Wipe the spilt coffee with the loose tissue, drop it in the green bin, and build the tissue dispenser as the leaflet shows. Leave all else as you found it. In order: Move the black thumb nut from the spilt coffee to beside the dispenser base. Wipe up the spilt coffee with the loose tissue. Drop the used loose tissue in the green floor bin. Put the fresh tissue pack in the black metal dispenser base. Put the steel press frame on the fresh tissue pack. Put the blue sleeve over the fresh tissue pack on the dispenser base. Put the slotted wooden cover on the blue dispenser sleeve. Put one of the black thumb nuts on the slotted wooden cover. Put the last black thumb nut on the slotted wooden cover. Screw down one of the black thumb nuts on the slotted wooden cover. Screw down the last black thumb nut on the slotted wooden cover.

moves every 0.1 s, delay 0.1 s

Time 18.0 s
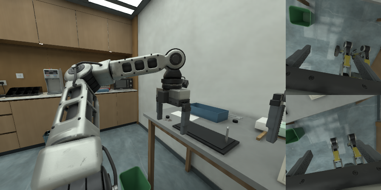C510 R571533284500600500546500411110e579510220 L523543336500600500546500411110e453503335 E563510

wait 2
L499501501
L497501502499499499500
L495502503
L493504504498498498500e490507500
L491505505497498498500e487509500
L490506505497498497500e486513502
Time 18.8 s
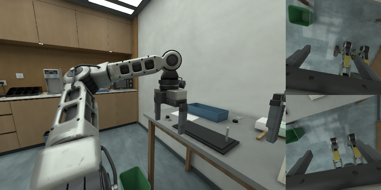C510 R571533284500600500546500411110e579510220 L522544337502600498547498412110e450505335 E563510

L490508505496498497500e486516503
L490510504495498496500e486519504
L491512502495499496500e486521504
L493514501494500496500e488523505
L495516499493502495500e490527506
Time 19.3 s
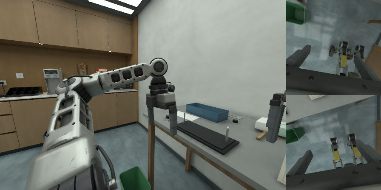C510 R571533284500600500546500411110e579510220 L516549339509599491550487414110e443515337 E563510

L498517496493503495500
L501517493493504495500
L505517490493506495500e502530509
L509517487494508495500e505531510
L512517483494510496500e511531512
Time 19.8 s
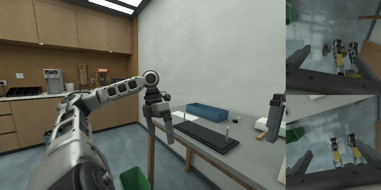C510 R571533284500600500546500411110e579510220 L517558336518595476540470413110e440533342 E563510

L515515480495511496500e515527512
L517512477496513496500e519525511
Re500500500 L518510475497515496500e523521511
L519508473499516496500e527517512
Re500500499 L520505471501517497500e532512511
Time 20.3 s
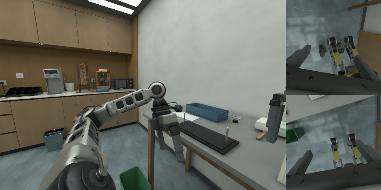C510 R571533284500600500546500411110e579510220 L524565326518592465520462410110e448544347 E563510

L518504471502517498500e534506510
L515502473504517498500e532500508
L513502473505517498500e532495506
Re500500500 L512501475507516499500e531491504
Re499500500 L509500477508515499500e530488503
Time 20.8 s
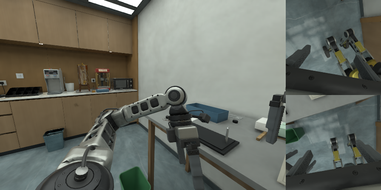C510 R571533284500600500546500411110e579510220 L533568311511593466489467406110e466547351 E563510

L507500480509514499500e527486501
L505500483509513500500e526483499
L504500486510512501500e523482499
L502501489510511501500e520480497
L501501492509509500500e515481496
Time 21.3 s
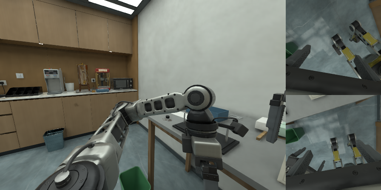C510 R571532284500600500546500411110e579509220 L537567300503598480465483408110e481538352 E563510

L501500494508508500500e512482496
L501500496508507501500e512484496
L500500497507505501500e510487496
L500500498505504500500
L500500499504503500500e505492497
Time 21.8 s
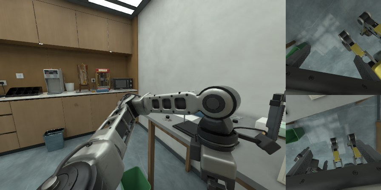C510 R571533284500600500546500411110e579509220 L537567297500600496452496412110e488529350 E563510

L500500499
L500500499501500500500
hold
hold
E497502
E482512
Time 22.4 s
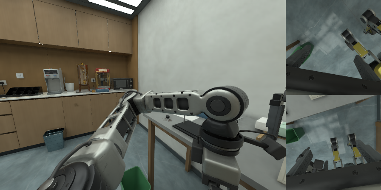C510 R571533284500600500546500411110e579509220 L537567297500600500450500413110e489527349 E563510

E454531
E420555
E388576
E366591
E355598
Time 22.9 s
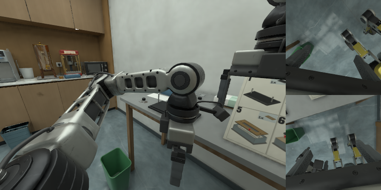C521 R552528301500600500569500427110e578505241 L517563304500600500476500403110e456523341 E547521

E358596
E374585
E402567
E438542
hold
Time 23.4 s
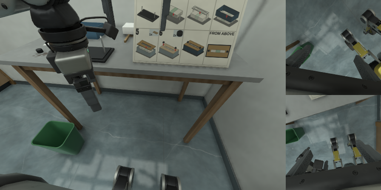C548 R492518321500600500599500490110e550494292 L462553300500600500545500411110e392512288 E506548

hold
hold
hold
hold
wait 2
R500497500e500498501 L500497500e500496500
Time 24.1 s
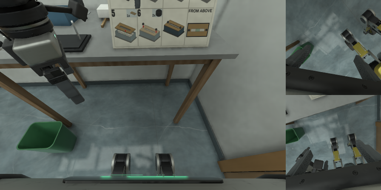C553 R482516320500600500600500500110e543493298 L455551296500600500554500416110e387511277 E500553

R500491500e500492501 L500491500e500490500
R500484500e500484500 L500484500e500483500
R500478500e499479499 L500478500e500479500
R500473500e497476498 L500472500e501476500
R500475500e498477499 L500475500e501477500
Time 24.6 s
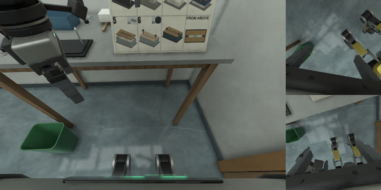C553 R482515320500600500600500500110e542494298 L455550296500600500554500416110e387512277 E500553

R500477500e499478499 L500478500e500478500
R500479500e500479500 L500480500e500480501
R500480500e501479501 L500480500e500480501
R500479500e501479501 L500479500e500478500
R500479500e500478500 L500478500e500477500
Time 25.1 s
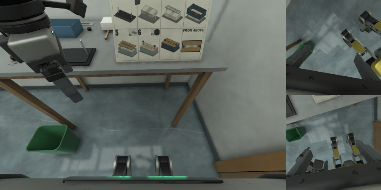C553 R482515320500600500600500500110e542494298 L455550296500600500554500416110e387512277 E500553

R500478500e500478500 L500478500e500478500
R500481500e501480501 L500482500e500479500
R500488500e502485502 L500488500e499484500
Re502493502
R500499500
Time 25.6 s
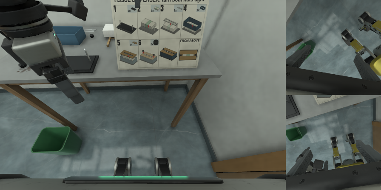C553 R482516320500600500600500500110e542494298 L455551296500600500554500416110e387511277 E500553

hold
hold
hold
B500500501
B502500506
B504500515
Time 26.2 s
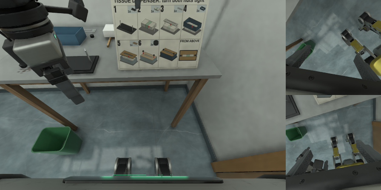C553 R482516320500600500600500500110e543493298 L455551296500600500554500416110e387511277 E500553

B507500526
R499500500 L499500500 B509500537
R499500500 B512501547
B514501555
L499500500 B517501562
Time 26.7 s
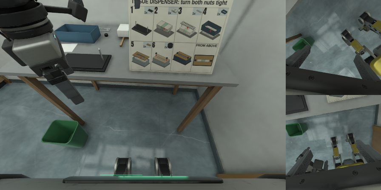C553 R482516320500600500600500500110e544493297 L455551296500600500554500416110e388511279 E500553

R499500500 B518501569
B519501574
R499500500 B520501578
B521502580
L500500500 B521502581
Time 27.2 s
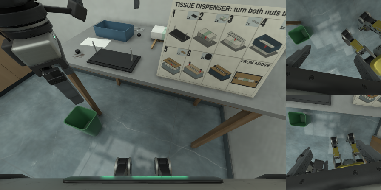C553 R481516320500600500600500500110e544493296 L455551296500600500554500416110e388511279 E500553

B521502581
B520501579
B519501575
B518501570
B517501564
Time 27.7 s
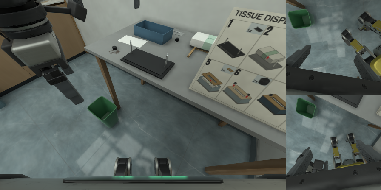C553 R481516320500600500600500500110e544493296 L455551296500600500554500416110e388511279 E500553

B515501557
B512501548
B510501539
B507500529
R501500500 B505500519
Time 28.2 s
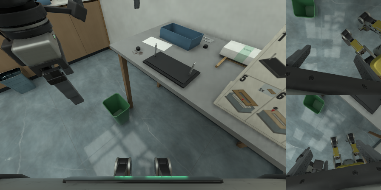C553 R481516320500600500600500500110e543493297 L455551296500600500554500416110e387511278 E500553

L501499500
R501500500 B506500496
R501500500 L501500500 B516499483
B529499469
L501501503 B541499457
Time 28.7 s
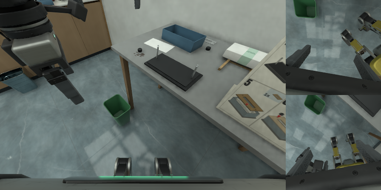C552 R482516320500600501600500500110e542493298 L455551296500600501554500416110e386511275 E500553

R501501502 B551498447
B558497439
B563496433
R501500501 L501500501500501501500 B565496431
B565496432
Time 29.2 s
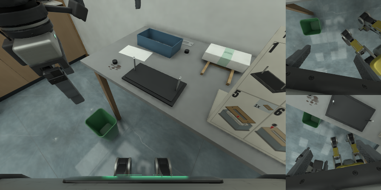C553 R482516320500600500600500500110e541493296 L455551296500600500554500416110e385511271 E500553

L501500500500500500500 B561496435
B555496440
B547497449
B538499460
B526500472
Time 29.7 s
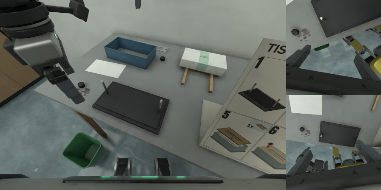C553 R482516320500600500600500500110e541493296 L455551296500600500554500416110e386511273 E500553

L499500498 B513500486
R499499497
L499499498
hold
hold
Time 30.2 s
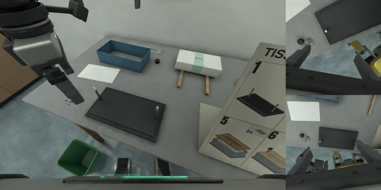C553 R482516320500600500600500500110e543493298 L455551296500600500554500416110e387511278 E500553

hold
hold
L492505506500499500460
L484510512500498500460
L476515519500498500460
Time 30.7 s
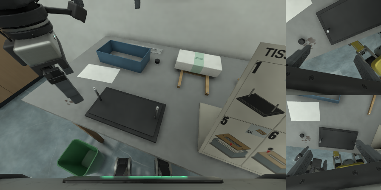C553 R482516320500600500600500500110e542493298 L453553298500600500555500416095e386512277 E500553

L471519523500497500470
L468522525500497500500
L468522525500497500500
L469523524500496500500
L470524524501496501500
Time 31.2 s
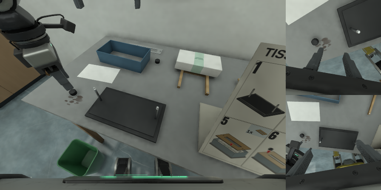C553 R482516320500600500600500500110e543493298 L437563310500600499559499419050e380520269 E500553

L471527523501497501500
L475529520501497500500
L484524513
L492516506500498500500
L498507502
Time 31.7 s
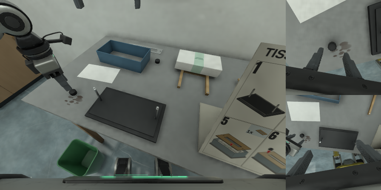C553 R482516320500600500600500500110e543493298 L425576320500600500563500423050e377525266 E500553

hold
hold
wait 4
L500499499
hold
L500500500
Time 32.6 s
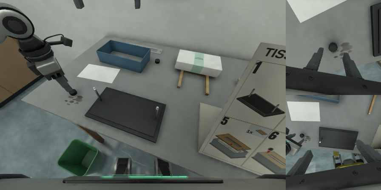C553 R482516320500600500600500500110e543493298 L425577320500600500564500423050e377526266 E500553

hold
L500505500
L500514500e501500501
L500520500
L500522500
L500519499
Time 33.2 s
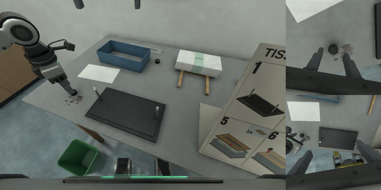C553 R482516320500600500600500500110e543493298 L425582320500600500564500423050e377527266 E500553

L500514500
L500508500
hold
hold
L500499500500500501461
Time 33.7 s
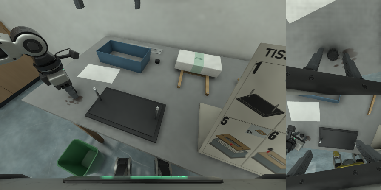C553 R482517320500600500600500500110e543493298 L425589320500600500564500423050e377528266 E500553

hold
L500500500
hold
hold
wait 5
R511496498500503500500 L499496500
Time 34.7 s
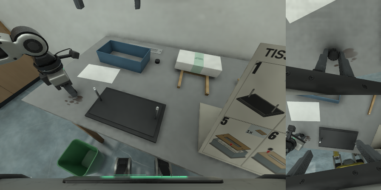C553 R482517320500600500600500500110e543493298 L425589320499600500564500423026e377528266 E500553

R524492497500506500500e525492499 L501490501
R538488496500509500500e539483494 L513479504
R546485494500511500500e547477487 L527473507
R550485493500512500500e549475480 L539478511
R550486493500513500500e547476475 L546489513
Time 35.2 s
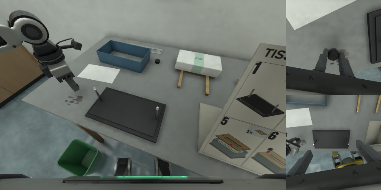C553 R499511318500600501599500486110e558487296 L432580322499600500564500423026e379526270 E500553

R550487493499513500500e544478471 L550497514
R551487493499512500500e541480467 L551500514501500499500
R551489493500512500500e539484466 L551503513
R551492493500512500500e538493471 L550505514
R552498493500512500500e538503478 L550509514
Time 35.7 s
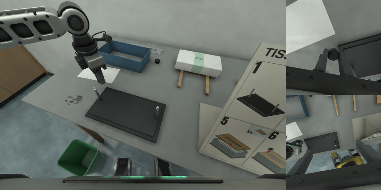C553 R526505314500600501593500464110e581476280 L459579329500600500564500423026e395524290 E500553

R551505494499513500500e538511481 L546513513
R544518495500513500500 L533518509
R535528496500512499500 L518521505
R520527497500508499500 L506517502
R508518499500505500500 L501509501
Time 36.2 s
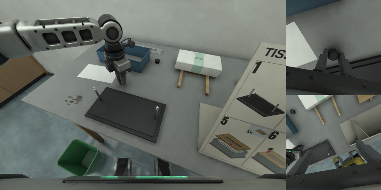C553 R549513312500600500583500444110e601482270 L476587334500600500564500423026e412527301 E500553

R501509500
R500503500
hold
hold
L500500500500500500515
R500500500 L500500500500500500513
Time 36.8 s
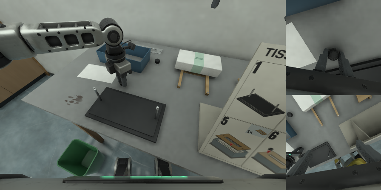C553 R550516311500600500581501441110e604485270 L476589334500600500564500423026e412529301 E500553

hold
hold
L500498500
L500494500e500493500
L497484501500498500500
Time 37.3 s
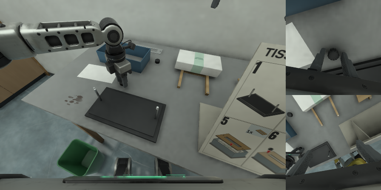C553 R550516311500600500581501441110e604485270 L476588334500600500564500423039e412529301 E500553

L492472504500494500500
L483470510500489500521
L474479516500485500500
L468488520500483500500
L465494522499483500500
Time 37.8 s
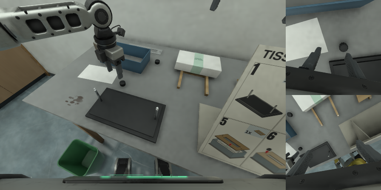C553 R550517311500600500581501441110e604485270 L468577339500600501577500436060e409524299 E500553

L465497522500483500500
L465501521500483500500
L465505521500483501500
L466510521500483501500e495500496
L474513516500486500500e497502498
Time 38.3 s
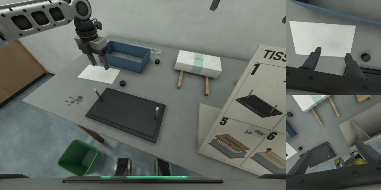C553 R550517311500600501581501441110e604485270 L449577351500600500593500463060e403524296 E500553

L486511509500490500500
L495508503
L499504501501498501500
hold
L500500500500500500500
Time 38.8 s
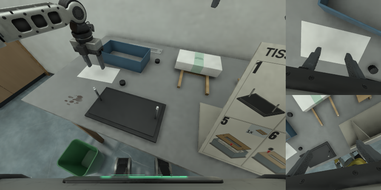C553 R550516311500600501581501441110e604485270 L443581354500600500597500475060e402525295 E500553

hold
hold
L501508500
L501516500
L500519500
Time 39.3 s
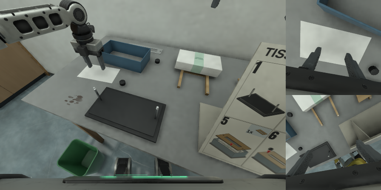C553 R550516311500600500581501441110e604485270 L444583354500600500597500475060e402525295 E500553

L500516500
L500512500
L500508500
L500505500
L500504500
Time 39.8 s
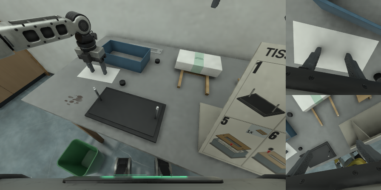C553 R550516311500600500581501441110e604485270 L444589354500600500597500475060e402529295 E500553

L500504500500500500490
L500504500500500500490
L499504500500500500490
L499504500500500500490
L500504499499500500490
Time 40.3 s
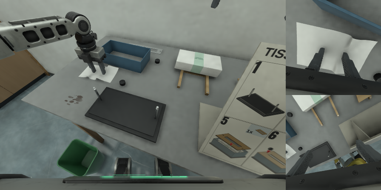C553 R550516311500600501581501441110e604485270 L444589355500600501597500475041e402529295 E500553

L500504499499500500490
L500504499499500500490
L499504499500500500490
L500504499500500500490
L500504500499500500490
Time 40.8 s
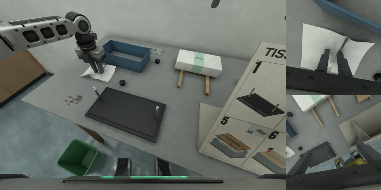C553 R550516311500600501581501441110e604485270 L444589354500600501597500475016e402529295 E500553

L500504500499500500492
L499504500500500500494
L499504499
hold
hold
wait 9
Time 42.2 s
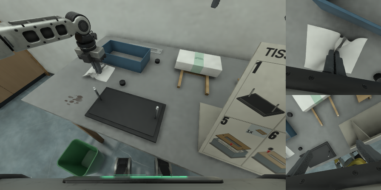C553 R550516311500600501581501441110e604485270 L444589355500600501597500475002e402529295 E500553

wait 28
L499499499
L499492499
L500476499500498500500
L500464496500495500500
L499469487500489500500e491482492
L498482477499484500500e485489488
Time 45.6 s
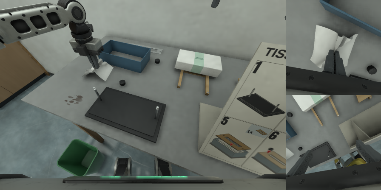C553 R550516311500600500581501441110e604485270 L443579353500600501598500480002e401525294 E500553

L497492472499483500500e482494485
L497497470500483500500e482499485
L497500469499482500500e482500483
L497501470499482500500
L497503470499482500500
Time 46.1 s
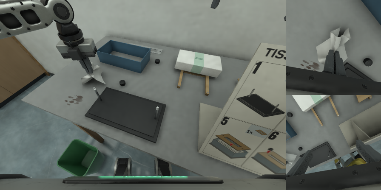C553 R550516311500600500581501441110e604484270 L442575338500600500599500512002e392522287 E500553

L498503470500482500500
L498505470500482500500
L497507470499483500500
L497509471499483500500
L497512472499482500500
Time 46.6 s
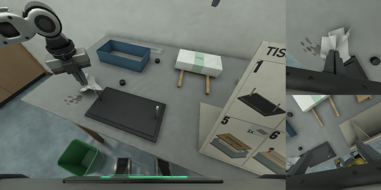C553 R550516311500600500581501441110e604485270 L440578322500600500590500543002e384523278 E500553

L498518477499483500500
L499523483499485500500
L500522491
L500517497500497500500
L500510500
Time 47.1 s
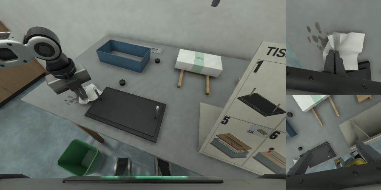C553 R550516311500600500581501441110e604485270 L440588312500600499577500563002e381527272 E500553

hold
L499502500
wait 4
L499503500
L491503503
L482503507
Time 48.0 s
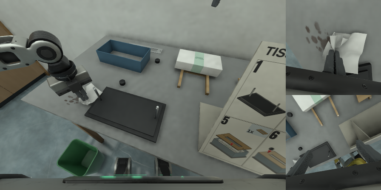C553 R550516311500600501581501441110e604485270 L440589313500600500577500564002e380528272 E500553

L476503509
L474503509
L474503509
L474503509
L474503509
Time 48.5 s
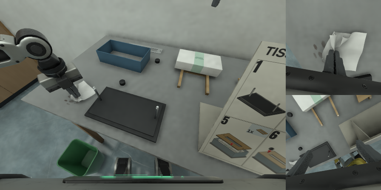C553 R550516311500600501581501441110e604485270 L429589317501600500577500564002e377528266 E500553

L474503508
L479503498
L486503486
L500503482
L514503486
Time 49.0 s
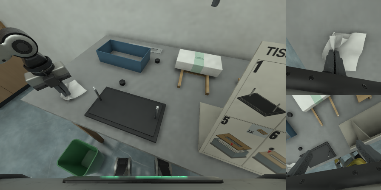C553 R550516311500600500581501441110e604485270 L418589317500600500577500564002e374529260 E500553

L523503489
L525503490
L525503490
L525503490
L525503490
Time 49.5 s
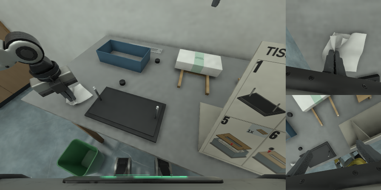C553 R550516311500600501581501441110e604485270 L428589312500600500577500564002e376529263 E500553

L525503489
L514503485
L501502480
L488503486
L480503499
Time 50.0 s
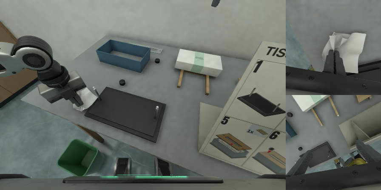C553 R550516311500600500581501441110e604485270 L436589305500600500577500564002e376529265 E500553

L475503507
L474503509
L474503509
L474503509
L474503509
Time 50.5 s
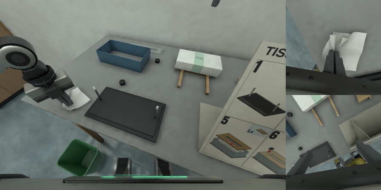C553 R550516311500600501581501441110e604485270 L425589307500600500577500564002e373529256 E500553

L475503509
L482503506
hold
hold
L499503500
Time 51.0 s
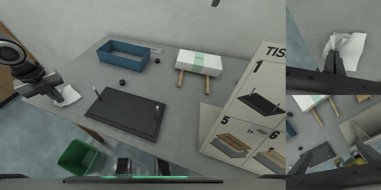C553 R550516311500600501581501441110e604485270 L416589310500600500577500564002e372529253 E500553

L500500500500500500500
L499497500
L499492500
L499475500
L498457498
L490453490
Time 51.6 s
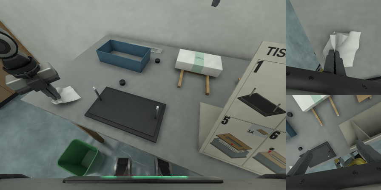C553 R550516311500600500581501441110e604485269 L415581310500600500577500564002e372529252 E500553

L480461480
L471480471
L466500465
L465518464
L467529466
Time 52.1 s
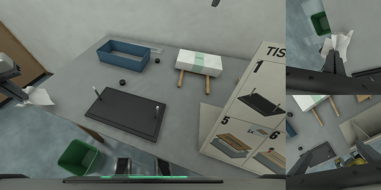C553 R550516311500600500581501441110e604485270 L402570297500600500577499564002e370528236 E500553

Re500500500 L471536471e505506456
L475541474
L479545478
L481548480
L484550484500500501500
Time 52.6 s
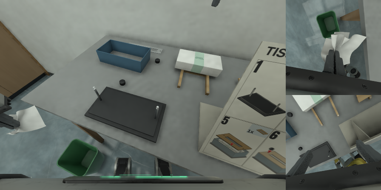C553 R550516311500600500581501441110e604485270 L388591282500600500577500564002e373530213 E500553

L487551487e500499498
L490552490e498502505
L491553491e496502513
Re501500500 L493554492e495502520
L494554494
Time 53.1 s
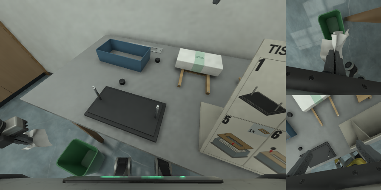C553 R550515311500600500581501441110e604484270 L382619276500600499577501564002e373528213 E500553

L495553496
L496554497e494506546
L498554498
L499554499
L499554500e507530542
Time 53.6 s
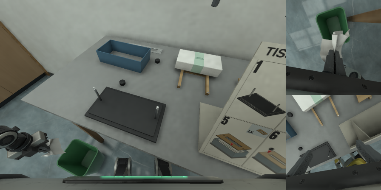C553 R550516311500600501581501441110e604485270 L380649274500600499577501564002e370532235 E500553

L500554500
L501557498
L500555501
L499548500
L499540500
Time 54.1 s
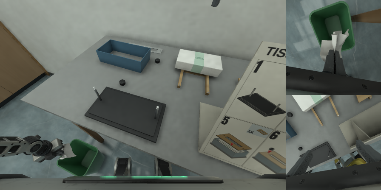C553 R550516311500600500581501441110e604485270 L380679274500600499577500564002e377552255 E500553

L499528500500500501500
L499516500
L499507500
hold
hold
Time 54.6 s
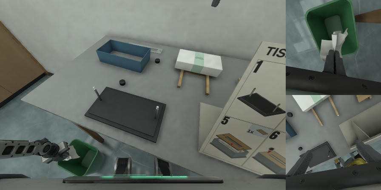C553 R550516311500600500581501441110e604485270 L380689274500600499577501564002e383564258 E500553

hold
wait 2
L500500501
L499500502
hold
L500500500
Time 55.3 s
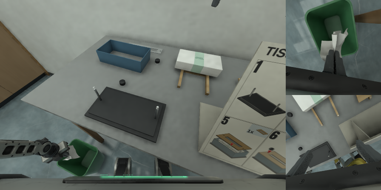C553 R550516311500600500581501441110e604485270 L380689275500600499577501564002e383564258 E500553

hold
hold
hold
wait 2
L500500500500500500540
L500500500500500500540
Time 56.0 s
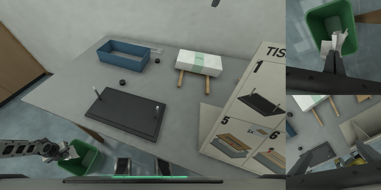C553 R550516311500600500581501441110e604485270 L380689275500600499577501564005e383564258 E500553

L500500500500500500540
L500500500500500500535
hold
hold
hold
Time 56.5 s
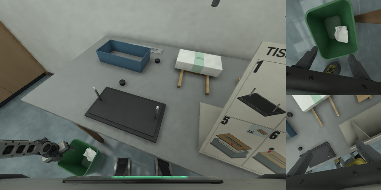C553 R550516311500600500581501441110e604485270 L380689275500600499577501564077e383564258 E500553

hold
hold
hold
hold
hold
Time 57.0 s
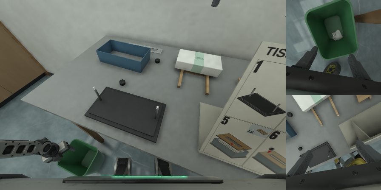C553 R550516311500600500581501441110e604485270 L380689275500600499577501564077e383564258 E500553

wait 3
L500495500
L500487500
L500471500e484473493
L501456500e477461481
L500447500
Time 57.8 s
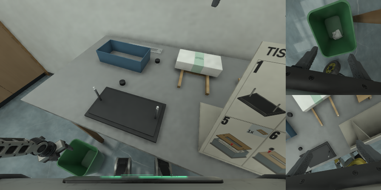C553 R550516311500600500581501441110e604485270 L380681274499600499577501564077e380558257 E500553

L500446500
L501446500
L501446500
L501446500
L501447501
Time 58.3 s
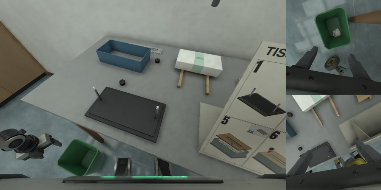C553 R550516311500600500581500441110e604485270 L380652275499600500577501564077e371537240 E500553

L502447502
L503446502
L505446503
L506447505e505486470
L508448507e505491474
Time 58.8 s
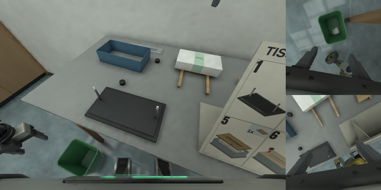C553 R550516311500600500581500441110e604485270 L381623276499600500577501564077e371523222 E500553

L509448508e505493479
L512449510e504497488
L515450513e501501494
L518452517500501499500
L522455521
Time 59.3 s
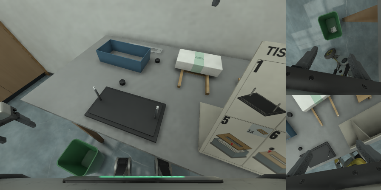C553 R550516311500600501581501441110e604485270 L388594282499600500577501564077e373521214 E500553

L527460524
L530464527499500499500
L533470530
L536476534
L538482535
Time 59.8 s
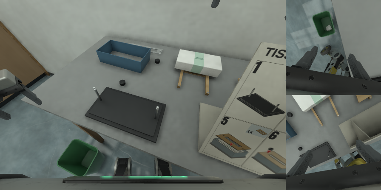C553 R550516311500600501581501441110e604485270 L402577295499600500577501564077e370526228 E500553

L537487534
L528493526
L517497516
L508499507
hold
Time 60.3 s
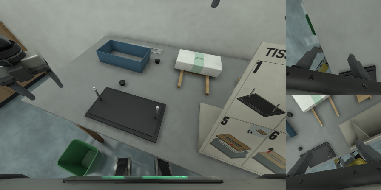C553 R550516311500600501581501441110e604485270 L416572308500600499577501564077e372531252 E500553

hold
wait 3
L500500499
hold
hold
hold
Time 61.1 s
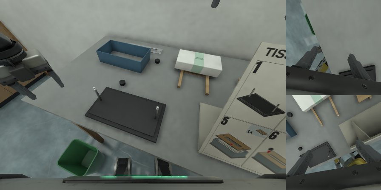C553 R550516311500600500581501441110e604485270 L417572308500600500577500564077e372531253 E500553

R500498500 L500499500
R500493500e498493500 L500494500e500491499
R500487500e499486500 L500486500e500484499
R500480500e499480501 L500480500e500479499
R500475500e498477501 L500476500e500478500
R500474500e498477501 L500474500e500478500
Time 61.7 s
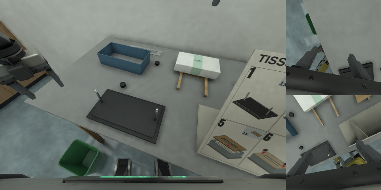C553 R550515311500600500581501441110e603483270 L417571308500600500577500564077e372529253 E500553

R500476500e498477500 L500475500e500478500
R500480500e499479500 L500479500e500479500
R500481500e499480501 L500481500e500481499
R500481500e500480501 L500481500e500481499
R500479500e500479501 L500479500e500479499
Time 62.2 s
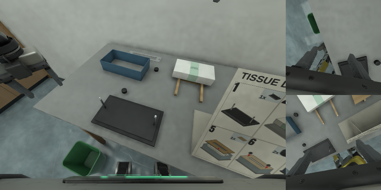C553 R550514311500600500581500441110e603484270 L417570308500600500577500564077e372530253 E500553

R500478500e499478500 L500478500e500478499
R500479500e499479500 L500479500e500479499
R500481500e500480500 L500481500e500481499
R500482500e500480501 L500482500e500481499
R500485500e501481501 L500485500e500480498
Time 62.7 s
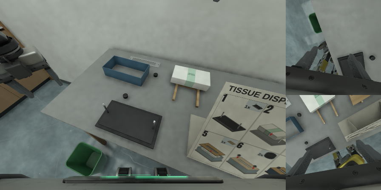C553 R550514311500600500581501441110e603484270 L416570308500600500577500564077e372530253 E500553

R500491500e501487500 L500491500e500486498
hold
hold
hold
hold
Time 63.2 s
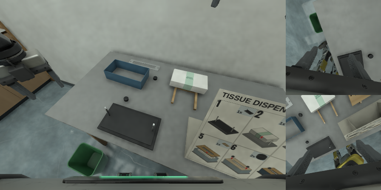C553 R550516311500600500581500441110e604484269 L416572308500600500577500564077e372530253 E500553

hold
R500500500 B500500496
B498500485
B497500468
R502500499 L502500500 B495500452
L502500501 B494500440
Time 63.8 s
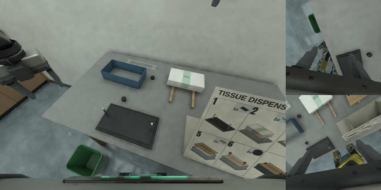C553 R550516311500600500581500441110e604484269 L417572308500600500577500564077e373530253 E500553

B493501433
B493501430
B493500432
B494500439
B495500450
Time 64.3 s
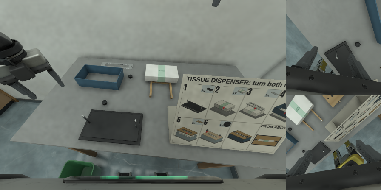C553 R550516311500600501581501441110e604485269 L417572309500600500577500564077e373530253 E500553

B496500463
B498500480
L499500499 B504500496
R499500501 B516501509
B528501516
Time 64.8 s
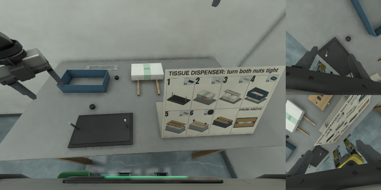C553 R550516311499600501581501441110e604485270 L417571308500600500577500564077e372530254 E500553

B532500517
B525500513
hold
hold
hold
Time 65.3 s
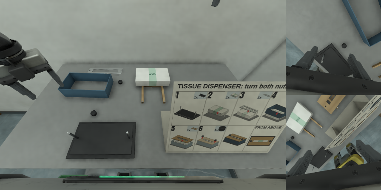C553 R550516311500600500581500441110e604484269 L417572308500600499577501564077e372530252 E500553

hold
hold
hold
hold
R499510508500503500460 L509503508500508500489
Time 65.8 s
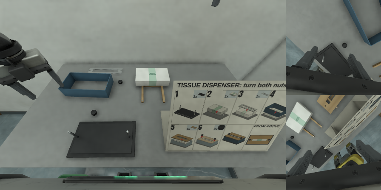C553 R550516311500600500581501441110e604485269 L417572308500600500577500564077e372530253 E500553

R499522517501507501460 L518506517499517501500
R498534527501511501474 L528510527499526502500
R498540532501513502500 L534511532499531502500
R497544534502514502500e496511516 L536512535500534502500
R497544535502514502500e494510516 L536513535500535502500
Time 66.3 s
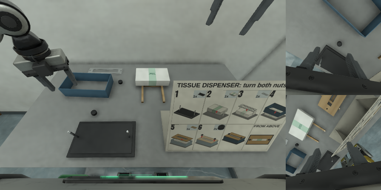C553 R549528321498600502572502430066e603489275 L427575318497600499594503534066e379533269 E500553

R497544534502514502500 L537513535500535502500
R497544535503515501500 L537513536501535502500
R497544535503515501500 L537513536502535502500
R497545534503514501500 L537513536502535502500e537500531
R497545534503514501500 L537513536502535502500
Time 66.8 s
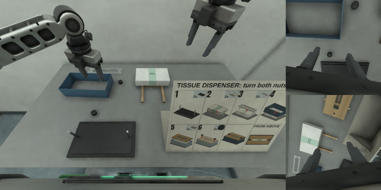C553 R547552340497600506551507414066e599496285 L447582337493600502595507470066e396537290 E500553

R497544534503514501500 L537513537502535502500
R497545534503515501500e482518520 L537515536502535502500
R497545534503515501500e480520520 L537515536503534501500
R498545534503514501500e479524520 L536515536503534501500
R498546533503514501500e477526519 L536516535503534500500
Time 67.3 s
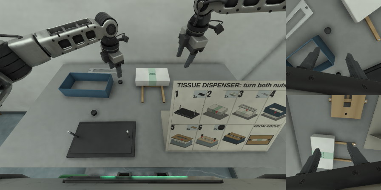C553 R546576357498599511526511404066e590506296 L467590356493599509558511419066e418538303 E500553

R498547531503515501500 L535519534503534500500
R498545528503514500500 L531521530503531500500
R499534520503510500500 L521518521503523500500
R499521511502506500500 L511513511502514499500
R499509504 L503506505502506499500
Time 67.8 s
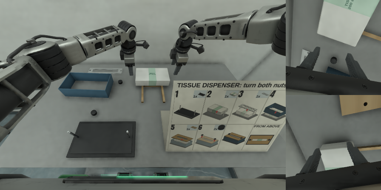C553 R545599372500599515503515401066e578521304 L484599372499599515505515401066e439541307 E500553

L501502502
L499500501500500500500
hold
L500500500
R500501500 L500501500
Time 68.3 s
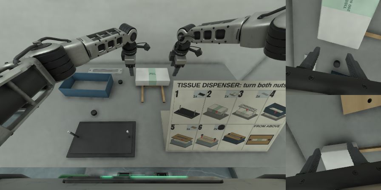C553 R545602373500599516500516401066e577522305 L485601373500599516500516401066e441542307 E500553

R499507499 L500508499
R498515498500501500500 L499516498
R498521499 L499522499
R499522500 L499523500
R500522500 L501523500
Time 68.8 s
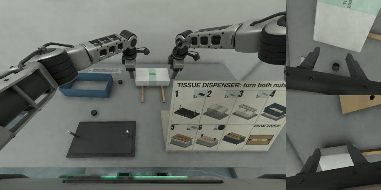C553 R544609373500599516500516401066e576525305 L484608373500599516500516401066e441545306 E500553

R501519500 L500520500
R500514500 L500514500
R499509500 L500509500
R495504500 L505504500
R492501500 L508501500
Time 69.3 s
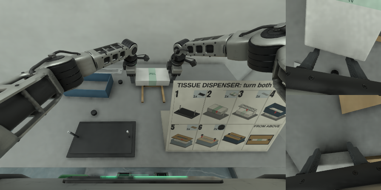C553 R544616373500599516499516401066e574531306 L484616373500599516500516401066e444549305 E500553

R494500500 L506499500
L502500500
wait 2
R497500500 L503500500
R495500500 L506500500
R492500500 L508500500
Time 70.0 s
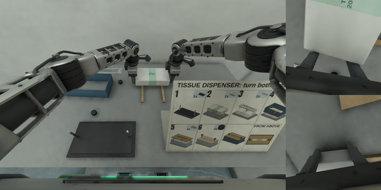C553 R542616373501599516500516401066e573532306 L486616373500599516500516401066e446549305 E500553

R491500500 L509500499
R490500499 L510500499
R489500499 L511500499
hold
R488500499 L512500498
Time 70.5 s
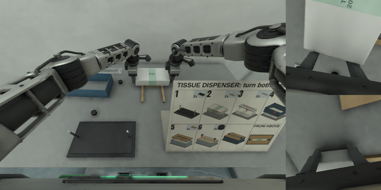C553 R542616373501599516500516401066e572531307 L486616373499599516499516401066e448549305 E500553

L512500498
R488500499500501502500
hold
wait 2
R489497499 L512496498
R489491499 L512491498
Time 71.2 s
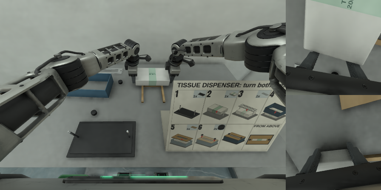C553 R542616373501599516500516401066e572531306 L486616373499599516500516401066e448549305 E500553

R489477500 L512477498
R488464499 L512464498
R488458499 L512458498
R488460499 L512460498
R488470499 L512469498
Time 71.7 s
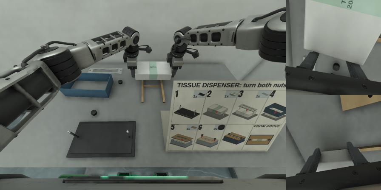C553 R542602373501599516500516401066e575524306 L486602373499599516500516401066e444544307 E500553

R488480499 L512480498
R488490499 L511490498
hold
hold
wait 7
B498500500
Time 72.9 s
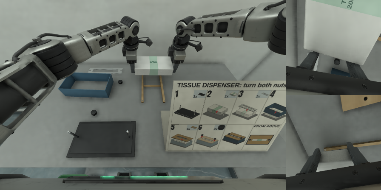C553 R542595373501599516500516401066e576519305 L486595373499599516500516401066e443540307 E500553

B497500501
B496500501
B495500501
B493500501
B492500502
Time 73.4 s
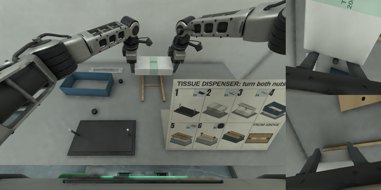C553 R542595373501599516500516401066e576519305 L486595373499599516500516401066e443540308 E500553

B491500502
B491500502
B490500502
B490500503
B489500503
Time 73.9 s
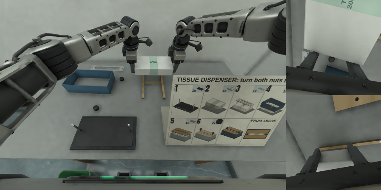C553 R542595373501599516500516401066e576519305 L486595373499599516500516401066e443540308 E500553

B489500503
B490500502
B490500502
B491500502
B491500502
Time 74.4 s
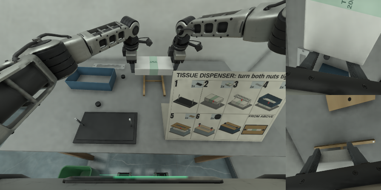C553 R542595373501599516500516401066e576519305 L486595373499599516500516401066e443540308 E500553

B492500502
B493500502
B495500501
B496500501
B497500501
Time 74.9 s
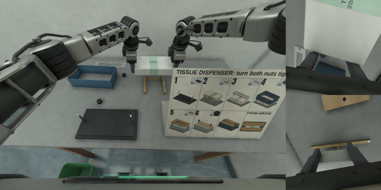C553 R542595373501599516500516401066e576519305 L486595373499599516500516401066e443540308 E500553

hold
B498500500
B496500501
B495500501
hold
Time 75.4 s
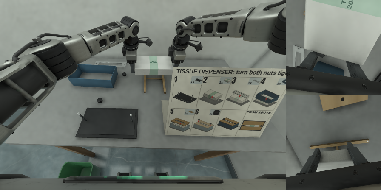C553 R542595373501599516500516401066e576519305 L486595373499599516500516401066e443540308 E500553

hold
hold
hold
hold
R483497497 L506497496
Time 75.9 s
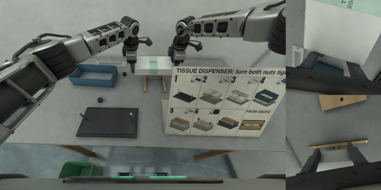C553 R542595373501599516500516401066e576519305 L486595373499599516500516401066e443540307 E500553

R476497495 L499497494
R469496492 L492497491
R464496490 L488496489
R462495488 L486496487
R461495486 L485496485
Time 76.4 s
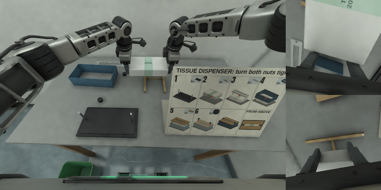C553 R534595370501599516501516401066e574518305 L478594370499599516499516401066e433541306 E500553

R460495484 L485496483
R460495482 L485495482
R460494480 L485495480500500499500
R460494479 L485495478
R461494477 L485496477
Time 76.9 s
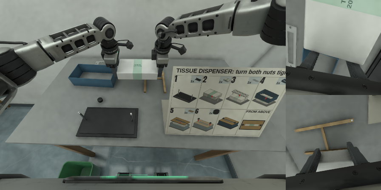C553 R519593361501599516501516401066e569515306 L463593362499599516499516401066e416542301 E500553

R461494475 L486496475e473496486
R462494473500502502500 L487496473
R462494471 L487495472
R463494470e481486498 L488495470500500499500
R464495468 L489496468
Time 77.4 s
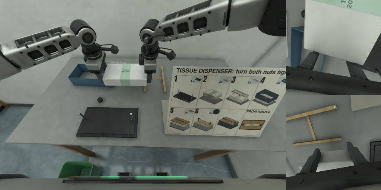C553 R506591348502599516501516401066e563510306 L450591349499599516499516401066e399540292 E500553

R466495467500502502500 L490496467
R466494466 L492496466
R468494464 L493497465
R469495462 L495498463
R471496461 L497498462
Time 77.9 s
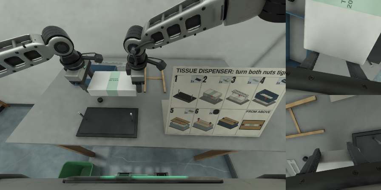C553 R495590331502599516501516401066e557504304 L439590332499599517499517401066e385539278 E500553

R473496460501502503500 L499498461500500498500
R474497459 L501499460
R476498459 L502501459500500499500
R479501460 L504504460
R481503463e478493494 L507506462
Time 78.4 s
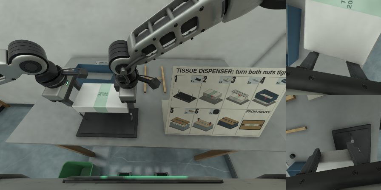C553 R489590311502598517500517402066e550499302 L432590312498598518498518402066e375537261 E500553

R484505472 L510507472
R486504484 L512506484
R487502493500501503500 L512504493
hold
hold
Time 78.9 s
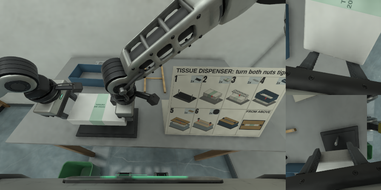C553 R488593301502598517499517401066e545497301 L431593302498598518498517402066e372535252 E500553

hold
R486501501 L513505500
R486506502 L513510500
R486511501500501502500 L512514500
R486513501 L512516499
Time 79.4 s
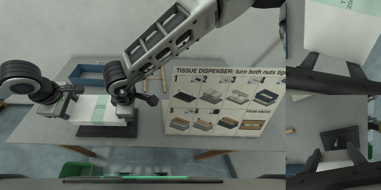C553 R488596301502599517499517401066e544499301 L431596302498598517498517402066e373536252 E500553

R486517500 L513519499
R487519500 L514521499
R487520499 L513522498
R486519499e490519504 L513522498
R486518500e495524506 L513519499
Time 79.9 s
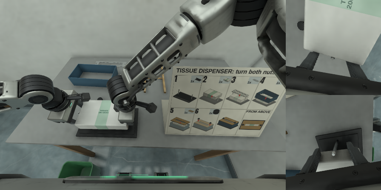C553 R487607301503599517499517401066e540505303 L431607302498599517498517401066e373539253 E500553

R486515500e500526507 L514517499
R487511500e500522505 L514513499
R487507499e499516503 L514509498500500497500
R486504499 L514506498
R486502500 L514504498
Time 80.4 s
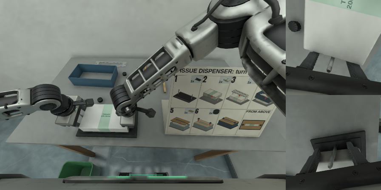C553 R487615301503599517499517401066e542516306 L431615302498599517498517401066e374542254 E500553

R487500500
hold
hold
R496499500 L503501499
R504498499 L494500499
R507494500 L492496499
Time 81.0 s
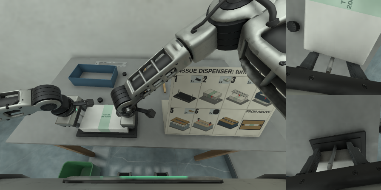C553 R487615301501599516499516401066e542517306 L431615302500599516498516401066e374542254 E500553

R505487500 L495487500
R502470501 L498470500
R502454500 L497454501
R504447499499500500500 L493448501498500500500
R508448498497500500500 L487454501494500500500
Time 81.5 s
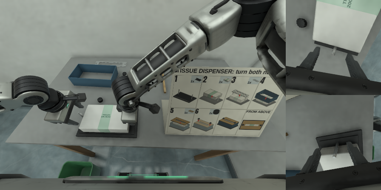C553 R489603301500599517498517401066e548509305 L429603302500599517499517402066e372536249 E500553

R520454497494500501500 L471477503491500499500
R532460494492500501500 L458500505489500498500
R540465492491500501500e553485486 L464510504490500499500
R541470492492500501500 L478508502494500500500
R533479494494500500500 L490504501
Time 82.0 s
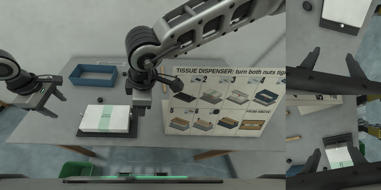C553 R502579299498600507498507400066e569497300 L414594304502600502499502400066e371532244 E500553

R520488497496500500500 L496501500499500500500
R509495499
hold
hold
hold
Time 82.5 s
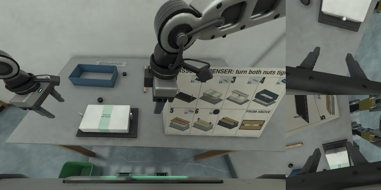C553 R511573297497600501498501400066e582496295 L411595304502600500498500400066e371532244 E500553

hold
R500500500
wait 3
B500500498
B499500491
B499500481
L501499500 B499500470
R501500500 L501499501 B499500460
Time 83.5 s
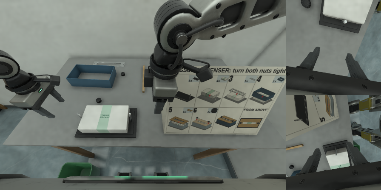C553 R511573297498600501498501400066e581496296 L411595304502600500498500400066e371532244 E500553

B498500450
L501500501 B498500442
B498500435
B498500429
B498500424
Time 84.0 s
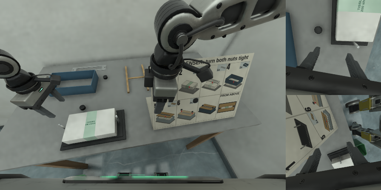C553 R511573297498600501498501400066e582496296 L412595304502600500498500400066e371532245 E500553

R501500500 B498500421
B497501419
B497501419
B497500421
B498500424
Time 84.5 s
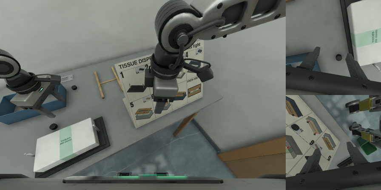C553 R512573297498600501498501400066e582496295 L412595304502600500498500400066e371532245 E500553

R500500500 B498500428
B498500434
B498500441
B498500449
B499500458
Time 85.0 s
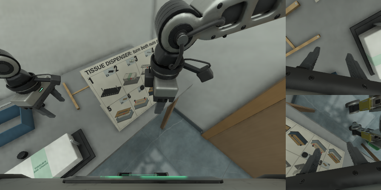C553 R512573297498600501498501400066e582496295 L412595304502600500498500400066e371532245 E500553

R499500500 B499500468
L499500499 B500500479
B500500490
hold
hold
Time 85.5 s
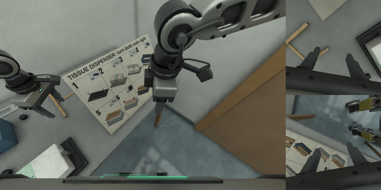C553 R511573297498600501498501400066e581496296 L411595304502600500498500400066e371532244 E500553

hold
hold
L488499502500500501460
L474499503500500502460
L460498505500499504460
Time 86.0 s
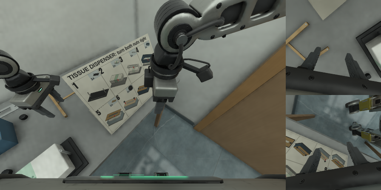C553 R511573297498600501498501400066e581496296 L410594304502600500498500400048e370532244 E500553

L451498506500499505474
L446498507500499505500
L446498507500500505500
L446498507501500505500
L447499507501499505500
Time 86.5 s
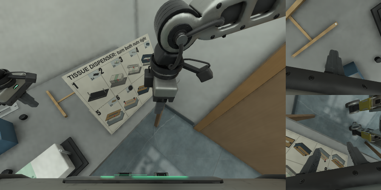C553 R511573297498600501498501400066e582496296 L384593308494600500499500400000e370529238 E500553

L446500507500499506500
L446501507500499506500
L447503507500499505500
L447504507500500505500
L447506507500500506500
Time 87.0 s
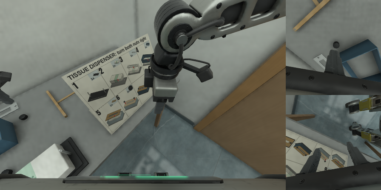C553 R511573297498600501498501400066e582496296 L356594311485599499501500400000e370530240 E500553

L447508507501499506500
L449512507501499506500
L451517507500500506500
L457526507500500506500e508513530
L464533506500499506500
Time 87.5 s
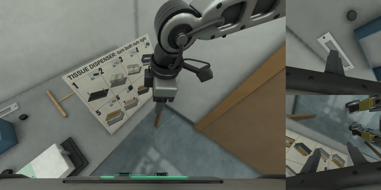C553 R511573297498600501498501400066e582496296 L328599314476597499502500400000e372536250 E500553

L478528505
L491520502501500503500
L498510501
hold
hold
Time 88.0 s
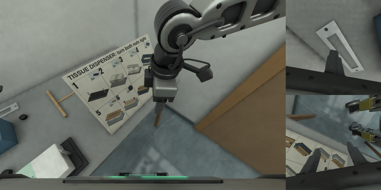C553 R511573297498600501498501400066e582496296 L318611316470596499503500400000e376541260 E500553

hold
L500508500
L501515500
L501519500
L500518500
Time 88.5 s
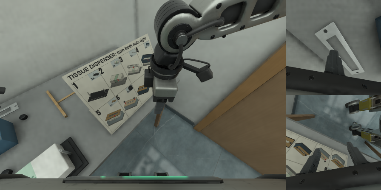C553 R511573297498600501498501400066e581496296 L318615316470595499503500400000e376543261 E500553

L500514500
L500509501
L500505500
L501503500
L502501501
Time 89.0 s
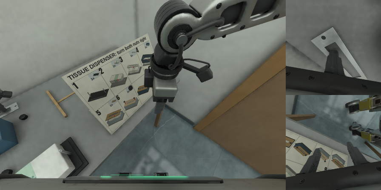C553 R511573297498600501498501400066e581496296 L318621316470595499503500400000e378546263 E500553

L504500502
L506500503
L508500503
L512500505
L516500507
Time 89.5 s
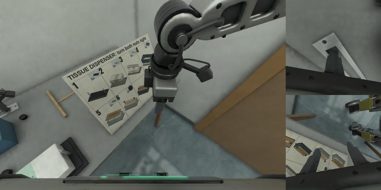C553 R511573297498600501498501400066e581496296 L320622317470595500503500400000e378546262 E500553

L521500509
L524500510
L525501511
L525501511
L525501511
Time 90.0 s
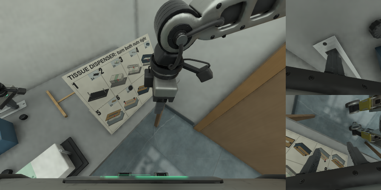C553 R511573297498600501498501400066e581496296 L331621321470595499503500400000e376545260 E500553

L525500511
L525500511
L525500511
L525501511
L523500511e503500508
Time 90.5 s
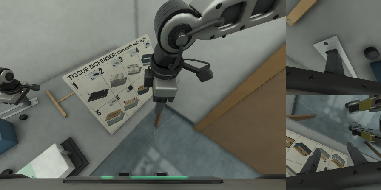C553 R511573297498600501498501400066e581496296 L344622327470595499503500400000e377545261 E500553

L519501509e503500507
L513501506e502500505
hold
L503500501
hold
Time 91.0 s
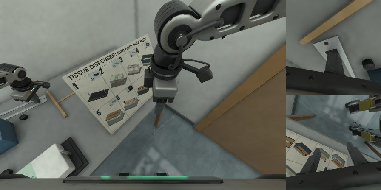C553 R511573297498600501498501400066e581496296 L352622331470595499503500400000e378545264 E500553

hold
hold
L499495499
L499488499
L498476499500496498500
L497469497500491496540
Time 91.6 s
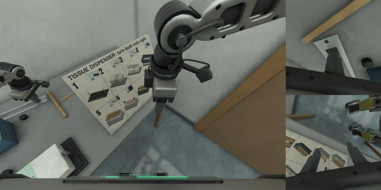C553 R511573297498600501498501400066e581496296 L353620331470595500503500400000e378544263 E500553

L492473493500486493540
L487482490501484492540
L482489487502483492540
L481494486502483492539
L481498486502483492500
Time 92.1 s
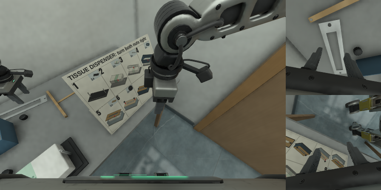C553 R511573297498600501498501400066e581496296 L347608326482598495527500404070e376540260 E500553

L481502487503483493500
L482508488504482493500
L485513490504483494500
L491512494503488495500
L497509498502493497500
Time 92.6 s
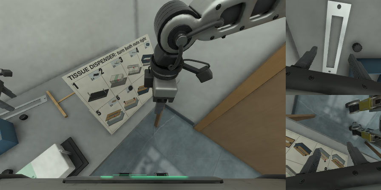C553 R511573297498600501498501400066e581496296 L338610320497600498556500417079e376541260 E500553

L500505500
hold
hold
hold
L500508499
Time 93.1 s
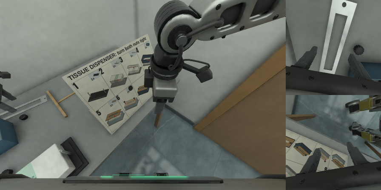C553 R511573297498600501498501400066e581496296 L337613319500600500561500421079e376543261 E500553

L500516499
L500520500
L500519500
L500515500
L500510500
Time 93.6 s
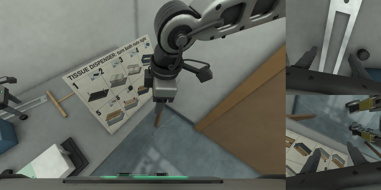C553 R511573297498600501498501400066e581496296 L337621319500600500561500421079e378546263 E500553

hold
hold
L500500500500500500465
hold
hold
hold
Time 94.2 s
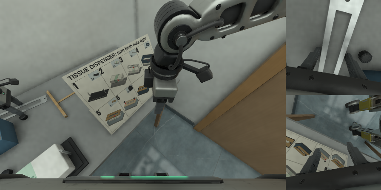C553 R511573297498600501498501400066e581496296 L337623319500600500561500421057e379547264 E500553

hold
hold
L500497500
L500491500
L501476500
L503461500
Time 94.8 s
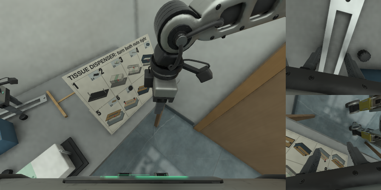C553 R511573297498600501498501400066e582496296 L337620319500600500561500420057e378547263 E500553

L508454498
L514456497
L524464496
L533472494
L539481492
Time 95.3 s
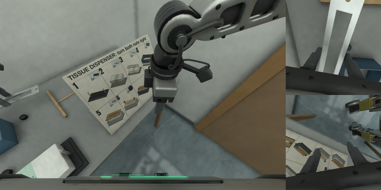C553 R511573297498600501498501400066e582496296 L345599318499600500561500421057e373537252 E500553

L541489491
L532495494
L520498497
L509500499
L503500499
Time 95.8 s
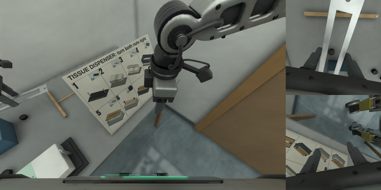C553 R511573297498600501498501400066e581496296 L361595314500600500561500421057e371532243 E500553

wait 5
R500499500
hold
hold
hold
B500500502
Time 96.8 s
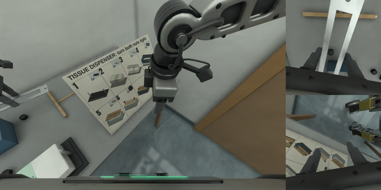C553 R511573297498600501498501400066e581496296 L361595314500600500561500421057e371532243 E500553

B499500508
B498500517
B497500527
L499498499 B497500536
L499499499 B496500545
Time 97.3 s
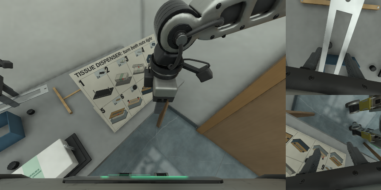C553 R511573297498600501498501400066e582496295 L361595314500600500561500421057e371532245 E500553

L499499499 B495500553
B494500560
R499500499 B494499567
L500499499 B493499572
L500499499500499500500 B493499576
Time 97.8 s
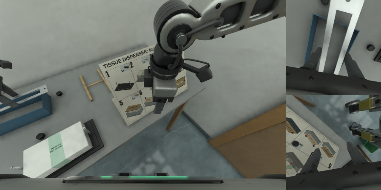C553 R511573297498600501498501400066e583496294 L361595314500600500561500421057e371532247 E500553

R500500500 B492500579
B492500582
B492500583
B492499582
B492499580
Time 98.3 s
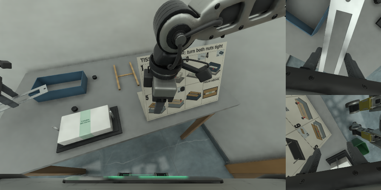C553 R511573297498600501498501400066e584496294 L361595314500600500561500421057e371532247 E500553

B493499578
B493499575
B493500570
B494500563
B495500556
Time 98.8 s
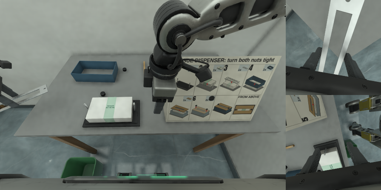C553 R511573297498600501498501400066e583496294 L361595314500600500561500421057e371532246 E500553

L501499501 B495500549
R501500500 B496500541
B497500533
R501500500 L501499501 B498500523
L501499501500501501500 B499500513
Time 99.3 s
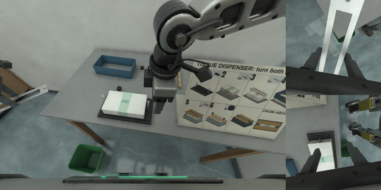C553 R511573297498600501498501400066e582496295 L361595314500600500561500421057e371532244 E500553

R501500500 L501499502 B502500506
L501499501 B513500511
B529500523
L499500501 B544501534
B551502539
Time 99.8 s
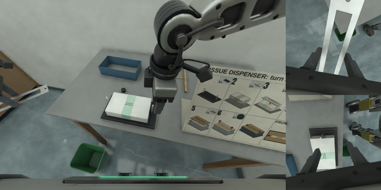C552 R511573297498600501498501400066e582496293 L361595314499600500561501421057e371532243 E500553

L499500500 B550502539
B542501533
B527500521
L501498499
L502497499
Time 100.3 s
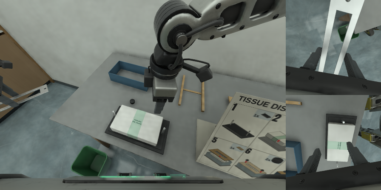C553 R511573297498600500498500400066e582496294 L361595314500600500561500421057e371532242 E500553

hold
L500499500
hold
hold
hold
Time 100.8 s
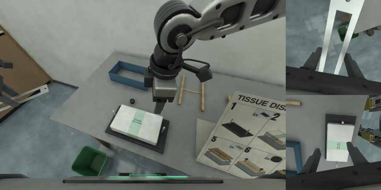C553 R511573297498600501498501400066e581496295 L361595314499600500561500421057e371532243 E500553

R505490503500501500503 L512498498500503500500
R512481508 L526498496500505500500
R525480515500502500500 L540497494500508500500
R537486521500503500500 L549497493500510500500
R545494524500503500500 L553497493500511500500
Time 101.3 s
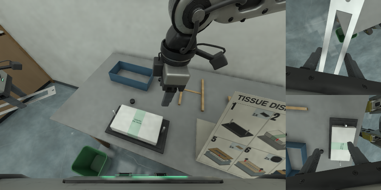C553 R519566302498600501495501400069e588495292 L373594312499600500553501415057e370531241 E500553

R548501524500503499500 L553497492499511499500
R548506522500503499500e532513479 L553497492499512499500
R548509520500503499500e530513478 L553497492500512499500
R549511518500503499500e528515478 L553497492500511499500
R549512517500503499500e525517479 L553497492499511500500
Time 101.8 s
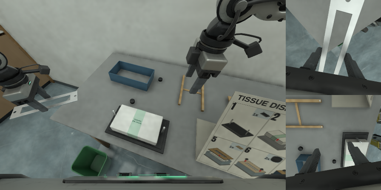C553 R544568313498600500490500401069e607502281 L401593308499600500534500406057e371532243 E500553

R549513516500503499500e523517478 L553498493500511500500
R549514514500504499500e520515478 L553498493500511499500
R549515512500504500500 L553498492500511499500
R549516511500503500500 L553498492499512500500
R550517509500503499500 L553498492499512500500e519517540
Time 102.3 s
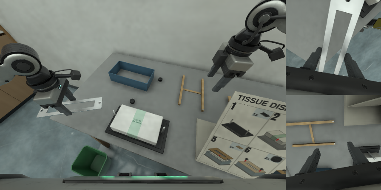C553 R570575321498600500484500401069e619511269 L430592304499600500515500401057e374540256 E500553

R550517508500503499500 L553498492500511500500
R550516507500503499500 L553498492500511499500
R550517505500503499500 L553499492500511499500
R550518504500503499500 L553500492500511500500
R549518503500503500500 L553500492500511499500e542502541
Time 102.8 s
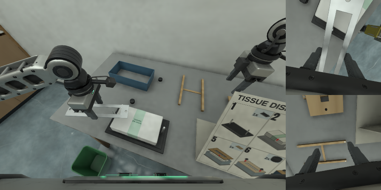C553 R597584325499600500478500402069e625519260 L458592300499600500494500400057e388550278 E500553

R549519501501503500500 L553501492499511499500e543493539
R549519499501503499500 L552501492499511499500e546492535
R549519498500503499500 L552504492500512500500e550498530
R549520497500503499500 L549506493500511499500e549504522
R549521496500504499500 L536508495500508499500e535506513
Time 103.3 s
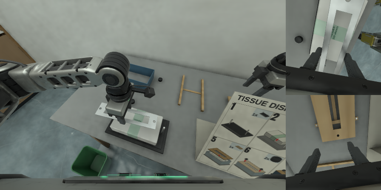C553 R623595325499600500473500404069e627524255 L486594296499600499473499404057e413550298 E500553

R548521494 L520508497500505499500
R545522492500503500500 L507504499
R542523491500503499500
R531520494500502499500
R517514497
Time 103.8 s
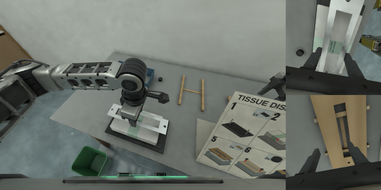C553 R647606321500600500468500405069e627527256 L494596295500600499467499406057e423551301 E500553

R506506499
hold
R500500500500501500500
hold
hold
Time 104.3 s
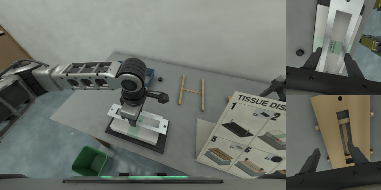C553 R650609321500600500467500406069e626528258 L494596295500600499467499406057e423551301 E500553

L500500500
L501502500500500501500
L501503501
L501504501
L500504500
L500504500
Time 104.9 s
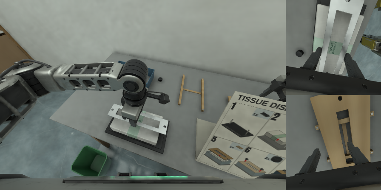C553 R650609321500600500467500406069e626528258 L494598295499600499467499406057e423552301 E500553

L500504500
L500505500
L500505500
L500504500
L500504500
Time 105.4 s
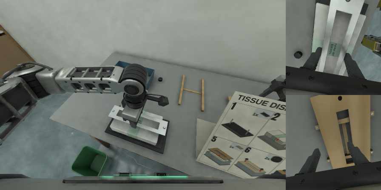C553 R650609321500600500467500406069e626528258 L494600295499600499467499406057e423553301 E500553

L500504500
L500504500
L500504500
L500505500
L500505500
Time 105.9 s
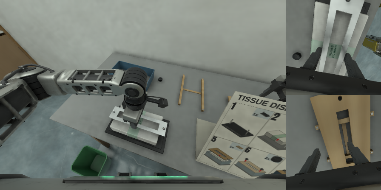C553 R650609321500600500467500406069e626528258 L494603295499600499467499406057e423555300 E500553

L499504500
L499504499
L500504499
hold
hold
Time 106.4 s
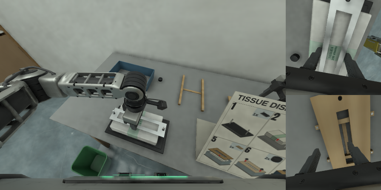C553 R650609321500600500467500406069e626528258 L494606295499600499467499406057e422556300 E500553

hold
hold
L500500500500500500515
L500500500500500500509
hold
hold
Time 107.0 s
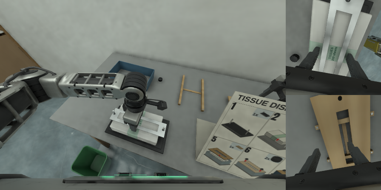C553 R650609321500600500467500406069e626528258 L494606295499600499467499406066e423556300 E500553

L500499500
L500495500
L500488501
L499472504
L497458510500500500467
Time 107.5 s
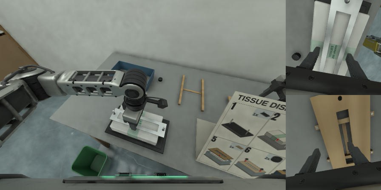C553 R650609321500600500467500406069e626528258 L494602295499600499467499406066e423555300 E500553

L494459523500501500500e493464508
L490469537500501500500e488465505
L488481547e488478501
L487490550500501499500e492489499
L486497552
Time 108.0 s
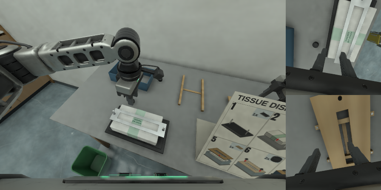C553 R650609321500600500467500406069e626528258 L490586312500600499466499406033e419541303 E500553

L486502552501501500500
L487506552501501500500
L487508552501501500500
L487511552501501500500
L487514551
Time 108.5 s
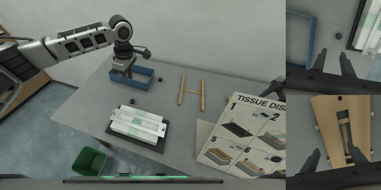C553 R650609321500600500467500406069e626528258 L482588340500600499464499407033e420539303 E500553

L488518549501501500500
L488520545
L492519532
L496516516501501500500
L499510505
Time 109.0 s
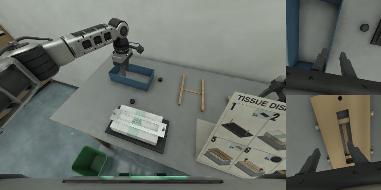C553 R650609321500600500467500406069e626528258 L477597361500600499463499407033e430541306 E500553

hold
hold
hold
R499508500 L500508500
R499516501 L500516501501500500500
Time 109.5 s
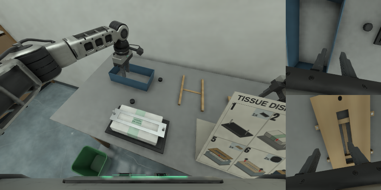C553 R650610321500600500467500406069e626528258 L476599362500600500462500407033e431542306 E500553

R499520501 L500521500
R500519501 L500520500
R500515500 L500515500
R500509500 L500509500
R500504500501500500500 L500504500
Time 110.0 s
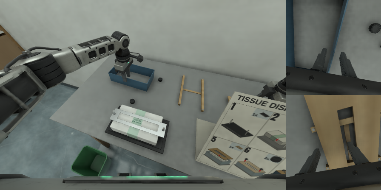C553 R649619321500600500467499406069e625531262 L476608362500600501462501407033e432546305 E500553

hold
R500500500
R500500500500500500464 L500500500500500500467
hold
hold
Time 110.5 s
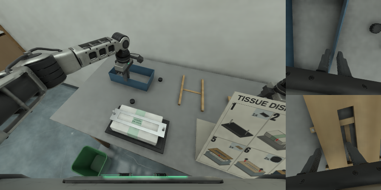C553 R649620321500600500467500406051e625532262 L476609362500600501462501407004e432547305 E500553

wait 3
L500495500
L501487498
L503473489
L506463477500499500500
L508463465
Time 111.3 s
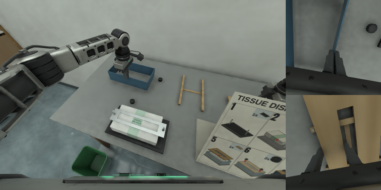C553 R649620321500600500467500406051e625532262 L477603360500600501463501407002e430545305 E500553

L510468458
L511474453500499500500e481491496
L511475452
L511477451
L511479450499499500500
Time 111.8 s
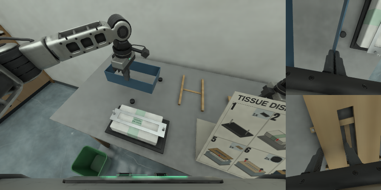C553 R649619321500600500467500406051e625532262 L482586338500600501464501407002e419540303 E500553

L511480449e496489500
L510482449e497482501
L509485448e499486501
L509487447499499500500e502485502
L508492445e505483503
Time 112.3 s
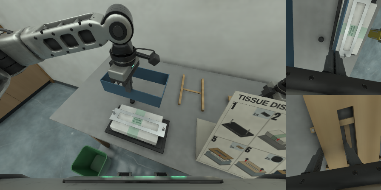C553 R649619321500600500467500406051e625532261 L487576312500600501465501406002e417534303 E500553

L506498445500499500500e508488504
L503508447
L500516452499499500500
L499517466
L498513481
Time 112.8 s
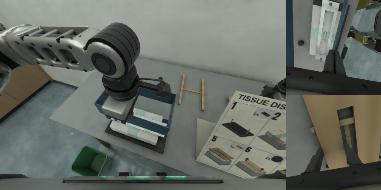C553 R649619321500600500467500406051e625531261 L489578284499600501467501405002e421531304 E500553

L499507492
hold
hold
hold
L501506500501500499500
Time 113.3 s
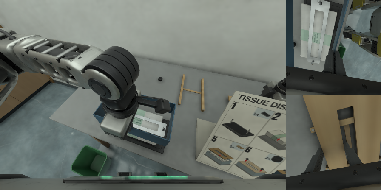C553 R649619321500600500467500406051e625531261 L489581279499600500468500405002e422533305 E500553

L501512500502500498500
L500518500
L500521500
L500522500
L500521500501500500500
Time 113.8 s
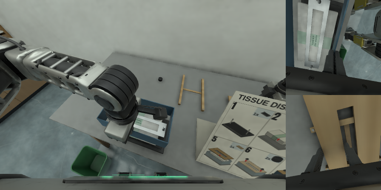C553 R649619321500600500467500406051e625531261 L489590279501600501468502405002e421537304 E500553

L500519500
L500516500
L500514500
L500514500
L500512500
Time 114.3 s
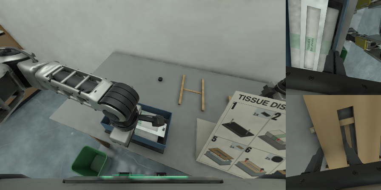C553 R649619321500600500467500406051e625531261 L489599279501600502468502405002e421543303 E500553

L500508500
L500506500
L500506501
L500505501
L500504500
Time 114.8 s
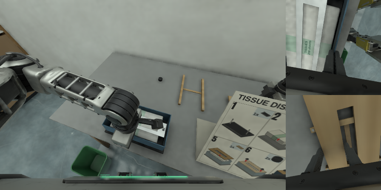C553 R649619321500600500467500406051e625531261 L489604279501600502468502405002e421546302 E500553

L500503499
L500503500
hold
hold
L500500500
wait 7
L500500500500500500515
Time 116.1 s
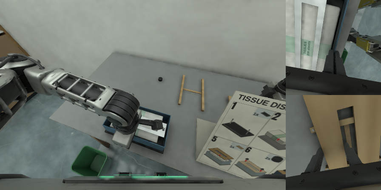C553 R649619321500600500467500406051e625531261 L489605279501600502468502405002e421547302 E500553

L500500500500500500514
hold
hold
R500499500 L500499500
R500494500 L500496500
R498486500 L500488501
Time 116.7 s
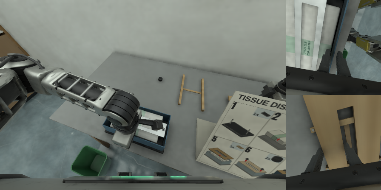C553 R649618321500600500467500406051e625531261 L489605279501600502468502405016e421547302 E500553

R490471502 L499473508
R480460505 L496462518
R467463508 L488465529
R457473510499500500500 L479476537499500500500
R451480510 L470488540
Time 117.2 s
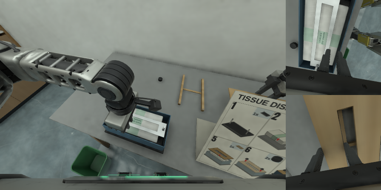C553 R639603324500600501467501406051e627527256 L486590288501600502468502405016e416538302 E500553

R448484509 L463496536
R447487507 L457503529
R447490505e496492510 L453508522
R447491504e495491513 L450512514500500501500
R446492503e494491514 L449513507
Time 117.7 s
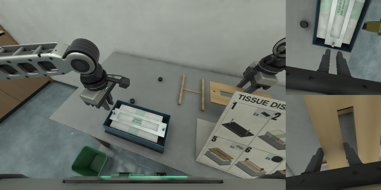C553 R611596328501600500467500406051e626524258 L464590304501600501468501405016e395535289 E500553

R446493501 L449514499
R446494500 L449514492
R445495498 L450513486
R445496497 L455512483499500500500
R446497495500499501500e484491525 L468509486
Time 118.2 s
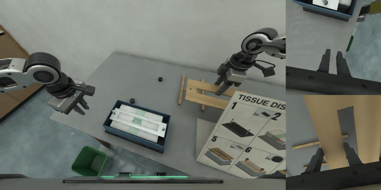C553 R582592327501600500467500406051e621520268 L437597301501600501468501405016e377535265 E500553

R446497495 L482505491
R447497493 L492502496
R446498491
R446498491
R447499490e469493529
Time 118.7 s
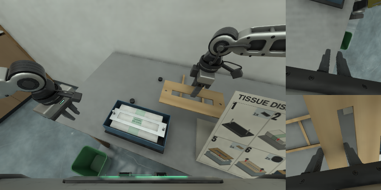C553 R553591324500600500467500405051e611517282 L430599298501600500467500405016e373534254 E500553

R447500487e468493527
R448500486e465495526
R448500484499500501500e462498525
R448501483e460498523
R449502482
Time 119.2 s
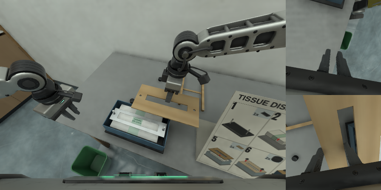C553 R525591316500600500467500406051e593514296 L430599298500600500467500405016e373534254 E500553

R449503481
R450506479
R455508479
R469508484
R484507491
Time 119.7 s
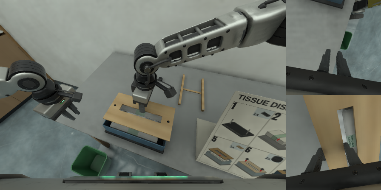C553 R500594306500600500467500405051e570515306 L430599298500600500468500405016e373534254 E500553

R494504496
hold
R500500500
hold
R501500500
R502501499
R504503498499499500500
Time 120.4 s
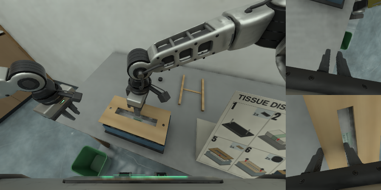C553 R497596304500600500467499406051e565516307 L430599298500600500468500405016e373534254 E500553

R504504498
R502504500
R500504500
R500505500
R500505500
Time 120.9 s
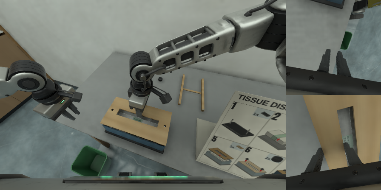C553 R499598304500600499468499405051e566518307 L430599298500600500468500405016e373534254 E500553

R500505500
R500505500
R500505500
R500505500
R500505500
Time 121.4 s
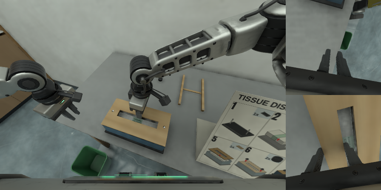C553 R499601304500600499468499405051e566519307 L430599298500600500468500405016e373534254 E500553

R500500500500500500500
hold
hold
hold
hold
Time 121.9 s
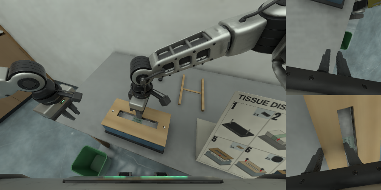C553 R499601304500600499468498405051e566520307 L430599298500600500468500405016e373534254 E500553

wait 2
R500500500501500500500
R499501500
R499502499
R499502498
R500502498
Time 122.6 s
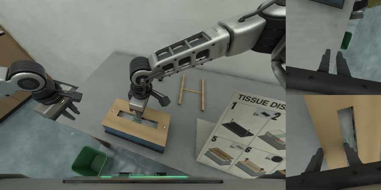C553 R498601304500600500468499405051e565519307 L430599298500600500468500405016e373534254 E500553

R502502499
R502502500
R501502502
R499502502
R498503501
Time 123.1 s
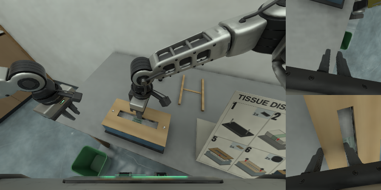C553 R499602304500600499468499405051e566520307 L430599298500600500468500405016e373534255 E500553

R498502500
R500501499
hold
hold
hold
R500501500499500501514
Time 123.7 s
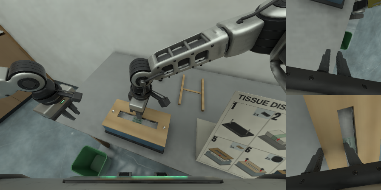C553 R499602304500600500468500405051e565520307 L430599298500600500468500405016e373534254 E500553

R500501500499500501513
R500501500
hold
R500499500 L501499502500499500533
R500494500 L503498511500496500500
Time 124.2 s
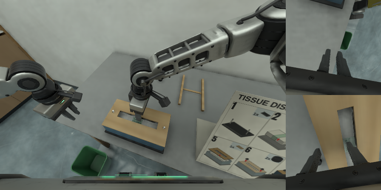C553 R499603304500600499468499405064e566520307 L430599298500600500468500405016e373534254 E500553

R501488503500501500500 L507497522500491500500
R506480513501503501500 L514496533500487500500
R512476526502506503485 L520494539500484500500
R517485538502509505500 L525493539500482500500
R520497546502510505500 L529494536500482500500
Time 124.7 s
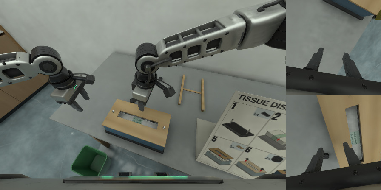C553 R502594311496600501462500407049e571516306 L437597313501600500489500401049e378536267 E500553

R521505549502510505500 L533494533501482501500
R522507549503510505500 L536495530501482501500e530500537
R522508549503510505500 L540497525500482500500
R522509549503511505500 L542499520500483500500
R521510549504511505500e505509499 L544502514501483500500
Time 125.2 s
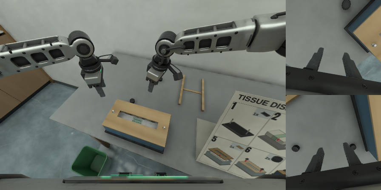C553 R513597337488599506446499416049e582521303 L456594329500600499522499402049e393537288 E500553

R521511549504510504500 L545505509501482500500
R521512548504510504500 L545510503500482500500
R521514548505510504500 L543516500500482500500
R521517547505511504500 L536526497500482500500
R518519542505510504500 L528531495501484500500e522515506
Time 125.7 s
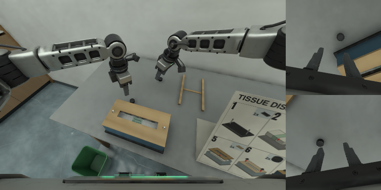C553 R525603363482597516431499428049e582528303 L479600331500600500552500415049e413542300 E500553

R512518528503507503500 L516526496501488499500e512511502
R505513514502504502500 L506516498500493499500
R500507506 L501508499500497500500
hold
L500500500
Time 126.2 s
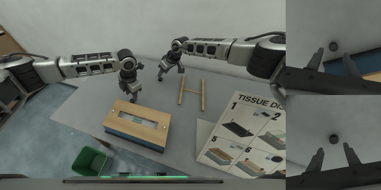C553 R529610374480596521424498435049e578536305 L485610330500600500565500424049e419547301 E500553

hold
hold
R500501500 L500501500
R500508501501500499500 L500509501
R499516502 L501518501500500499500
R499520501 L501522500
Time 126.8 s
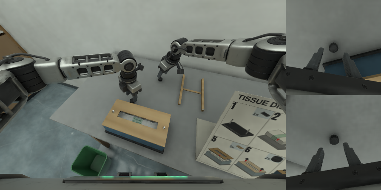C553 R529613374481595522424500435049e578536305 L485612330500600500565500424049e420548301 E500553

R500519500 L500521500
R500515500 L500516500
R500510500 L500510500
L500505500
R500501500
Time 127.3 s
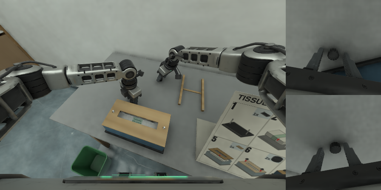C553 R529620374481596522424500435049e575542305 L485621330501600500565500424049e421553300 E500553

hold
R500500500501500500462 L500500500500500500462
hold
hold
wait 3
R500495500 L500495500
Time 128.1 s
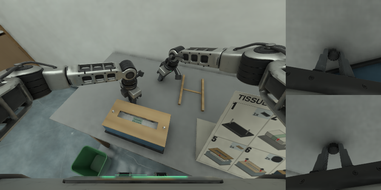C553 R529620374481595523424500435027e575542305 L485621330501600500565500424026e421553300 E500553

R499488498500499500500 L499489500500499500500
R498476487500492500500 L498477500500494500500
R496468474499483500500 L496468500500489500500
R495468461499477500500 L491465501500485501500
R494474453499475500500 L485468501499483501500e486483499
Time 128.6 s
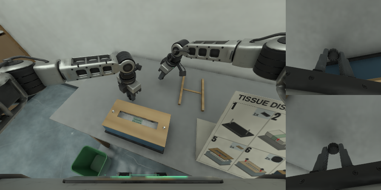C553 R528610367477595520436501423027e582536303 L484610330501600500573500432026e419549301 E500553

R494479449499474500500 L480472501500483500500
R494481447499473500500 L477474499500483500500
R493482446499473500500e522487487 L475477496500482500500e488494495
R494483446499473500500e518487488 L475478493500482500500e477490489
R494484446499473500500 L475481488500483500500
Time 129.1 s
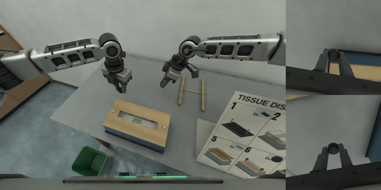C553 R525599340471595507478501402027e596528296 L473596330500600500591500459026e409543298 E500553

R494484446499473500500 L477481483500483500500
R495485446499473500500 L483484477499482500500
R495486445499473500500 L489487472499482500500
R495488445499473500500 L497492469499483500500
R495489445499473500500e502492497 L503496467499483501500
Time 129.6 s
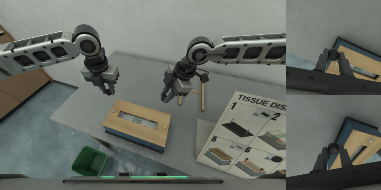C553 R522591311471596493527500404027e604524291 L463587318500600501600500490026e397539291 E500553

R495492445499473500500 L509501468500483501500
R496495447500475500500 L512505471500483500500
R497500462500481500500 L509508480500487500500
R498505479499488500500 L505508490499492500500
R499506492 L503505496
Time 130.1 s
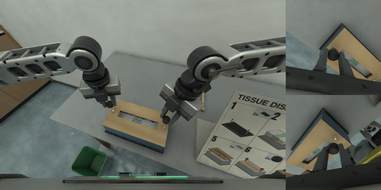C553 R520588287477596482564501423027e604522290 L468589304500600501598500518026e397541290 E500553

hold
hold
hold
R500505500 L500505501
R501510499500499499500 L500510501501500499500
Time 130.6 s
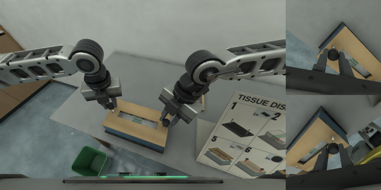C553 R520590286477595480565500424027e603523291 L468590304500600500598500519026e398541290 E500553

R501513499 L500513500e497503497
R500513500501500500500 L500513500
R500511500 L500510500
R500508500 L500508500
R500505500 L500506500
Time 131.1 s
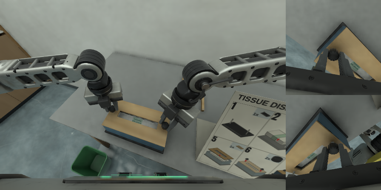C553 R520596285478596481566500425027e602526292 L468596304501600501598499519026e397543289 E500553

R500504500 L500504500
R500503500 L500503500
R500503500 L500503500
R500502500
R500501500 L500501500
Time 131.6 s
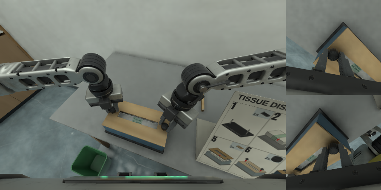C553 R520598285478596481566500425027e602527292 L468598304501600501598499519026e397545289 E500553

R500501500
hold
hold
R500501500500500500514
R500501500500500500513
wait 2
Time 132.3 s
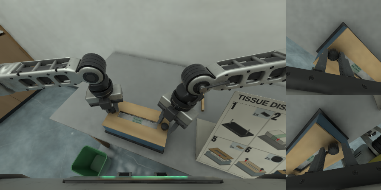C553 R520598285478596481566500425041e602527292 L468598304501600501598499519026e397545289 E500553

R500500500501496498500
R501501500504488496500
R501501500507481494500e481489513
R500501500508479493500
R500501501508480494500
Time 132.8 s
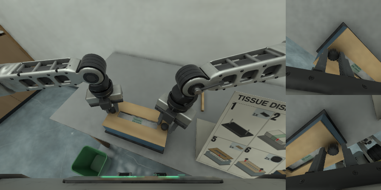C553 R521599285488598484579500439040e598526295 L468599304501600501598499519026e397545289 E500553

R500502501508480495500
R500501501509480495500
R500501501509480496500
R500500501507484498500
R500500501504492499500
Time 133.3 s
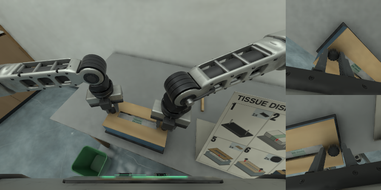C553 R521600286500600498596500472040e589522300 L468599304501600501598499519026e397545289 E500553

R500500500501498499460
hold
hold
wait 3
R499500500500520501500 L500501500500523500500
R499500500500540501500 L500501500500546500500
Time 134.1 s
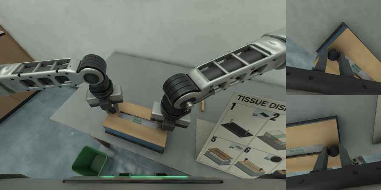C553 R521600286501600500597499475027e587522301 L468599304501600501598499519026e397545289 E500553

R499500500500548501500e502503499 L500501500500555500500
R499500500500549500500 L500501500500556500500
R499500500500549500500 L500501500500556500500
R499500500501549501500 L500501500500556500500
R499500501501549500500 L500501500500556500500e501491503
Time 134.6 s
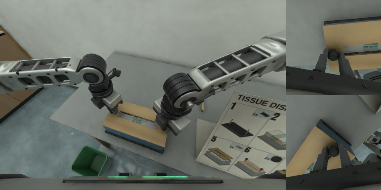C553 R521599286501600499549499413027e588524301 L468599304500600500574500432026e397543289 E500553

R498500501500550500500e501505500 L500501500500556500500
R498500501500550500500 L500501500500556500500
R498500501501549500500 L500501500500556500500
R498500502501549500500e501506500 L500501500500556500500
R499500502501549500500 L500501500500556499500
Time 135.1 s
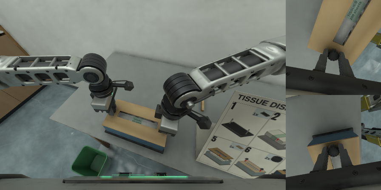C553 R521599285501600499463499407027e589527300 L468599304500600500480500402026e397539291 E500553

R499500502501549500500e501505500 L500501500500556499500
R499500502501550500500 L500501500500556500500
R499500502501550500500 L500501500500557500500
R499500503501549500500e500505500 L500501500500557499500e499494500
R499500503501549499500 L500501500500556499500
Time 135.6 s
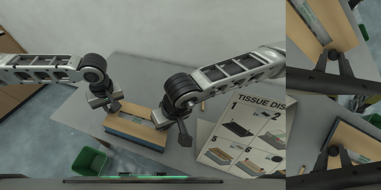C553 R521599285500600499404500471027e590530300 L468598304500600500406500467026e397537291 E500553

R500501503501550499500 L500501500500556499500
R500501503501550499500 L500501500500556499500
R500501503500549499500e500504500 L500501500500556499500
R501501503500549499500 L500501500500556499500e500495500
R501501502500546499515 L500501500500552499515
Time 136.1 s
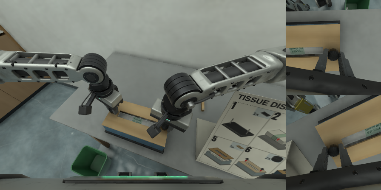C553 R520599285500600499417500556027e591533300 L468598304500600500423500564026e397534292 E500553

R501501502500530499510 L500501500500533500510
R501501502500512499500 L500500500500512500500
hold
hold
hold
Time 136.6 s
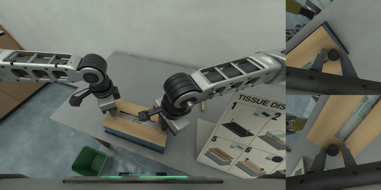C553 R521599286500600500450500586037e591535299 L468599304500600500463500593036e398533292 E500553

hold
R500500500500477500500 L500500501500477500500
R500500500500454500500 L500501500500455500500
R500500500500445500500 L500501500500445500500e500501500
R500499500500444500500 L500500500500444500500
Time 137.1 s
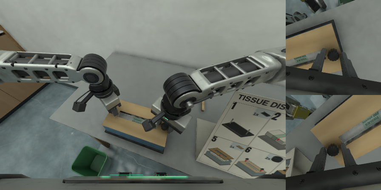C553 R521599286500600500418501558037e591534299 L468599304500600500428500570036e398534291 E500553

R500500500500444500500 L500499500500444500500
R500500500500444501500e499490501 L500500500500444500500
R500500500500444501500 L500500500500444500500
R500500500500444500500 L500500500500444500500e499503499
R500499500500444500500 L500500500500444500500
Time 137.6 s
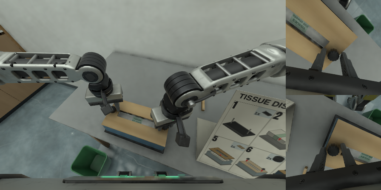C553 R521599286500600500413500451037e590528300 L468598304500600501407501464036e397536291 E500553

R500500500500444500500 L500501500500444500500
R500501500500444500500 L500501500499444500500
R500500500500444500500 L500500500499444500500
R500500500500444500500e498491501 L500500500500444500500e499503499
R500500500500444500500 L500500500500445500500
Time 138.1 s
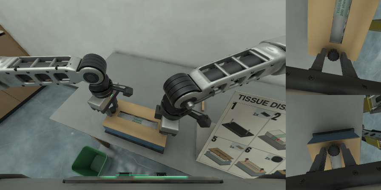C553 R521599286500600500487500401037e589527300 L468599304501600500472500404036e397539290 E500553

R500500500500444500500 L500500500500445500500
R500500500500444500500 L500500500500444500500
R500500500499444500500e498493500 L500500500500444500500
R500500500499444500500 L500500500499444500500e501503500
R500499500500444500500 L500500500499444500500
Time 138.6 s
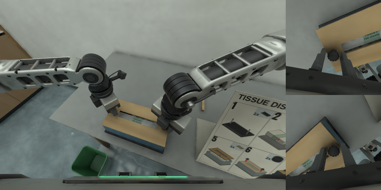C553 R521599286500600499579499438037e588522301 L468598304501600501568500426036e397542290 E500553

R500500500500444500500 L501500500500444500500
R500500500500444500500 L500501499500444500500
R500500501500444500500e497492500 L500500500500444500500
R500500500500444500500 L500500500499444500500e501504499
R500500500500444500500 L500499500500444500500
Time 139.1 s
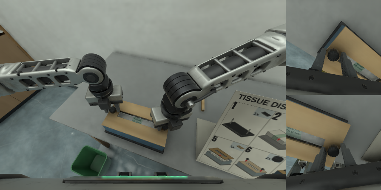C553 R521599286500600500593500536037e586519301 L468598304500600500598499520036e397545289 E500553

R500500500500444500500 L500500500500444500500
R500500500500444500500 L500501500500444500500
R500500500500444500500 L500500501500444500500e501505499
R500500500500448500500 L500500500500448500500
R500500500500467500500 L500500500500467500500
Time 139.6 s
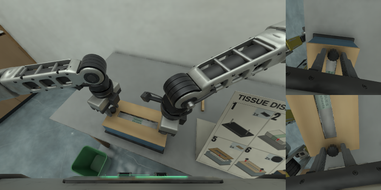C553 R521599286500600500518500598037e585517301 L468599304501600500533499594036e397548288 E500553

R500500500500487500500
L500500500500498500500
R500500500500500500464 L500500500500500500464
hold
R500500501500501500500
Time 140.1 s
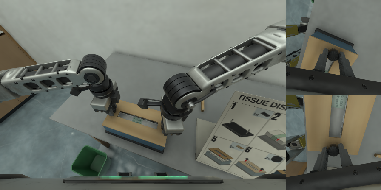C553 R521599286500600500498500600027e585516301 L468599304501600500514500599027e398549288 E500553

hold
hold
hold
R500500501500523500500e500499500 L500500500500523500500
R500500501500546500500 L500500500500546500500
R500500501500555500500 L500500500500555500500
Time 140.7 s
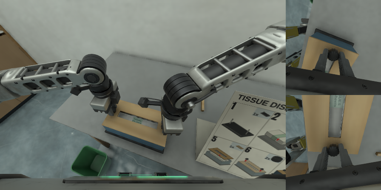C553 R521600286500600500511500599027e585516301 L468599304501600500526499596027e398549288 E500553

R500500501500556500500 L500500500500555500500
R500500501500556500500e501504500 L500500500500556500500e500491503
R500500501500556500500 L500500500500556500500
R500500501500556500500 L500500500500556500500
R500500501500556500500 L500500500500556500500
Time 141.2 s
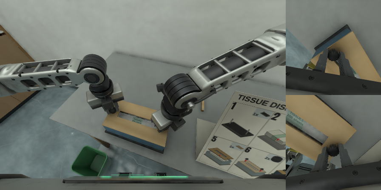C553 R521600286500600500590500543027e586519301 L468599304500600500596500528027e397545289 E500553

R500500501500556500500e501503500 L500500500500556500500
R500500501500556500500 L500500500500556500500
R500500501500556500500 L500500500500556500500
R500500501500556500500 L500500500500556500500
R499500501500556500500e501506500 L500500500500556499500
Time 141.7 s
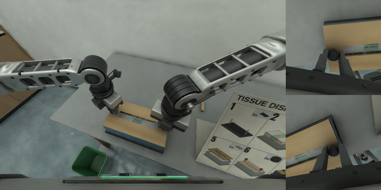C553 R521600286500600500583500445027e588523301 L468600304500600500574500432027e397543290 E500553

R499500501500556500500 L500500500500556499500e500491502
R499500501500556500500 L500500500500556500500
R500500501500556500500e502506499 L500500500500556500500
R500500501500556500500 L500500500500555500500
R499500501500556500500 L500500500500555500500
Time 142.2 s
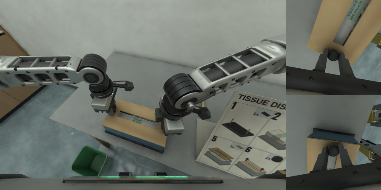C553 R521599286500600500496500400027e589525301 L468599304500600500480500402027e397539290 E500553

R499500501500556500500 L500500500500556500500
R499500501500556500500e502505499 L500500500500556500500e500493501
R499500501500556500500 L500500500500556500500
R500500501500556500500 L500500500500556500500
R500500501500556500500 L500500500500556500500
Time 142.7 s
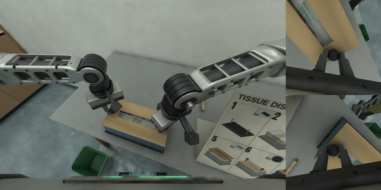C553 R521599286501600500412500452027e589529300 L468599304500600500406500466027e397536291 E500553

R500500501500556500500e502506499 L500500500500556500500e501494501
R500500501500556500500 L500500500500556500500
R500500501500556500500 L500500500500556500500
R500500501501556500500 L500500500500556500500
R500500501501552500515e501505499 L500500500500552500514
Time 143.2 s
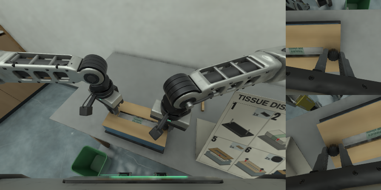C553 R521600286500600499413501550027e591534300 L468599304500600501422500563027e398534292 E500553

R500500501500533500510 L500500500500533500509
R500500500500512500500
R500500499500502500500 L500500500500502500500
hold
hold
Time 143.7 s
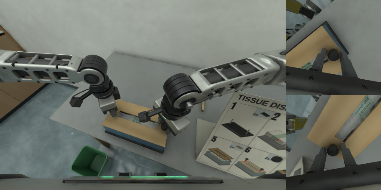C553 R521600286500600500448500586037e591535299 L468599304500600500462500593036e398534292 E500553

R500500500500477500500 L500500501500477500500
R500500500500454500500 L500500501500454500500e500501500
R500500500500444500500 L500500500500445500500
R500500500500444500500 L500500500500444500500
R500500500500444500500e498490502 L500500500500444500500
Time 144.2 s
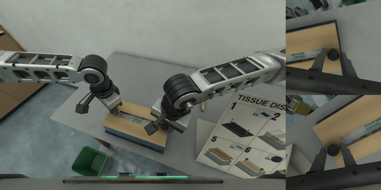C553 R521600286500600500412500548037e590534300 L468599304500600500421500561036e398534292 E500553

R500500500500444500500 L500500500500444500500e498503499
R500500500500444500500 L500500499500444500500
R500500500499444500500 L500500500500444500500
R500500500500445500500 L500501500500444500500
R500500500500445501500 L500500500500444500500
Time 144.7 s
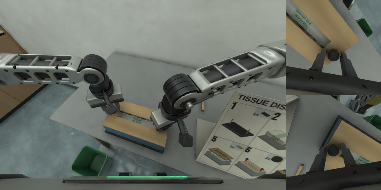C553 R521600286501600500414500449037e589529300 L468599304500600500407500463036e397537291 E500553

R500500500500444501500e498491501 L500500500500445500500e500502500
R500500500500444500500 L500500500500445500500
R500500500500444500500 L500500500500444500500
R500500500500444500500 L500500500499444500500
R500500501500444500500 L500500500499444500500
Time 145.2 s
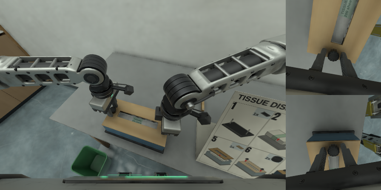C553 R521600286500600500499500400037e589525301 L468599304500600501483501401036e397539290 E500553

R500500500500444500500e497490501 L500500500500444500500
R500500500500444500500 L500500500500444500500
R500499500500444500500 L500500500500445500500
R500500500500444500500 L500500500500445500500e501502500
R500500500500444500500 L500500500500444500500
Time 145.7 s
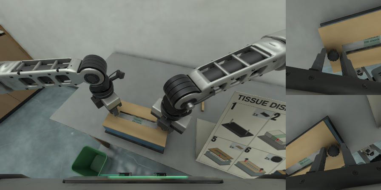C553 R521600286500600500585500447037e587522301 L468599304500600500575500434036e397543290 E500553

R500500500500444500500 L500500500500444500500
R500500500500445500500 L500500500500444500500
R500500500500445500500e496493500 L500500500500444500500
R500500500500444499500 L500500500499444500500
R500500500500444500500 L500500500500445500500
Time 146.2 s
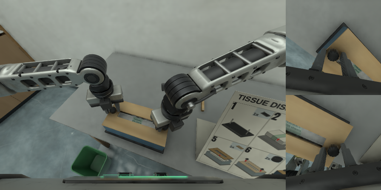C553 R521600286500600500589500545037e586519301 L468599304500600501595500531036e397546289 E500553

R500500500500444500500 L500500500500445500500e500503499
R500500500500444500500 L500500499500444500500
R500500500500448500500e496491500 L500500500500447500500
R500500500500467500500 L500501500500467500500
L500500500500488500500
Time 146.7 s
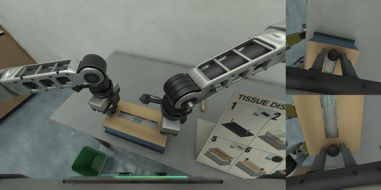C553 R521600286500600500509500600037e585516301 L468599304500600500525500597036e398549288 E500553

R500500500500498500500 L500500500
R500499500500500500463 L500500500500500500464
hold
R500500500
hold
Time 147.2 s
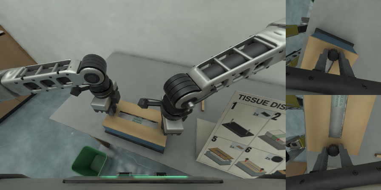C553 R521600286500600500498500600027e585515301 L468599304500600500514500599027e398549288 E500553

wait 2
R500500501500523500500 L500500500500523500500
R500500501500546500500 L500500500500546500500
R500500501500555500500 L500500500500555500500
R500500501500555500500 L500500500500555500500e499491502
R500500501500556500500 L500500500500556500500
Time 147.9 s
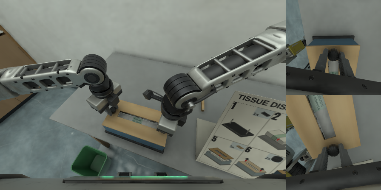C553 R521600286500600500549500587027e586517301 L468599304500600500562500578027e397548288 E500553

R500500501500556500500e501503500 L500500500500556500500
R500500501500556500500 L500500500500556500500
R500500501500556500500 L500500500500556500500
R500500501500556500500 L500500500500556500500
R499500500500556500500e500506500 L500500500500556499500
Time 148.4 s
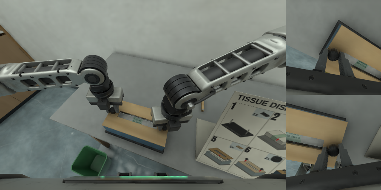C553 R521600286500600500600500504027e587521301 L468600304500600500599500487027e397545289 E500553

R499500500500556500500 L500500500500556499500e499493501
R499500501500556500500 L500500500500556500500
R499500501500556500500 L500500500500556500500
R499500501500556500500e502505500 L501500500500556499500
R499500501500556500500 L501500500500556499500
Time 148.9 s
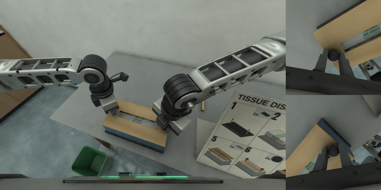C553 R521600286500600500555500416027e588524301 L468599304500600500541500409027e397541290 E500553

R499500501500556500500 L500500500500556500500e501492502
R499500501500556500500 L500500500500556500500
R499500501500555500500 L500500500500556500500
R499500501500556500500e502507500 L500500500500556500500
R499500501500556500500 L500500500500556500500
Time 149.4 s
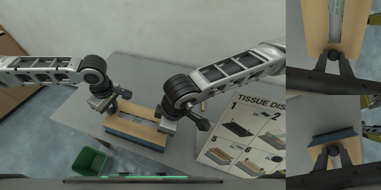C553 R521600286501600500457500410027e589528301 L468599304500600501443500418027e397538291 E500553

R499500501500556500500e502505500 L500500500500555500500
R499500501500556500500 L500500500500555500500e500495501
R499500501500556500500 L500500500500556500500
R500500501500556500500 L500500500500556500500
R500500501501556500500 L500500500500556500500
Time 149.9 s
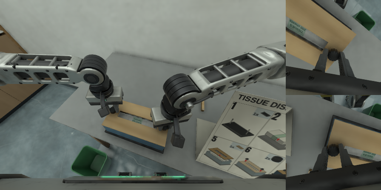C553 R521600285501600499400500490027e590531300 L468600304500600501400500506027e397536291 E500553

R500500501501556500500 L500500500500556500500e500494501
R500500501500556500500 L500500500500556500500
R500500501500552500514e501505499 L500500500500552500514
R500500501500533500509 L500500500500533500509
R500500500500512500500 L500500500500513500500
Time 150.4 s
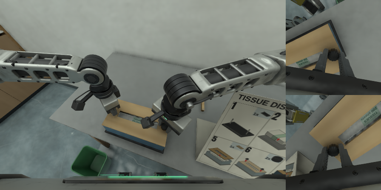C553 R521600286500600500439500579033e591535299 L468599304500600500452500588036e398533292 E500553

hold
hold
hold
R500501500500477500500 L500500500500477500500e500498500
R500501500500454500500 L500500500500454500500
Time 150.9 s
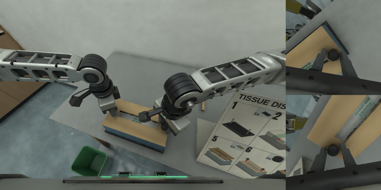C553 R521599286500600500445500583036e591535299 L468599304500600500459500591036e398533292 E500553

R500500500500445500500 L500500500500444500500
R500500500500445500500 L500501501500444500500
R500499500500444500500 L500500501500444500500
R500500500500444500500 L500500500500444500500e499504499
R500500500500444500500e498489502 L500500499500444500500
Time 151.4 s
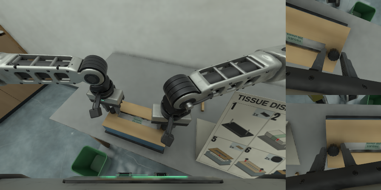C553 R521600286500600500400500498036e590533300 L468600304500600500401500514036e398536291 E500553

R500500500500444500500 L500500500500444500500
R499499500500444500500 L500500500500444500500
R500500500500444500500 L500500500499444500500
R500500500500445501500 L500500500499445500500e500501500
R500500500499445500500e498491501 L500500500500444500500
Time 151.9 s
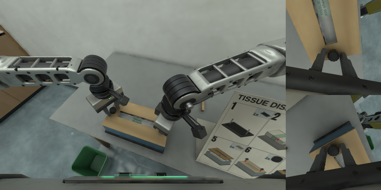C553 R521600286500600500450500413036e589528300 L468600304501600500437500422036e397539291 E500553

R500500500500444500500 L500500500500444501500
R500500500500444500500 L499500500500444500500
R500500500500444500500 L500500500500444500500
R500500500500444500500e498490501 L500500500500444500500
R500500500500444500500 L500500500500445500500
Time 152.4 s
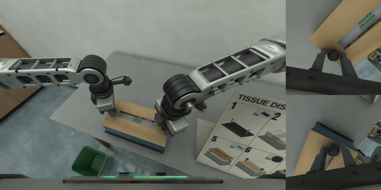C553 R521600286500600500548500412036e588525301 L468599304500600500534500406036e397541290 E500553

R500500500500445500500 L500500500500445500500
R500500500499445500500 L500500500499444500500
R500500500499444500500 L501500500499444500500e501504500
R500500500500444500500e497491501 L501500500500444500500
R500500500500444500500 L500500500500444500500
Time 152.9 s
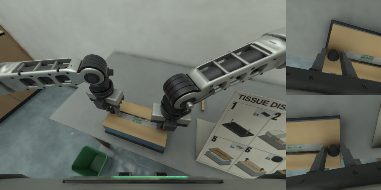C553 R521600286500600499600500496036e587521301 L468599304500600500598500480036e397544289 E500553

R500500500500444500500 L500500500500444500500
R500500500500444500500 L499501500500444500500
R500499500500444500500 L500500500500444500500
R500500500500445500500 L500500500500444500500
R500500500500445500500e497492500 L500500500500445500500e501505500
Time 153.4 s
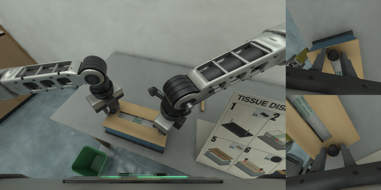C553 R521601286500600500555500583036e585518301 L468600304501600500567499574036e397548288 E500553

R500500500500448500500 L500500500500448500500
R500500500500466500500 L500500500500467500500
R500500500 L500500500500488500500
L500500500500498500500
R500500500500500500464 L500500500500500500464
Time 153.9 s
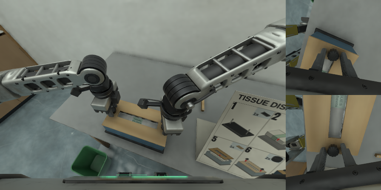C553 R521600286500600500498500600036e584515301 L468599304501600501514499599036e398550288 E500553

hold
hold
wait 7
R500500501500523500500 L500500501500523500500
R500500501500546500500 L500500501500545500500
R500500501500555500500e502504500 L500500501500555500500
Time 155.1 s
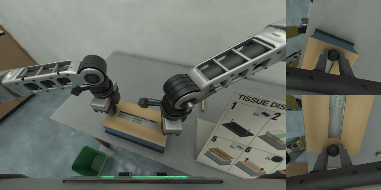C553 R521600286500600500510500599027e585516301 L468599304500600500526500597026e398549288 E500553

R500500500500556500500 L500500501500556500500
R500500500500556500500 L500500501500556500500e500490503
R500500500500556500500 L500500501500556500500
R500500500500556500500 L501500501500556500500
R500500500500556500500e501503500 L501500501500556500500
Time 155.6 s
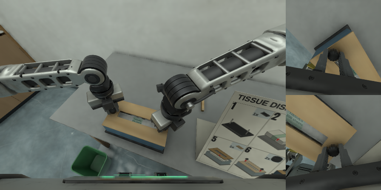C553 R521600286500600500590500543027e586519301 L468600304500600500596500528026e397545289 E500553

R500500500500556500500 L501500501500556499500
R499500500500556500500 L501500501500555499500
R499500500500556500500 L501500501500555499500
R499500500500555500500e501506500 L501500501500556499500
R499500500500555500500 L501500501500556499500e499492502
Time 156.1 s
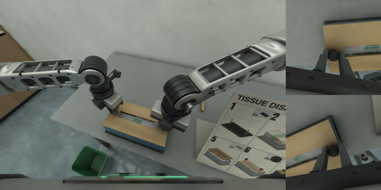C553 R521601286500600500583500445027e588523301 L468600304500600500574500433026e397543290 E500553

R499500500500556500500 L501500501500556499500
R499500500500556500500 L501500501500556499500
R499500500500556500500e501505500 L501500501500556499500
R499500500500556500500 L501500501500556499500
R499500501500556500500 L501500501500556499500
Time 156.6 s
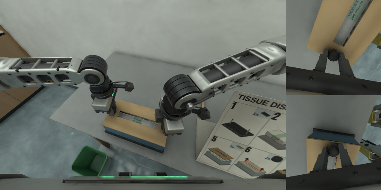C553 R521600286500600500496500400027e589526301 L468600304500600501481500402026e397540291 E500553

R499500501500556500500 L501500501500556499500e500492501
R499500501500556500500 L501500501500556500500
R499500501500556500500e501505500 L501500501500556500500
R499500501500556500500 L501500501500556500500
R499500501500556500500 L501500501500556500500e500495501
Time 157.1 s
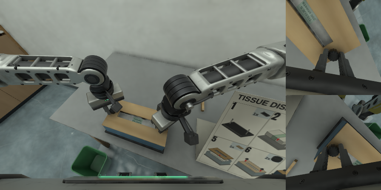C553 R521600286500600500412500452027e590530300 L468599304500600501406500465026e397536291 E500553

R499500501500556500500 L501500501500556500500
R499500501500556500500 L501500501500556500500
R500500501500556500500 L501500501500556500500
R500500501500556500500 L501500501500556500500e501493502
R500500501500552500514 L500500501500552500515
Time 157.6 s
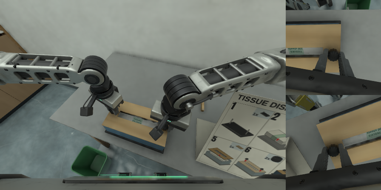C553 R521600286500600499413500550027e591535299 L468600304500600500422500562026e398535291 E500553

R500500501500533500510e499501500 L500500501500533500510
L500500501500512500500
L500500499500502500500
R500500499500500499500
hold
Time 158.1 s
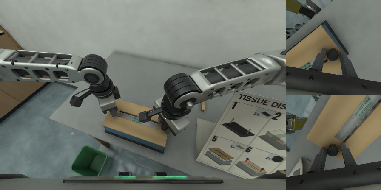C553 R521600286500600500448500585037e591535299 L468599304500600500462500592036e398533292 E500553

R500501500500500500500
hold
hold
R500500500500477500500 L500500500500477500500
R500500500500454500500 L500500500500454500500
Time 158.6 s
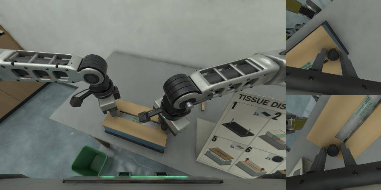C553 R521600286500600500448500585037e591535299 L468599304500600501461500592036e398533292 E500553

R500499500500445500500 L500500500500445500500e501502500
R500499500500444500500 L500500501500445500500
R500500500500444500500 L500500501500444500500
R500500500500444500500e498490502 L500501500499444500500
R500500500500444500500 L500500500500444500500e499504499
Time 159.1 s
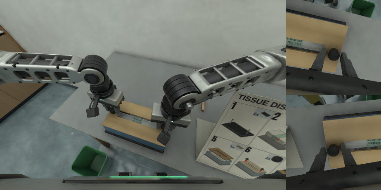C553 R521600286500600500400500508037e590533300 L468600304500600501403500524036e398535291 E500553

R500500500500444500500 L500500500500444500500
R500500500500445500500 L500499500500445500500
R500500500499445500500 L500501499499445500500
R499499500499444500500 L500500500500444500500
R500500500500444501500 L500500500500444500500e499503499
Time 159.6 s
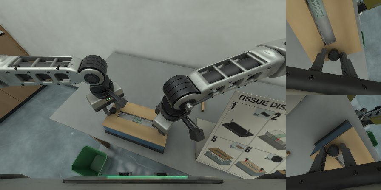C553 R521600286501600500441500419037e589528300 L468600304501600500429501429036e397538291 E500553

R500500500500444501500 L500500500500444501500
R500500500500444500500e496491501 L500500500499444500500
R500500500500444500500 L500500500500445500500
R500500500500444500500 L499500500500445500500e501504499
R500500500500445500500 L501500500500444500500
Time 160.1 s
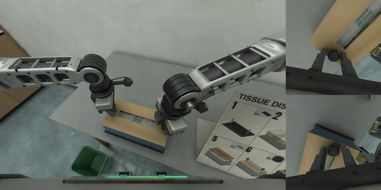C553 R521599286500600500539500408037e588524301 L468599304500600500524500403036e397540290 E500553

R500500500500445500500 L501501500499444500500
R500500500500444500500e496493500 L500501500499444500500
R500500500500444500500 L500499500500444500500e500503499
R500500500500444500500 L500499499500444500500
R500500500500444500500 L500500500500445500500
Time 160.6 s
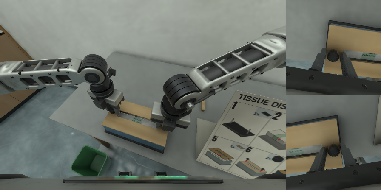C553 R521600286500600500599500485037e586520301 L468599304500600500595500470036e397543290 E500553

R500500500500444500500 L500501500500445500500
R500500500499444500500e497492500 L500500500500444500500
R500500500500444500500 L500500500500444500500
R500500501500445500500 L500500500500444500500e501504499
R500500500500445500500 L500500500500444500500
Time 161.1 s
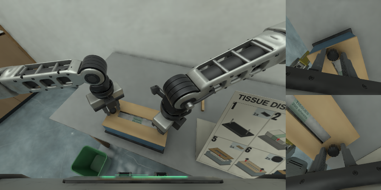C553 R521600286500600500564500577037e585517301 L468600304501600500575499566036e397547288 E500553

R500500500500448500500 L500500500500448500500
R500500500500466500500 L500500500500467500500
hold
hold
R500500500500500500463 L500500500500500500464
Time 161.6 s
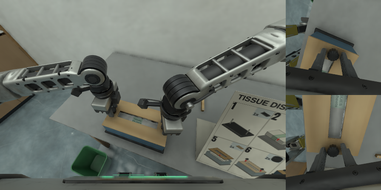C553 R521600286500600499498501600037e584516301 L468600304500600501514499599036e398550288 E500553

hold
hold
hold
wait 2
R500500500500523500500e500499500 L500500501500521500500
R500500500500546500500 L500500501500542500500
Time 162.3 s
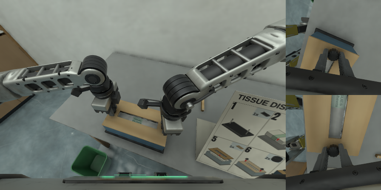C553 R521600286500600499501501600027e584516301 L468600304500600500517500599027e398550288 E500553

R500500500500555500500 L500500501500551500500
R500500500500556500500 L500500501500552500500
R500500500500556499500e501505500 L500500501500552500500e499492502
R500500500500556499500 L500500501500552500500
R500500500500556500500 L500500501500552500500
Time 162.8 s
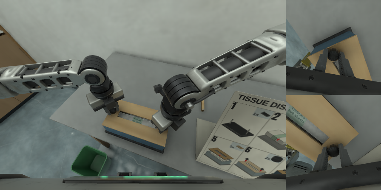C553 R521600286500600500585500552027e586518301 L468600304500600500589500545027e397547289 E500553

R500500500500556500500 L500500501500552500500
R500500499500556500500e501504500 L500500501500552500500e499492502
R499500499500556500500 L501500502500552500500
R499500499500556500500 L501500501500552499500
R499500500500556500500 L501500501500552499500
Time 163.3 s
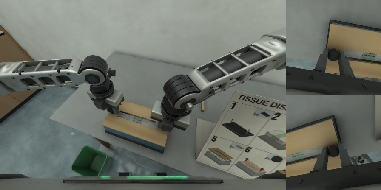C553 R521601286500600500588500453027e587522301 L468600304500600500589500454027e397544290 E500553

R499500500500555500500e501505500 L501500501501552499500
R499500500500555500500 L501500501501552499500e501492502
R499500500500556500500 L501500501500552499500
R499500500500556500500 L501500501500552500500
R499500500500556500500 L501500501500552500500
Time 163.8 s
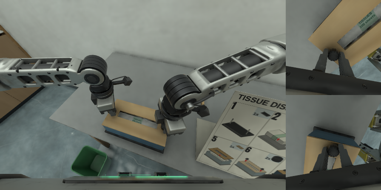C553 R521600286500600500506500400027e588525301 L468600304500600500515500401026e397540290 E500553

R499500500500556500500e501505500 L501500501500553499500
R499500501500556500500 L501500501500553499500
R499500501500556500500 L501500501500552499500
R499500501500556500500 L501500501500551500500
R499500501500556500500e501508499 L501500500500552500500
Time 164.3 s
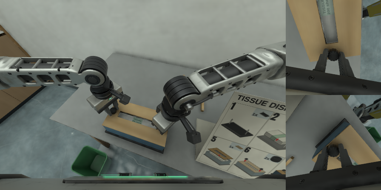C553 R521601286500600500418500443027e590530300 L468601304500600500428500430026e397539291 E500553

R499500501500556500500 L501500500500552499500e501492502
R499500501500556500500 L501501500500553499500
R499500501500557500500e500507499 L501501500500554499500
R500500501500558499500 L501500500500553500500
R499500501500558500500 L501500500500552500500
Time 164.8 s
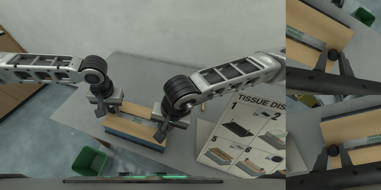C553 R521601286500600500413500549027e591534299 L468600304500600500403500526027e398535292 E500553

R499500500500554500500 L500500499500550499500
R500500501500535500500 L500500500500533499500
R500500501500514499500
hold
hold
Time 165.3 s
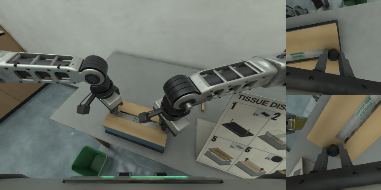C553 R521601286500600500448500585027e591538299 L468600304500600500425500566026e398534292 E500553

L500500500500518500500
L500500500500532500500
L500500500500526500500
hold
hold
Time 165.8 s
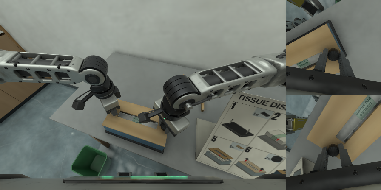C553 R521601286500600500448501586027e591538299 L468600304500600500449500586027e398534292 E500553

hold
R500500500500500500515 L500500500500501500515
R500500500500500500513 L500500500500501500513
hold
R500500500
R500498500e500495501 L500499500
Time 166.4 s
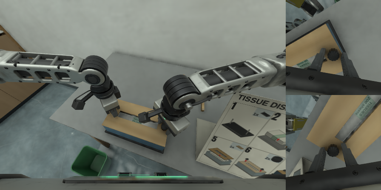C553 R521601286500600500448500586040e591538299 L468600304500600500449500586040e398534292 E500553

R500494500 L500496500
R500481501 L499486500
R501464503 L497471499e495482498
R501452502500500500526 L493462497500500500526
R500449500 L486461494
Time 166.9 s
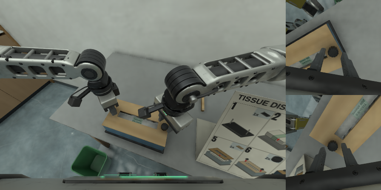C553 R521592286500600500448500586040e591532299 L468594304500600500449500586040e397530291 E500553

R499457498 L480464492
R499471497 L476466490
R500485498 L478472491
L484482494
R500499500 L492491497
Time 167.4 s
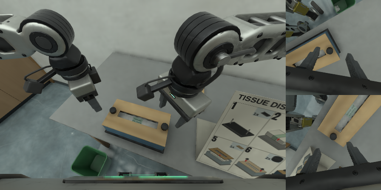C553 R521573286500600500448500586066e592521299 L458575300500600501449500586066e388522282 E500553

hold
hold
hold
hold
hold
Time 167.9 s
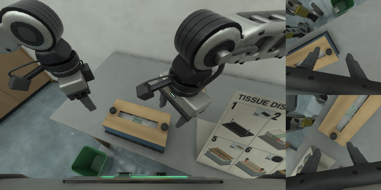C553 R521573286500600500448500586066e591521299 L456572299500600500450500586066e386521280 E500553

hold
hold
hold
hold
hold
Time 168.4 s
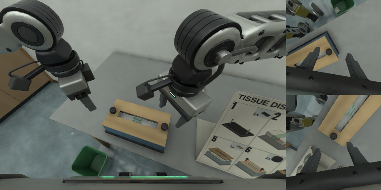C553 R521573286500600500448500586066e591521299 L456573299500600500449500586066e386521280 E500553

done
